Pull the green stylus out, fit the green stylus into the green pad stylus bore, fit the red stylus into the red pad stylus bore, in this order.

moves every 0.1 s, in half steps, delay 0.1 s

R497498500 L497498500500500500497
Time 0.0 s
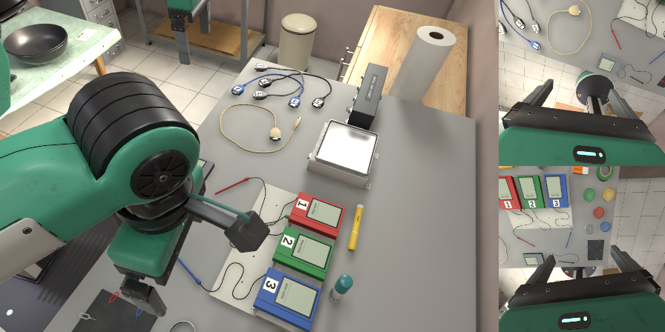C551 R482598288500600500475500403110e404555237 L475599406500600500476500403110e437556490

L502502494500500497500
L509506484498502496489
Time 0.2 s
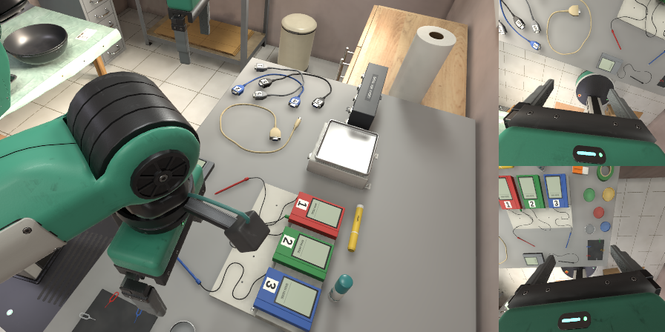C551 R482598288500600500475500403110e404555237 L475599406500600500476500403107e437556490

L523516464498502493500
L540526444498504487487
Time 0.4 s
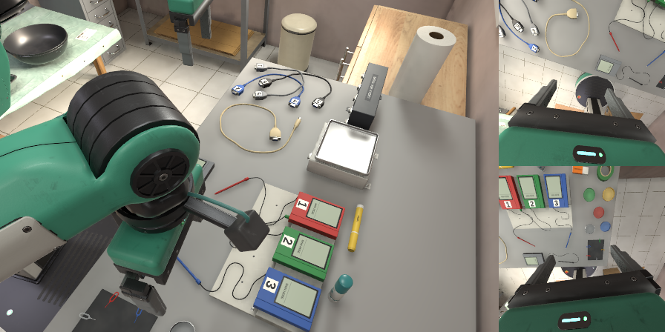C551 R482598288500600500475500403110e404555237 L477600404502600499475500403096e438556489

R497500497 L553536429496506483500
L559540419494506479488
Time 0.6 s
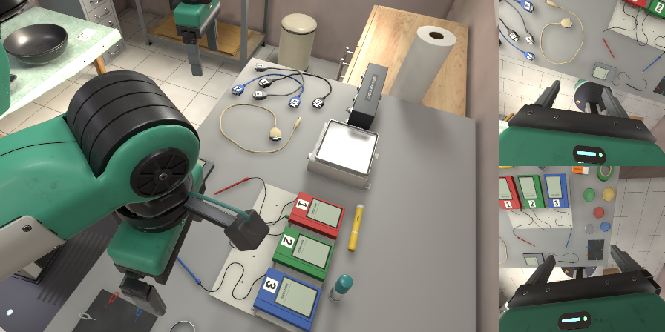C551 R482598288500600500475500403110e404555237 L482604397507600498473500404083e442556485

L563542414493506478500e543508437
L563544414493506478488e542508433
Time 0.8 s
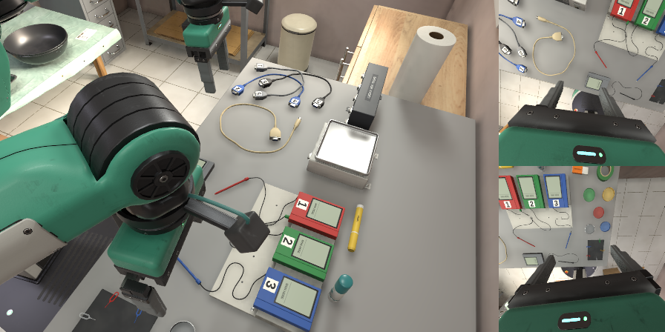C551 R482598288500600500475500403110e404555237 L489609388514599496471500404071e447557478

L561546413491506479500
L561548413491508479489
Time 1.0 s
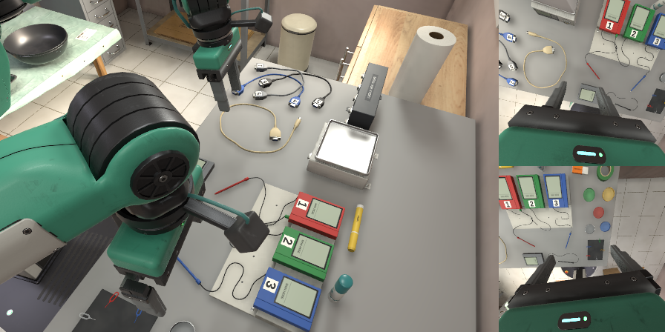C551 R482598288500600500475500403110e404555237 L497614378522597493469500405059e451558471

L562548416493506481500
L562548416493506481490
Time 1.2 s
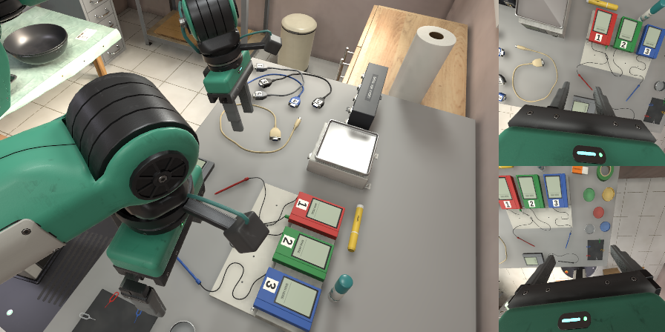C551 R482598288500600500475500403110e404555237 L504619369528595490466500406048e455561464

L560550417493506481500
L559550419492506482491
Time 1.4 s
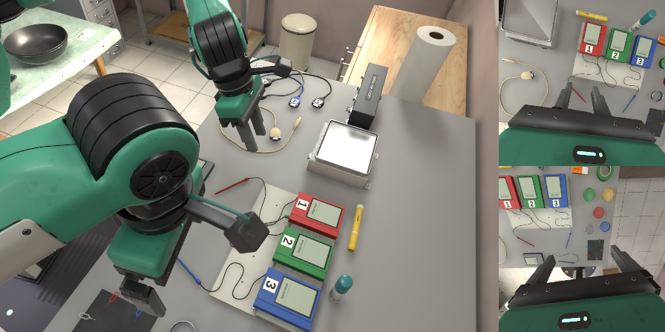C551 R482598288500600500475500403110e404555237 L511625360534593487464500407038e459564456

L558554420493506484500
L553558426493504484497
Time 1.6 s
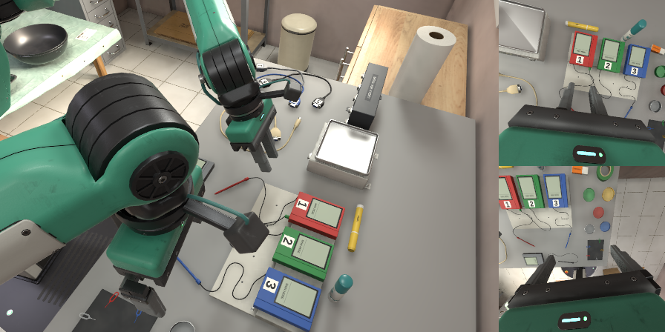C551 R482598288500600500475500403110e404555237 L517631351539591484462500407029e462568448

L540564444495504488500e512540439
L523570467497502492500e507538458
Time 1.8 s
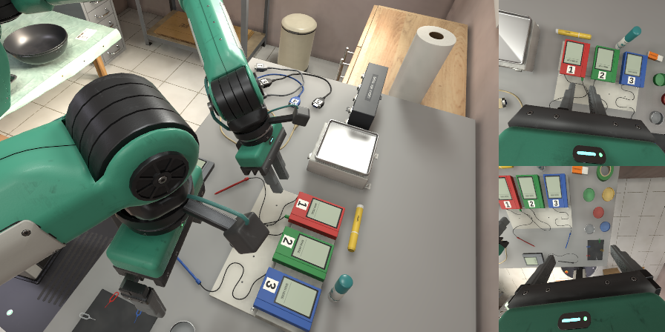C551 R482598288500600500475500403110e404555237 L523638343543588482461500408026e464572440

L510560485497500495500
L501542496
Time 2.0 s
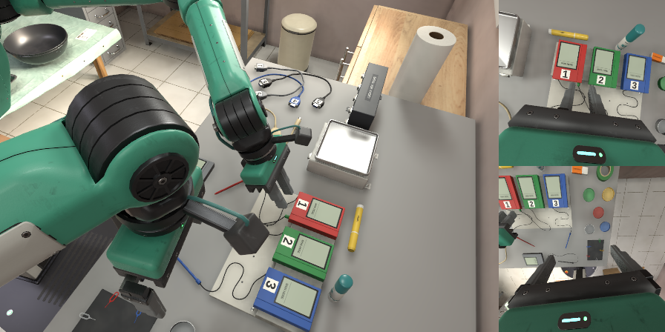C551 R482598287500600500475500403110e404555237 L525646340545587481460500408026e465576435

R499496502 L500520503
L497508503
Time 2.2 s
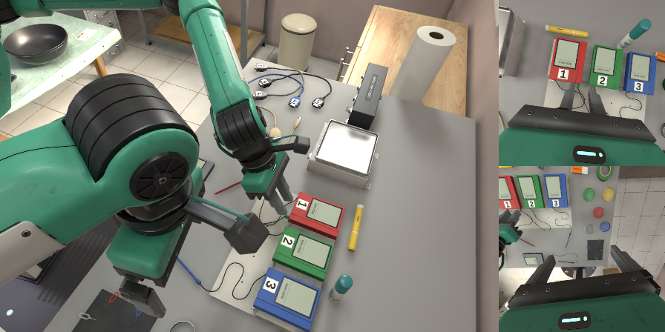C551 R482598288500600500475500403110e404555237 L525650340546587480461500408026e465579434

hold
hold
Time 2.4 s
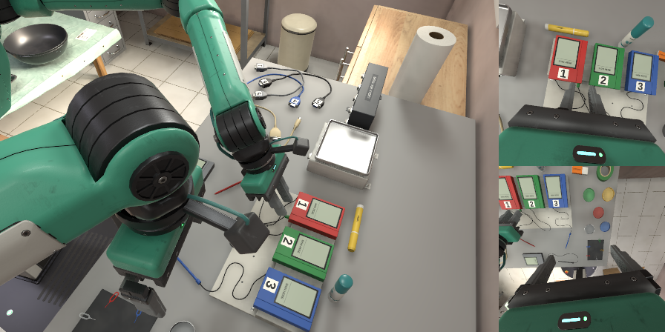C551 R482598287500600500475500403110e404555237 L525650340546587480461500408026e465579434

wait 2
L497496503
L497494503
hold
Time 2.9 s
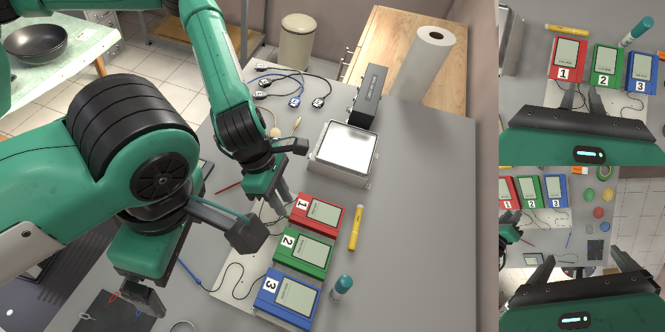C551 R482598287500600500475500403110e404555237 L525650340546587480461500408026e465579434

hold
hold
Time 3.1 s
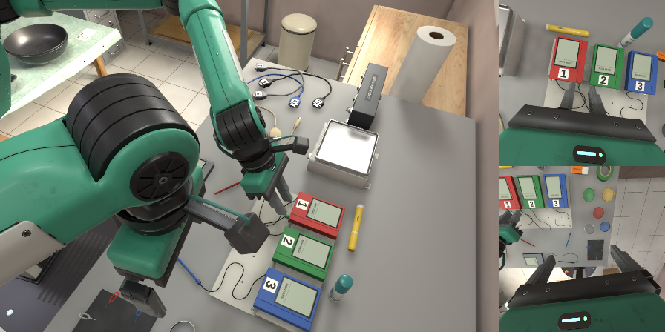C551 R482598288500600500475500403110e404555237 L525650340546587480461500408026e465579434

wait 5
L497508503
L499522504500500500496
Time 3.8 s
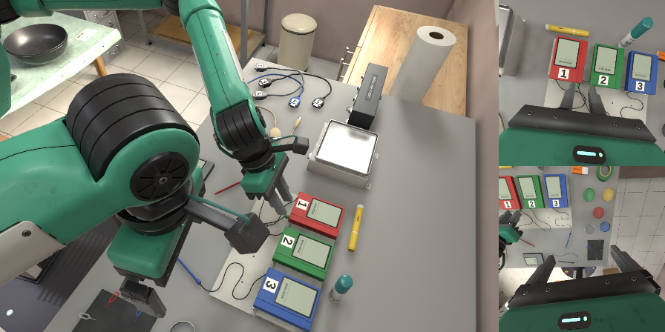C551 R482598287500600500475500403110e404555237 L525650340546587480461500408026e465579434

L500538506
L500548506500500500496
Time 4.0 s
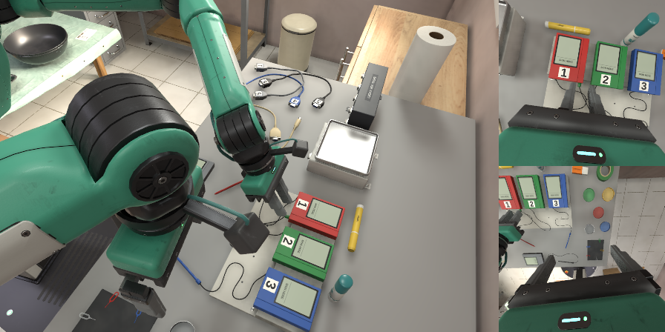C551 R482598287500600500475500403110e404555237 L526653341546587480461500408022e465580434

L500542506
L500528503
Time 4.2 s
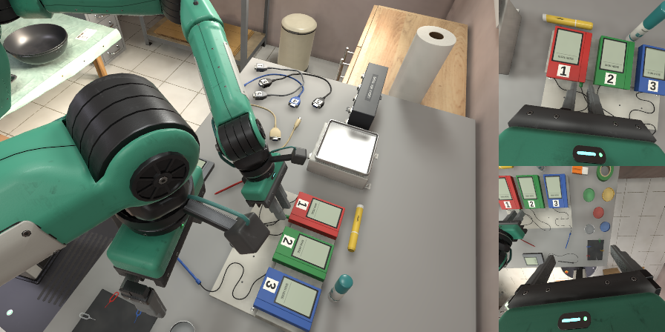C551 R482598287500600500475500403110e404555237 L526659341546587481461500408021e465583434

L499520502
L499516502
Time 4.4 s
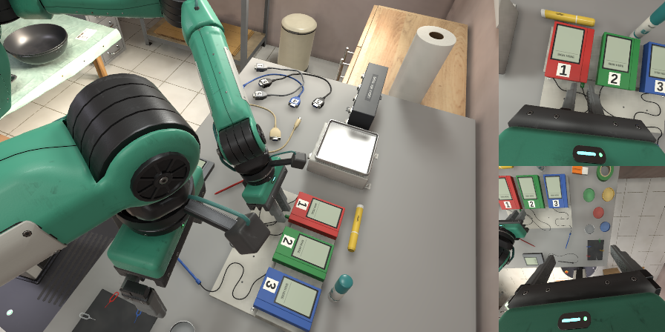C551 R482598287500600500475500403110e404555237 L526662341546587481461500408021e465585433

L499508502
L497502500
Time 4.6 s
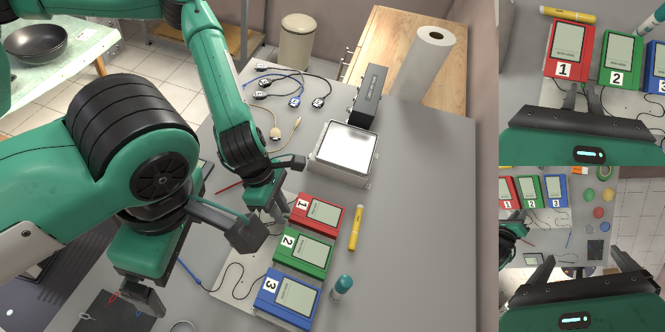C551 R482598287500600500475500403110e404555237 L526664341546587481461500408021e465586433

hold
L497498500498500499479
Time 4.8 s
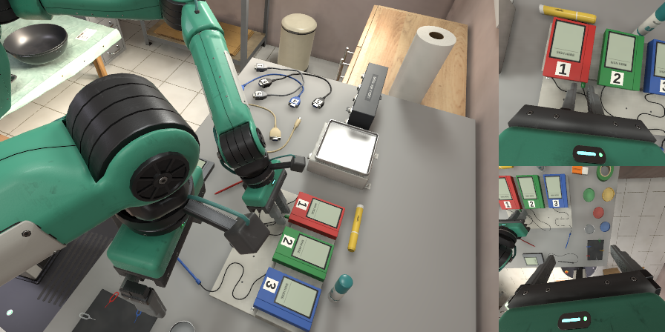C551 R482598287500600500475500403110e404555237 L526664341546587481461500408021e465587433

hold
hold
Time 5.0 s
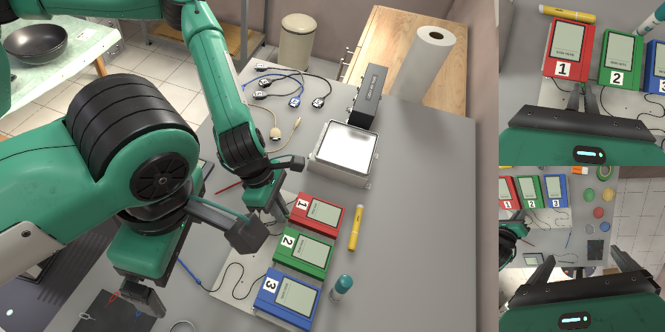C551 R482598287500600500475500403110e404555237 L526664341546586480461500408007e465587433

hold
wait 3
L490498505
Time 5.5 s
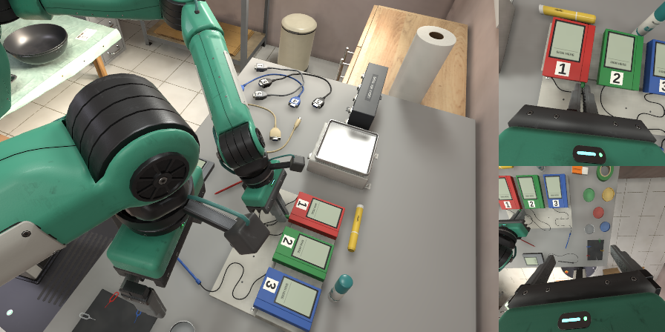C551 R482598287500600500475500403110e404555237 L526664341546586480461500408006e465587433

L481498510
L462496517
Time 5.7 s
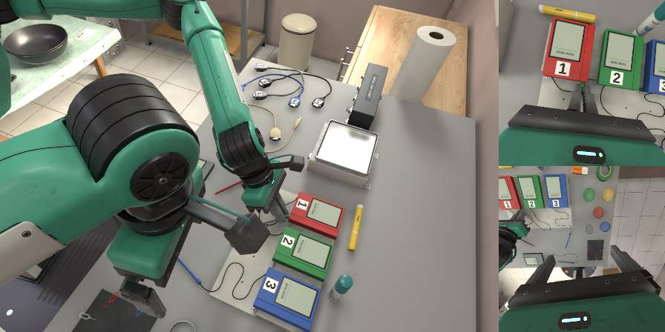C551 R482598287500600500475500403110e404555237 L526664341546586480461500408006e465587434

L445496524502500501500
L434498528
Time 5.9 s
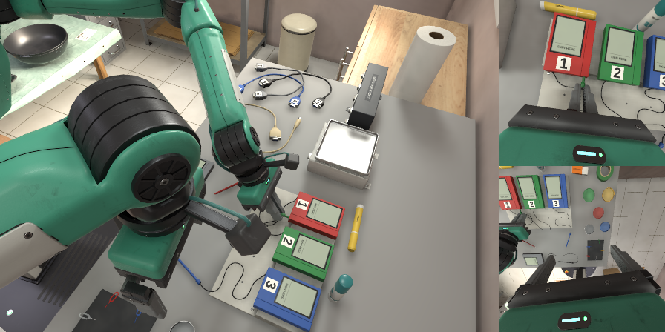C551 R482598287500600501475500403110e404555237 L523664343546586480461500408006e465586436

L429498531
L427498533
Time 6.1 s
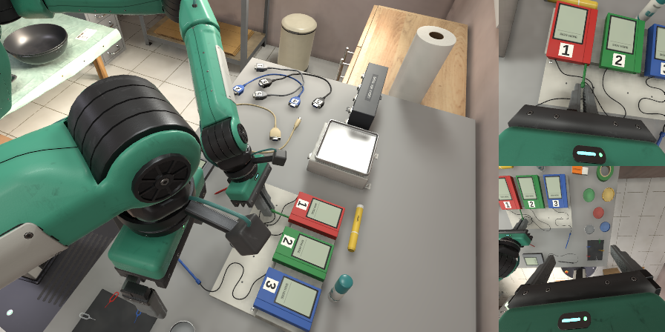C551 R482598287500600500475500403110e404555237 L516664345547586480461500408006e464586440

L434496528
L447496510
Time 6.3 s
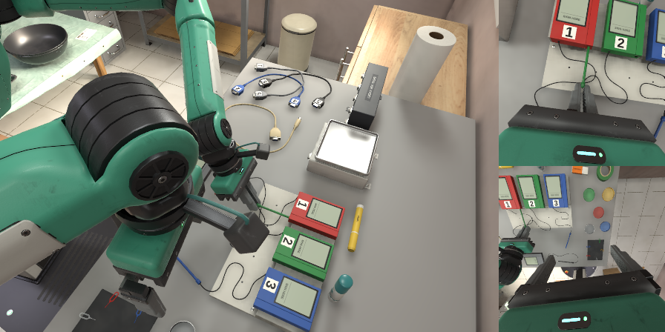C551 R482598288500600500475500403110e404555237 L508664349546586480461500408006e463585445

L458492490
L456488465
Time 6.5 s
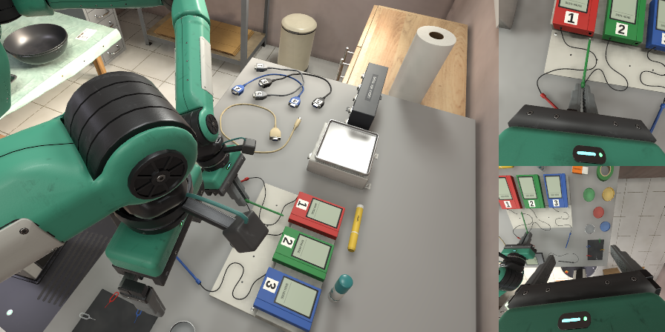C551 R482598288500600500475500403110e404555237 L502663351546586480461500408006e463585448

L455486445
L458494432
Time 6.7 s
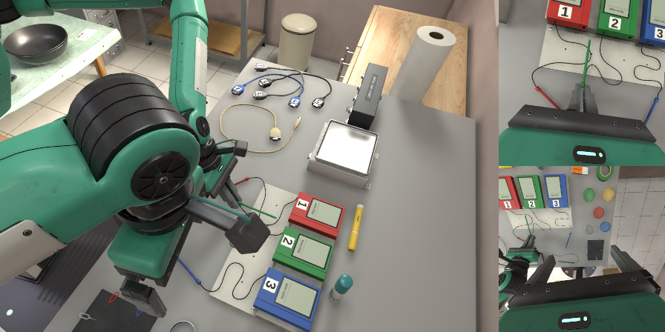C551 R482598288500600500475500403110e404555237 L498662347546587480460500408007e463585445

L465506428
L477510441
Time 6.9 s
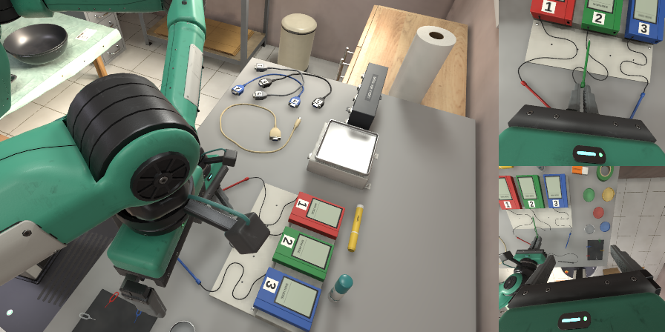C551 R482598288500600500475500403110e404555237 L493662340546587481461500408006e464585438

L489508461
L500504479
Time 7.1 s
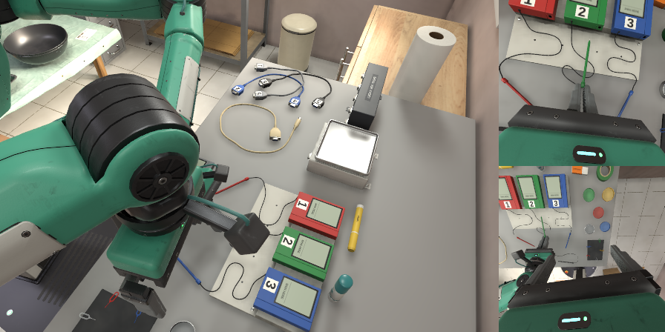C551 R482598287500600500475500403110e404555237 L491663332546587481461500408006e465587431

L508500488
L511498493
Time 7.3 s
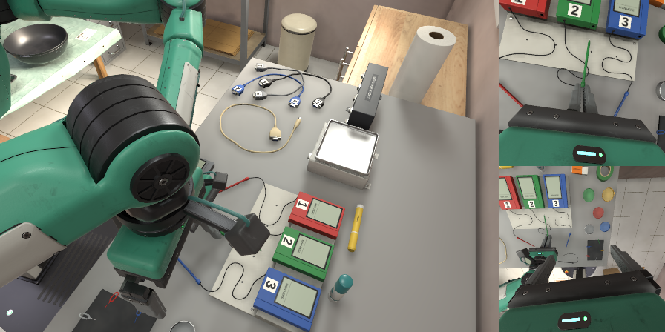C551 R482598287500600500475500403110e404555237 L491664330546587481461500408006e465587429

L511498496
L507498498
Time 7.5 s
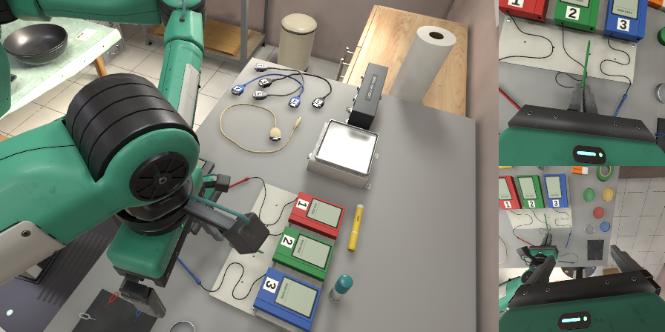C551 R482598287500600500475500403110e404555237 L492664329546587480461500408006e465588428

hold
hold
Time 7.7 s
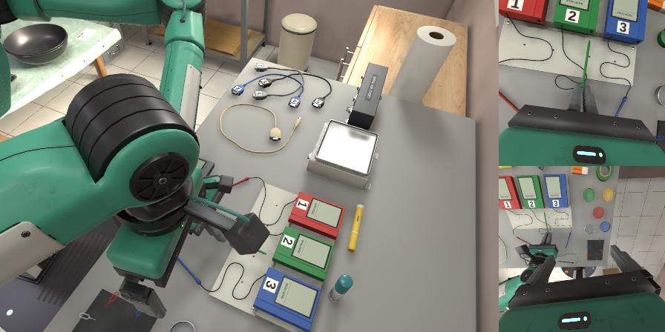C551 R482598287500600500475500403110e404555237 L493664328546587480460500408006e465588427

hold
L500498500
L503500500500500497500
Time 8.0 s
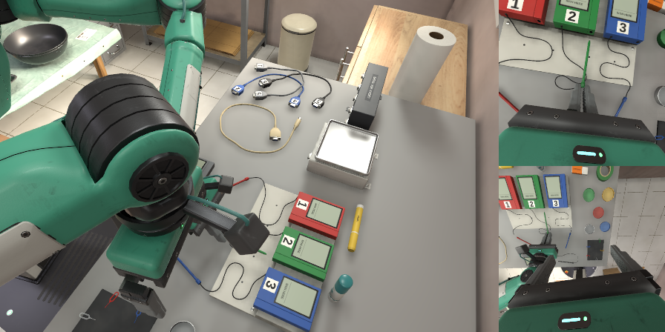C551 R482598287500600500475500403110e404555237 L493664328546587480460500408006e465588427

L503500500498500496500
L504498498497500495500
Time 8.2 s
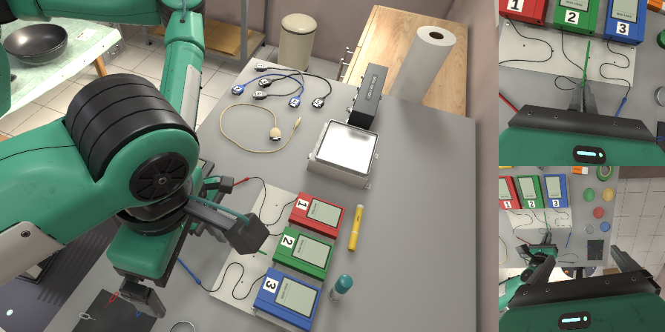C551 R482598287500600500475500403110e404555237 L494664328547586480460500408006e465588427

L504498498497498495500
L501498498
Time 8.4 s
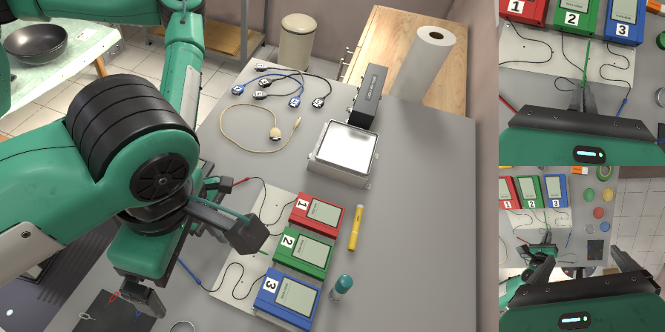C551 R482598287500600500475500403110e404555237 L494664328549585479461500408006e465588427

L500498500500500497500
hold
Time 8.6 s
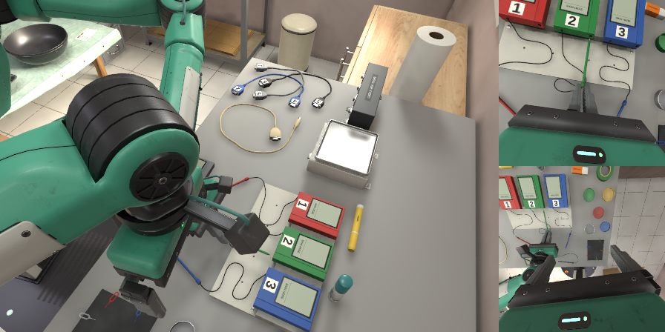C551 R482598287500600500475500403110e404555237 L495664327549584479461500408006e465588427

hold
L504498498
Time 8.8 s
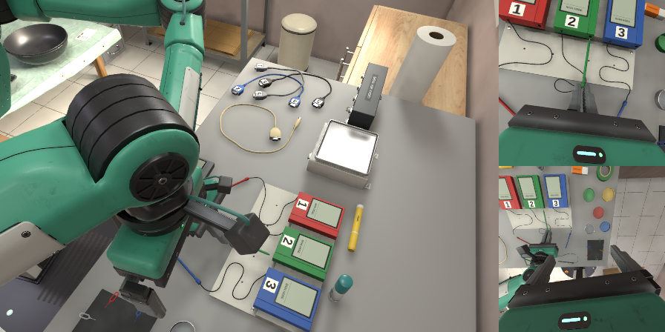C551 R482598287500600500475500403110e404555237 L495664327550584479461500408006e465588427

L511496493498500499500
L518498492
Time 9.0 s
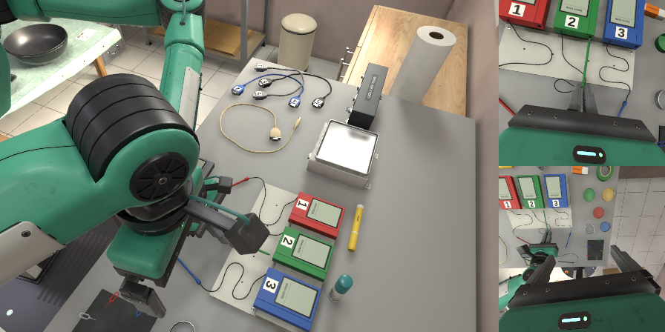C551 R482598287500600500475500403110e404555237 L495664327550584479461501408006e465588427

L525498490
L541498483
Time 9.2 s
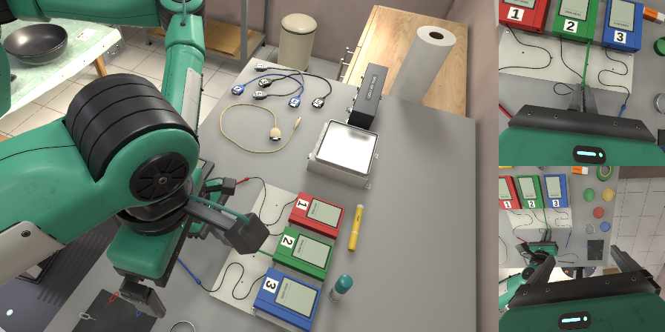C551 R482598287500600500475500403110e404555237 L497664326550584479461500408006e465589426

L556498477
L561498475
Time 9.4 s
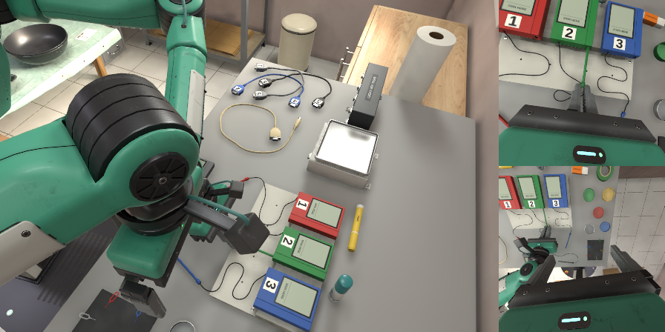C551 R482598287500600500475500403110e404555237 L504664323550584479461500408006e465589422

L562496474
L549498479
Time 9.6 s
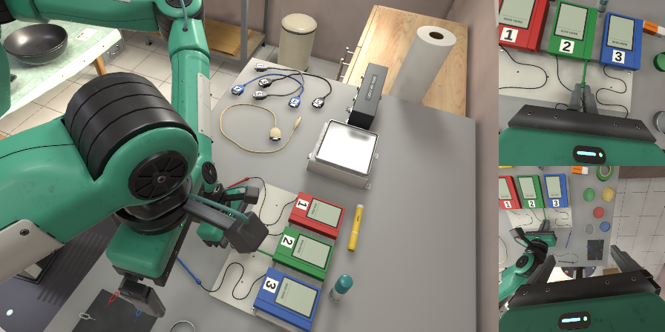C551 R482598288500600500475500403110e404555237 L508664322550584479461500408006e465589420

L536498486
L522498490
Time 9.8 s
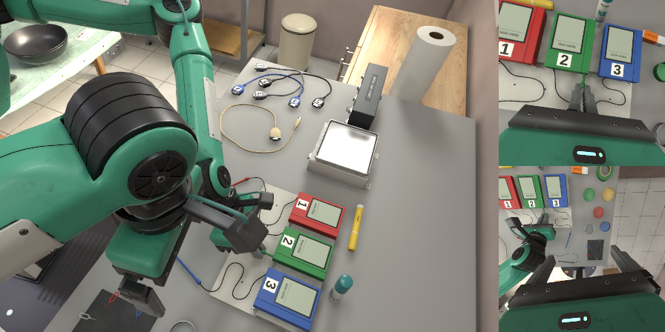C551 R482598287500600500475500403110e404555237 L514664319550584479461500408006e464590417

L514498493
hold
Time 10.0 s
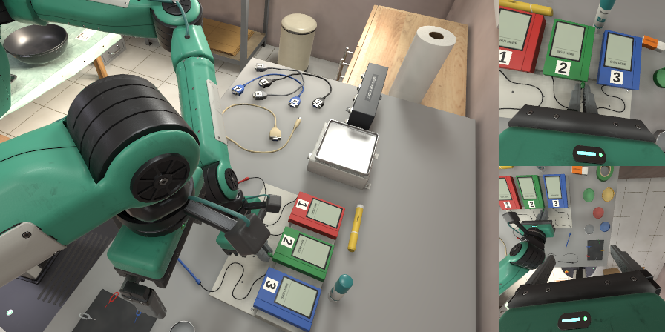C551 R482598287500600500475500403110e404555237 L517664318550584479461500408006e464590415

L504498498
hold
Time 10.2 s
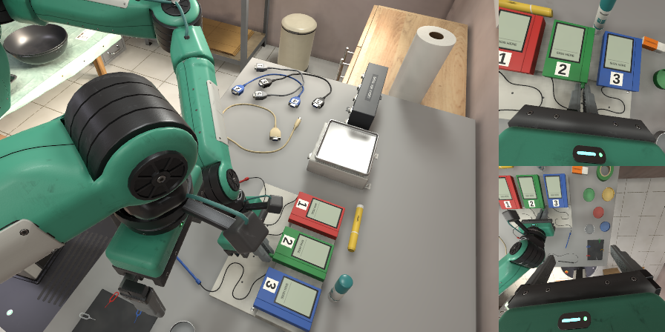C551 R482598288500600500475500403110e404555237 L517664318550584479461500408006e464590414

hold
L501498498
L500498500498500499516
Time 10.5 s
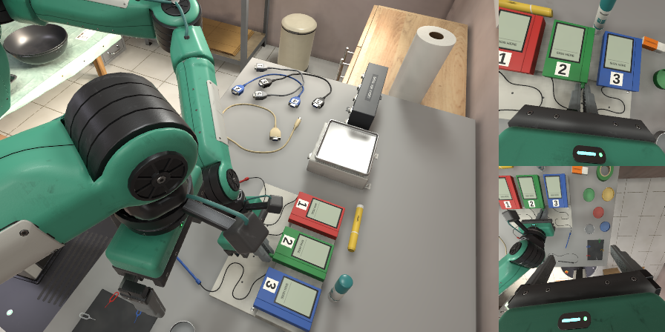C551 R482598288500600500475500403110e404555237 L517664318550584479461500408006e464590414

hold
hold
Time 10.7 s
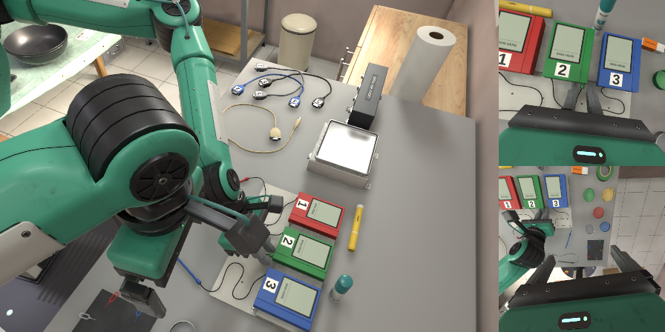C551 R482598287500600500475500403110e404555237 L517664318550584479461500408022e464590415

hold
L497498500
L496488502
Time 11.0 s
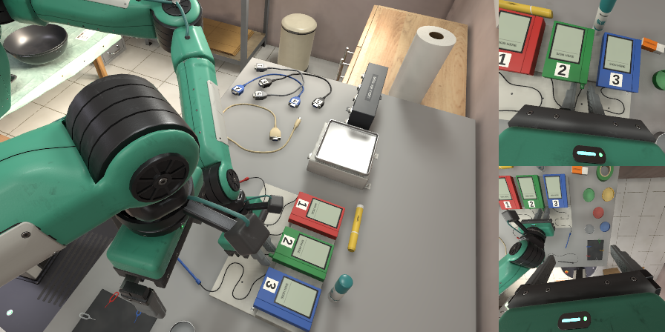C551 R482598287500600500475500403110e404555237 L517664318550584479461500408022e464590415

L495476503500500500500
L491456511502496501503
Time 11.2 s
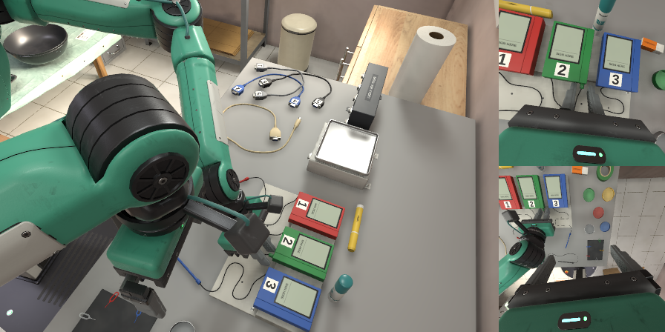C551 R482598287500600500475500403110e404555237 L517663318550584479461500408022e464590415

L490444521503490505500
L489450543504480511500
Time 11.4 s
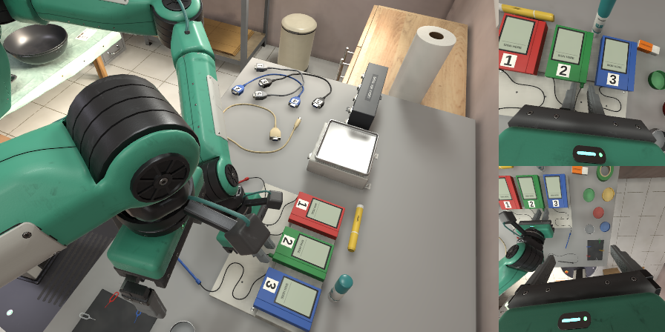C551 R482598287500600500475500403110e404555237 L516659318550584480463500407022e465587416

L487464568504470517505
L484474589505460522500
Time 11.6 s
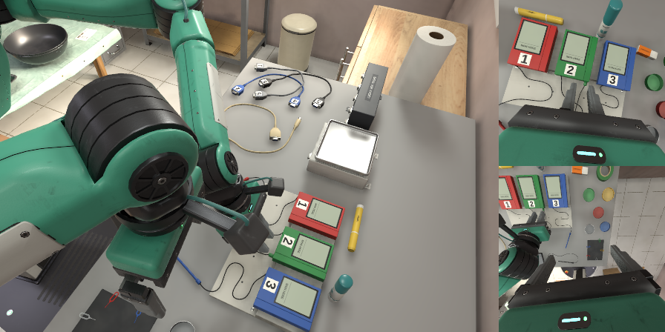C551 R482598287500600501475500403110e404555237 L515652324547587486472500404024e465582421

L482478603503452527500
L482482611502448531500e500486555
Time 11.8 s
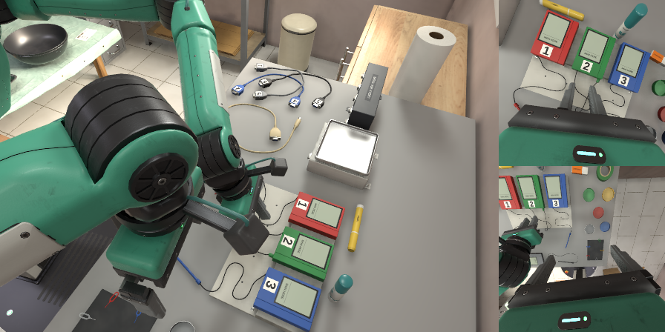C551 R482598287500600501475500403110e404555237 L514650332543590492483500401027e465581424

L480486609500448531500
L481488608495448530500
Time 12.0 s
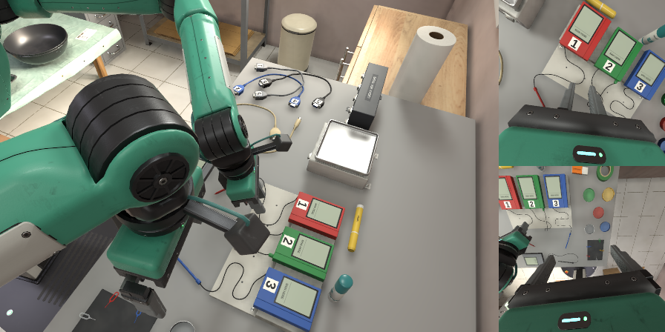C551 R482598287500600501475500403110e404555237 L512648344533594501503499400027e465579430

L481492605494448529503
L482496592493454526500
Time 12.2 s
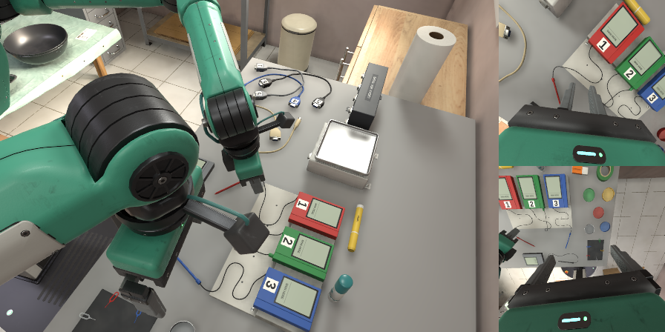C551 R482598287500600500475500403110e404555237 L510647355522597504523499403027e464579439

L483502572493462520500
L488514548495474515500
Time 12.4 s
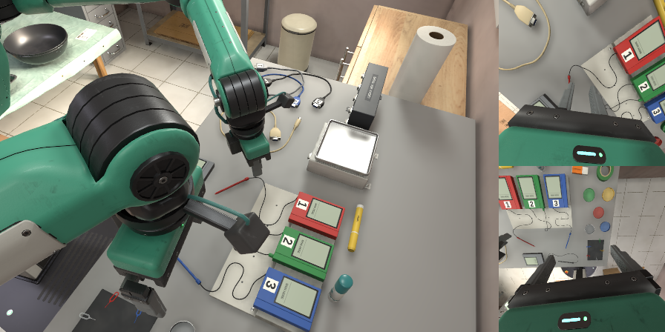C551 R482598288500600500475500403110e404555237 L508647365512599504540499408030e463579447

L493524526498486509500
L497526510
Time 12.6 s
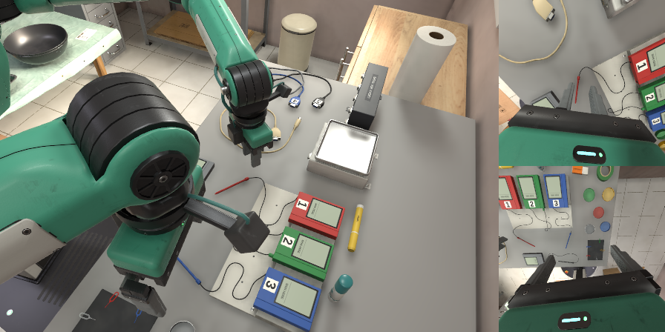C551 R482598288500600500475500403110e404555237 L507648371506600503549500413030e462581452

L497524503500498500500
L499514502
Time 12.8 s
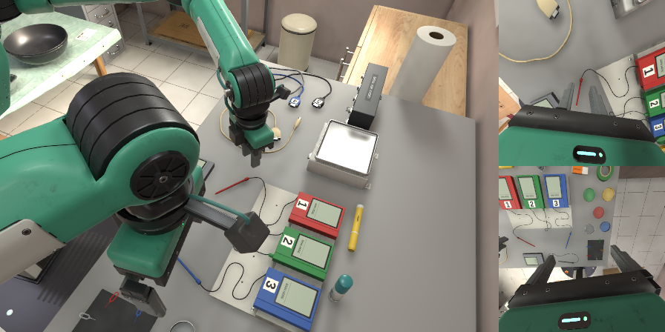C551 R482598288500600500475500403110e404555237 L507651372504600503551500414030e461583452

hold
hold
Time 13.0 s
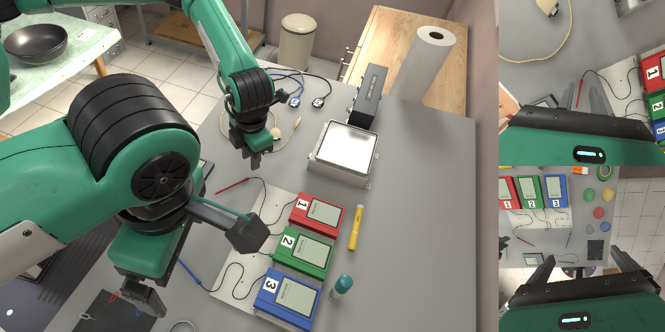C551 R482598288500600500475500403110e404555237 L507653373504600503552500414030e461584452

hold
L498510499500500500497
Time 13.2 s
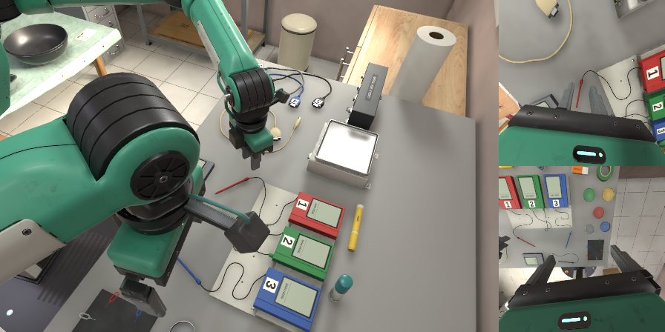C551 R482598288500600500475500403110e404555237 L507653373504600503552500414030e461584452

L498524499500500500493
L497542500
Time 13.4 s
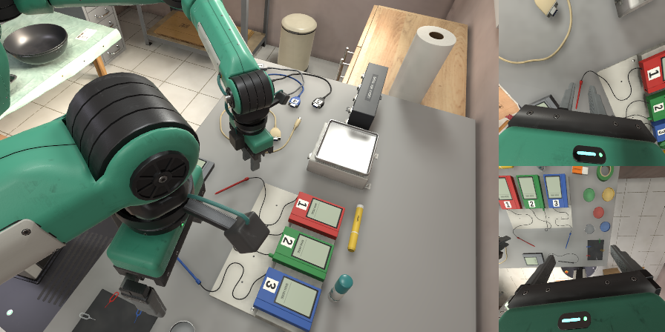C551 R482598288500600500475500403110e404555237 L507655372504600503552500414023e461584452

L497554500
L498548499
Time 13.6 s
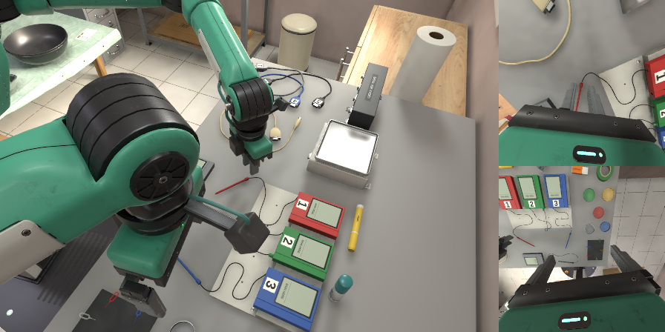C551 R482598288500600500475500403110e404555237 L507661372504600503552500414023e461586452

L498534499498500499497
L496522499
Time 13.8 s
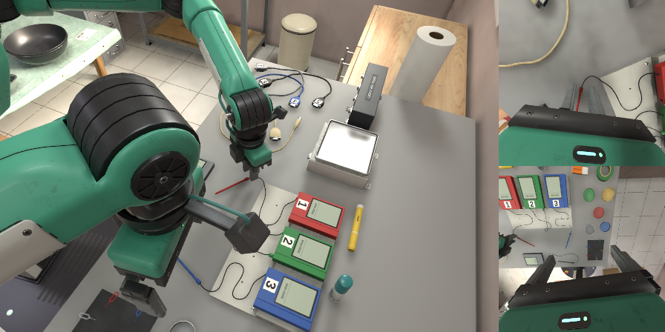C551 R482598288500600500475500403110e404555237 L507666372504600503552500414020e461589451

L496518502
hold
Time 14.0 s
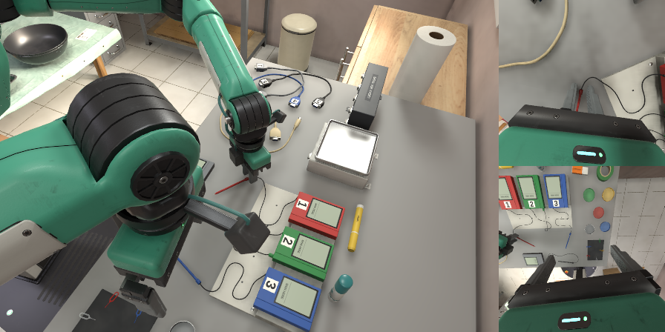C551 R482598288500600500475500403110e404555237 L506668372505600502552500414020e461591451

hold
L498498499500500500480
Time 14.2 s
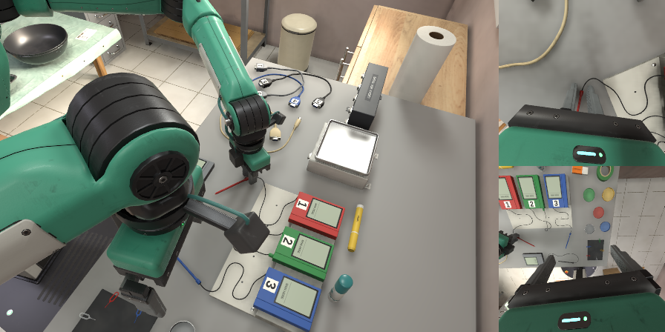C551 R482598288500600500475500403110e404555237 L506669372505600502552500414020e461591451

hold
hold
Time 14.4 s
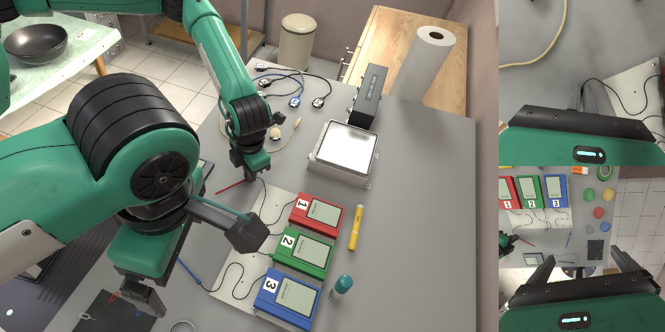C551 R482598288500600500475500403110e404555237 L507669372504600502552500414006e461591450

L499498502
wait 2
L499486502500498500500
L497472500500496500500
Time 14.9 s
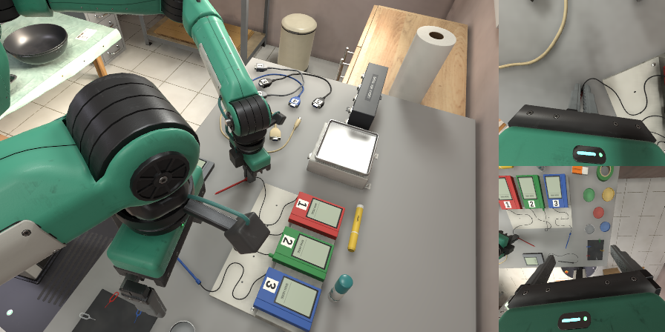C551 R482598288500600500475500403110e404555237 L507669372504600502552500414006e461591450

L497454497500490500500
L497444497500482500500
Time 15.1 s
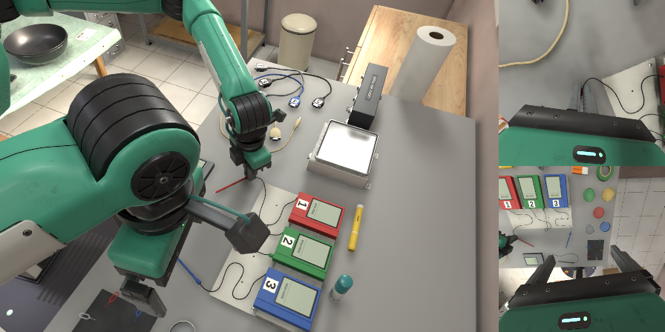C551 R482598288500600500475500403110e404555237 L507666372504600502553500415006e461590451

L494448495500470500500e505476491
L491462489502458501500e506480484
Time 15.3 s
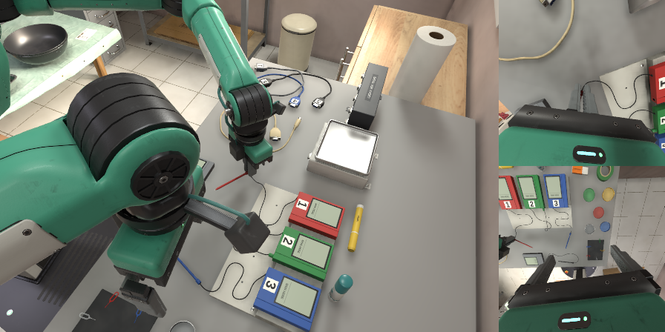C551 R482598288500600500475500403110e404555237 L507660372504600503558500419006e461588451

L489480485499448502500e507490480
L489496482499440502500e505504478
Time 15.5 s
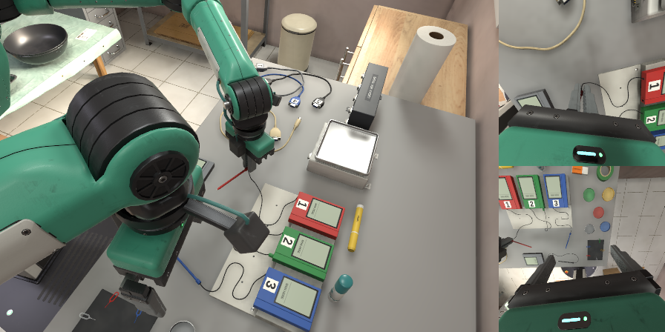C551 R482598288500600500475500403110e404555237 L506656371504600504571500429006e462585450

L487500481500436500500
L487502481500436500500
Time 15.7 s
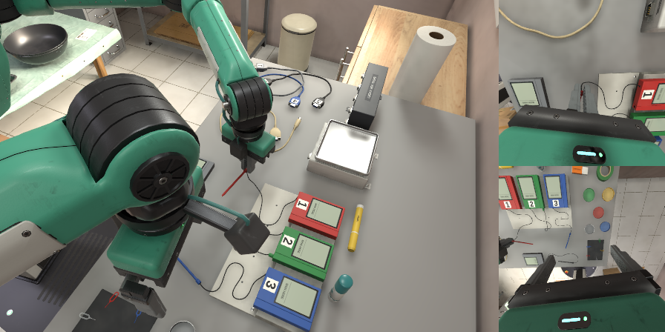C551 R482598288500600500475500403110e404555237 L505656369502600504585500447006e462585449

L486502480500436500500
L487500481500436500500
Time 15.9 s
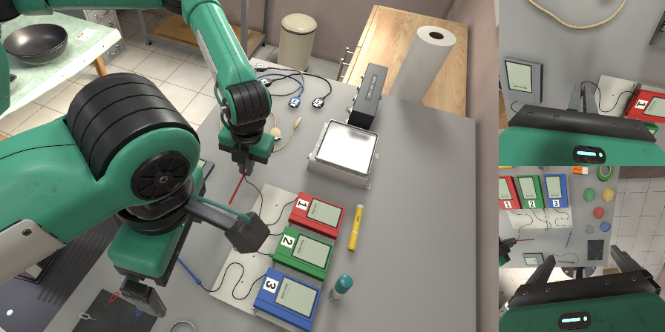C551 R482598288500600500475500403110e404555237 L504656367501600504595500470006e463585447

L487500481500436500500
L486500480497438500500
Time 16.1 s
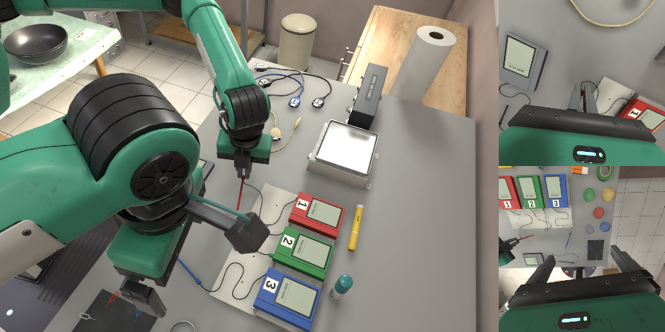C551 R482598288500600500475500403110e404555237 L502656364500600505600500494006e463586445

L486500480497436500500
L487500481500436500500
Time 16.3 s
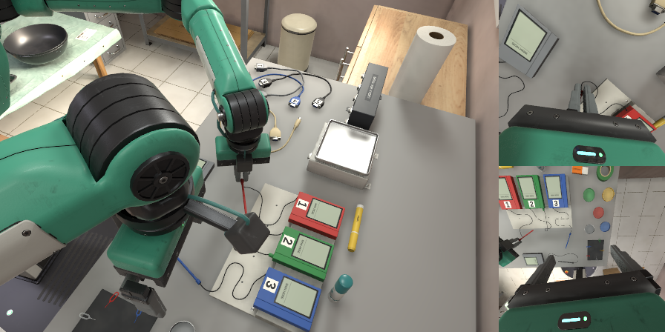C551 R482598287500600500475500403110e404555237 L501656362499600504598500518006e463587444

L487500481500436500500
L487500481500436500500e504500480
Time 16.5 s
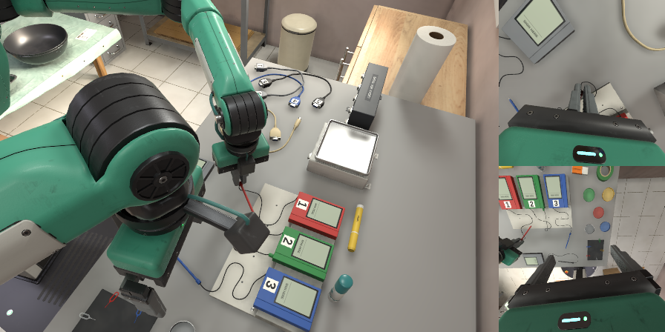C551 R482598288500600500475500403110e404555237 L500657360498600504591500542006e463588442

L487500481500438500500
L490500481500440500500
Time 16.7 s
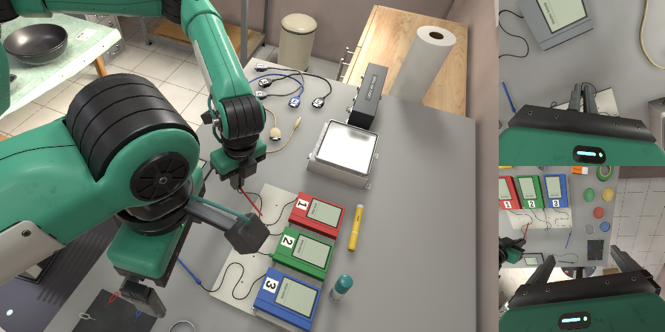C551 R482598287500600500475500403110e404555237 L499657358497600503578500563006e464588441

L493504484500446500500
L498510487500458500500
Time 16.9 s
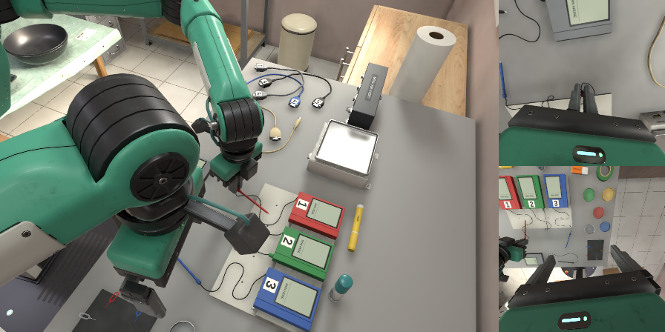C551 R482598287500600500475500403110e404555237 L498657355497600502561500579006e464588439

L505518491498472499500
L512524492498484499500
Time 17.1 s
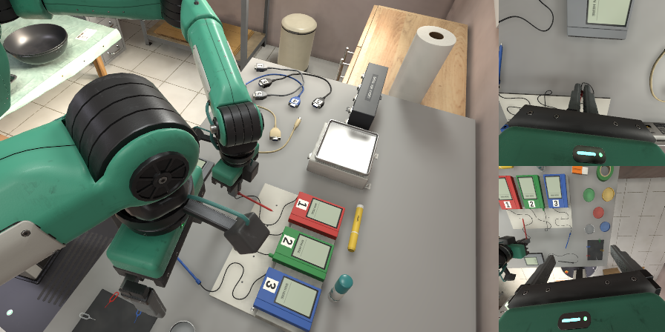C551 R482598287500600500475500403110e404555237 L497658354497600502547500588006e464589438

L515518495500492500500
L514506493500496500500
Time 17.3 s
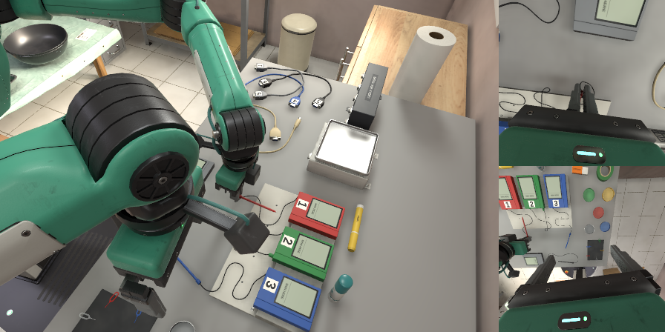C551 R482598288500600500475500403110e404555237 L499661353497600501541500591006e464591436

L514500493
L512500495
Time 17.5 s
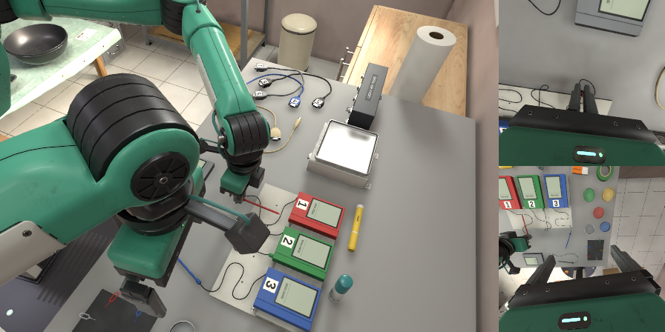C551 R482598287500600500475500403110e404555237 L501662352496600501539500592006e464591435

hold
L500498500
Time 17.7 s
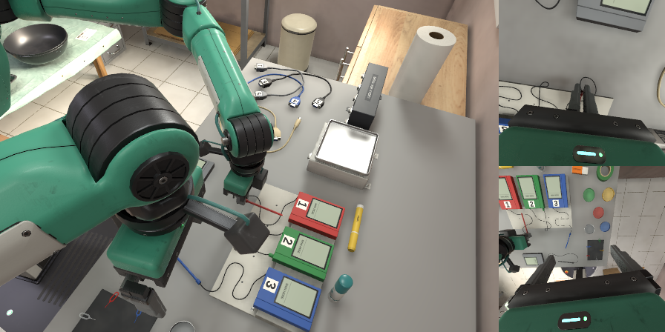C551 R482598287500600500475500403110e404555237 L502662351496600501539500592006e464591433

hold
hold
L504496498
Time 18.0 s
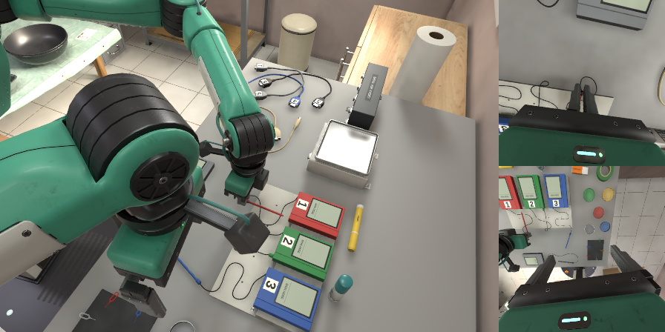C551 R482598288500600500475500403110e404555237 L503662351497600501539500592006e464591433

L510496495500498497500
L511498493
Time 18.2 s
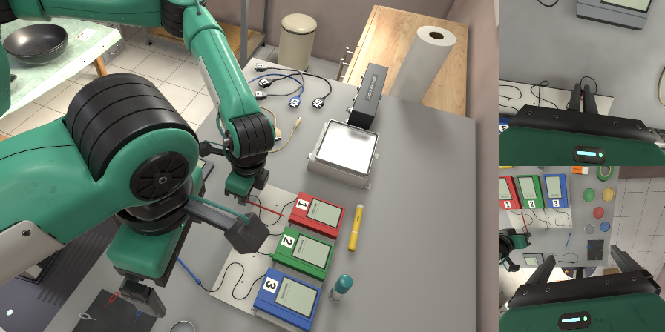C551 R482598288500600500475500403110e404555237 L503662351497600501539500592006e464591433

L514498493
L521498491
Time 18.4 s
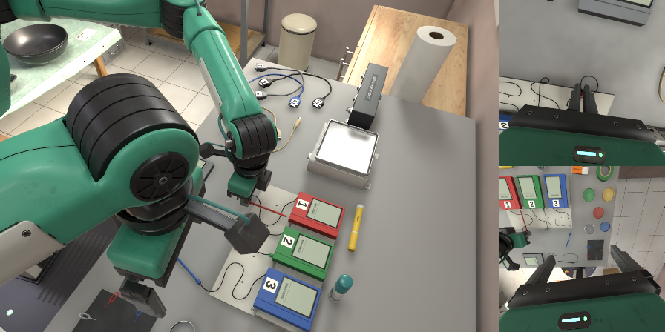C551 R482598287500600500475500403110e404555237 L505662350498600501539500592006e465591431

L529498488
L543498481
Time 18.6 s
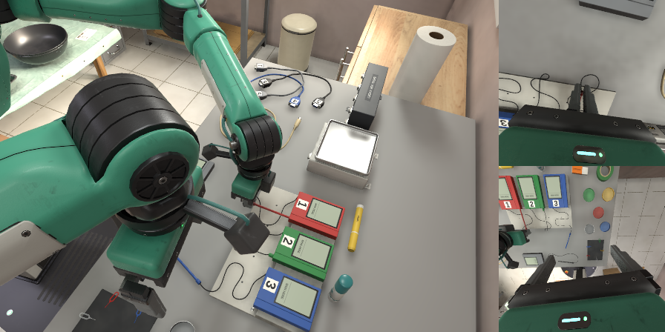C551 R482598287500600500475500403110e404555237 L507662349498600501539500592006e465591429

L555498476
L559498474
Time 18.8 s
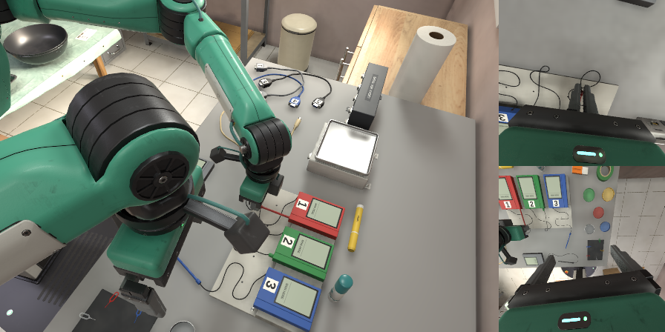C551 R482598288500600500475500403110e404555237 L512662347497600501539500592006e465592425

L556498474
L545498481
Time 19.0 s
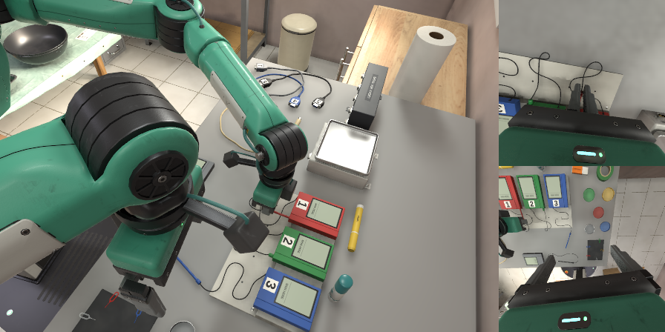C551 R482598288500600500475500403110e404555237 L518662345496600501539500592006e464592417

L530498486
L521498491
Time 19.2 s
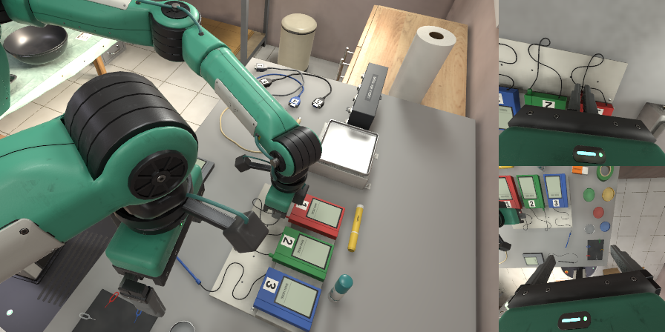C551 R482598288500600500475500403110e404555237 L523662342496600502538500592006e463593410

R497498503 L512498495
L507498495498500499500
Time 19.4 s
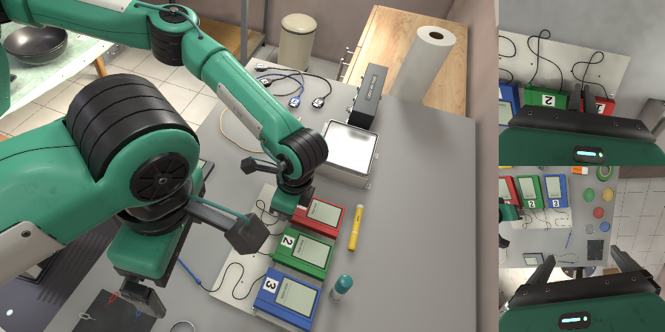C551 R482598287500600500475500403110e404555237 L526662341497600502539500592006e463593407

hold
hold
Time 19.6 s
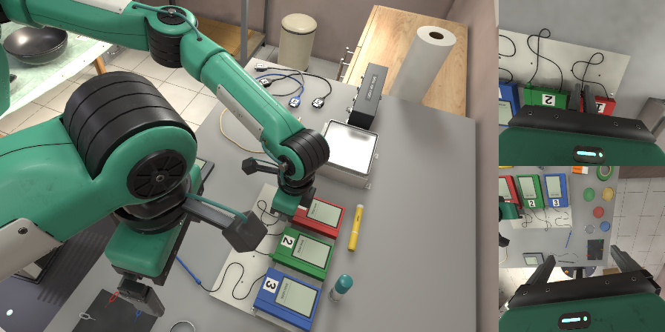C551 R482597288500600500475500403110e404555237 L526662341496600502539500592006e463593405

hold
L503498497
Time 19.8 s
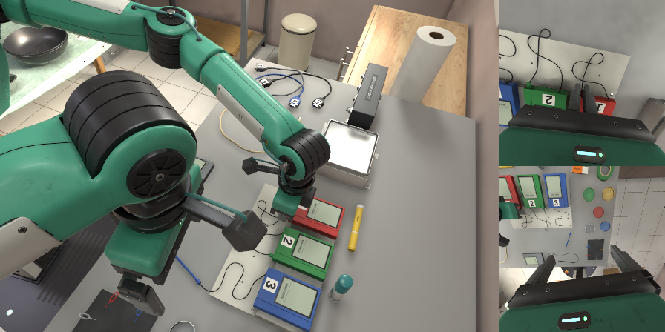C551 R482597288500600500475500403110e404555237 L526662341496600502539500592006e462593405

L498498499498500496516
hold
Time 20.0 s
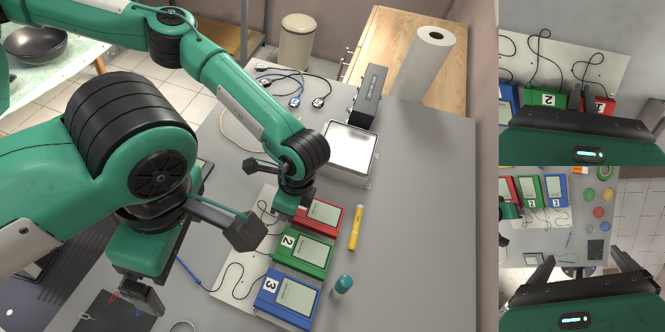C551 R482598288500600500475500403110e404555237 L526662341496600502539500592006e463593405

hold
hold
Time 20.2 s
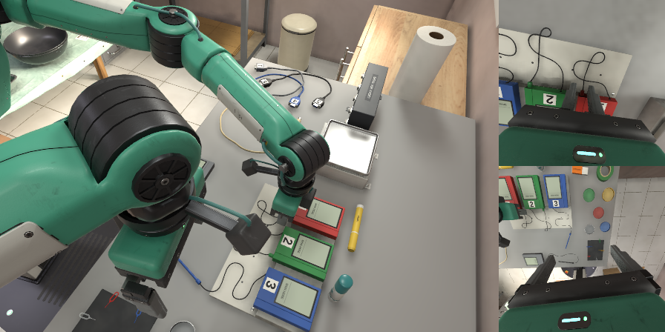C551 R483598287500600501475500403110e404555237 L526663341497600502539500592022e463593406

R495496503 L496494505
L496488505
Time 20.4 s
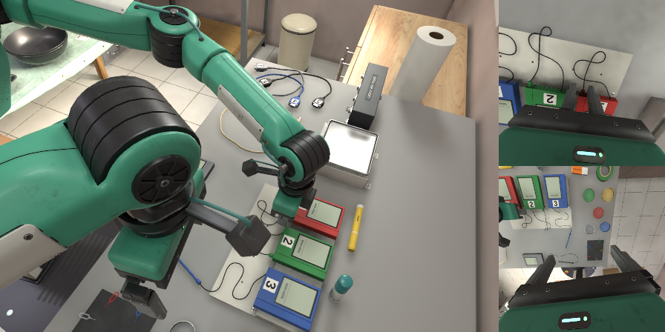C551 R482598287500600501475500403110e404555237 L526662341497600501539500592022e463593407

L495478503500500500508
L490458505
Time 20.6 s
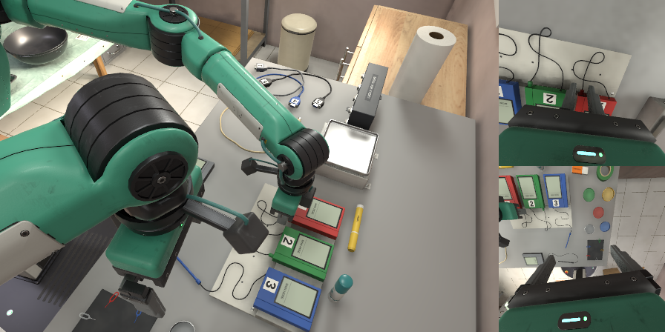C551 R482598288500600500475500403110e404555237 L526661341498600501538500592022e463591408

L485440505500500500510
R497496503 L475424513
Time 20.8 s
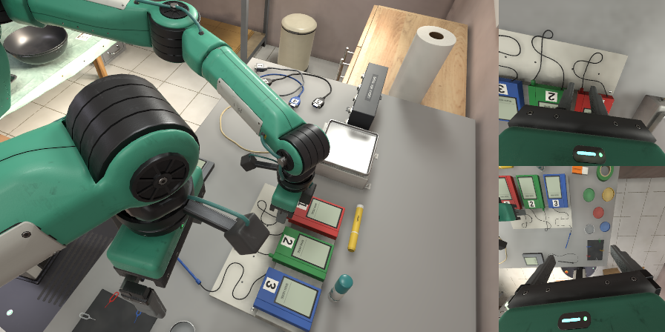C551 R482598287500600500475500403110e404555237 L525658341497600501539500592030e464590409

L464418517499500502508
L463424518
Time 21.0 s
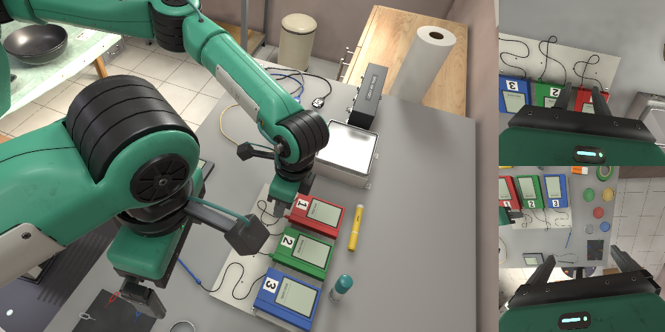C551 R482598287500600501475500403110e404555237 L523650342498600502538499592040e465586413

L467438514
L475456510
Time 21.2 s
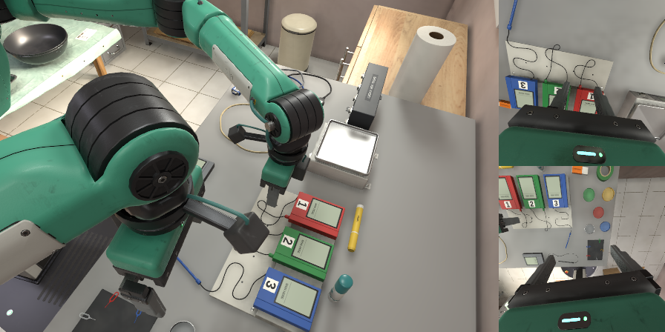C551 R482598288500600500475500403110e404555237 L519641344498600501538500592048e465582419

L485472505
L490488505
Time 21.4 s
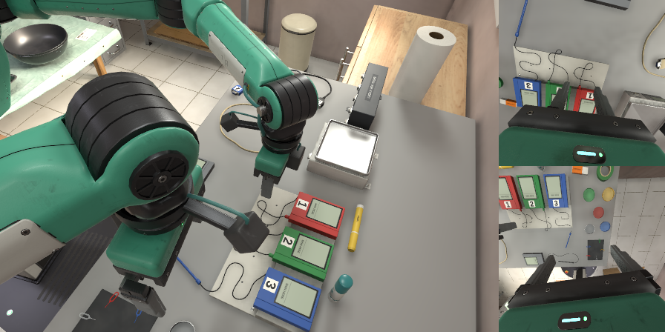C551 R482598288500600500475500403110e404555237 L516636345498600501538500592048e465579422

L496496502500500500503
L499498502
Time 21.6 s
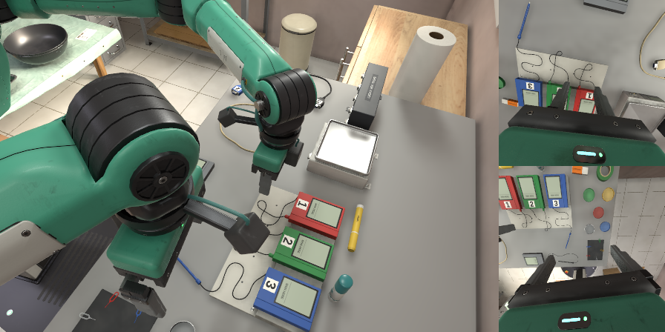C551 R482598287500600500475500403110e404555237 L515635345497600501538500592048e465578423

hold
hold
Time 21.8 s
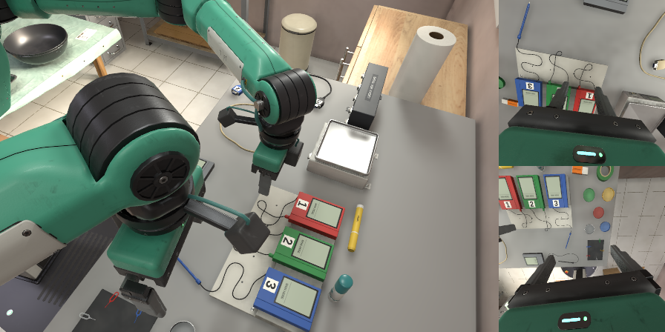C551 R482598288500600500475500403110e404555237 L515635345497600501538500592051e465578423

hold
hold
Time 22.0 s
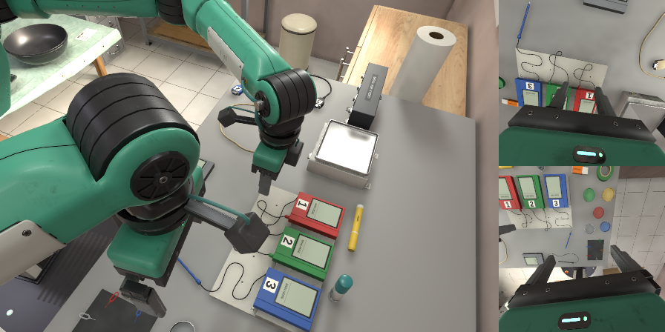C551 R482598288500600500475500403110e404555237 L515635345497600501538500592051e465578423

hold
hold
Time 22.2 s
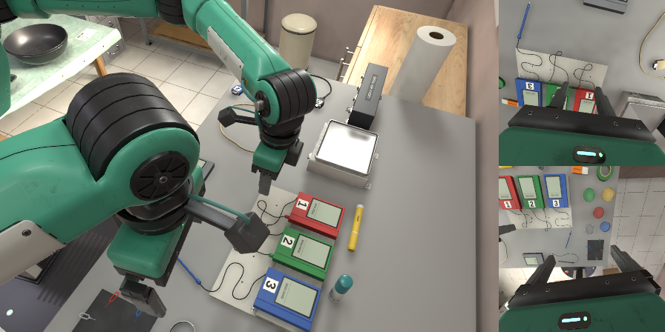C551 R482598288500600500475500403110e404555237 L515635346497600501538500592051e465578423

hold
hold
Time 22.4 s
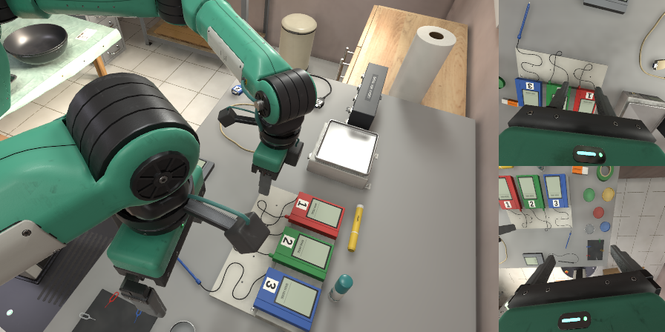C551 R482598288500600500475500403110e404555237 L515635345497600501538500592051e465578423

done
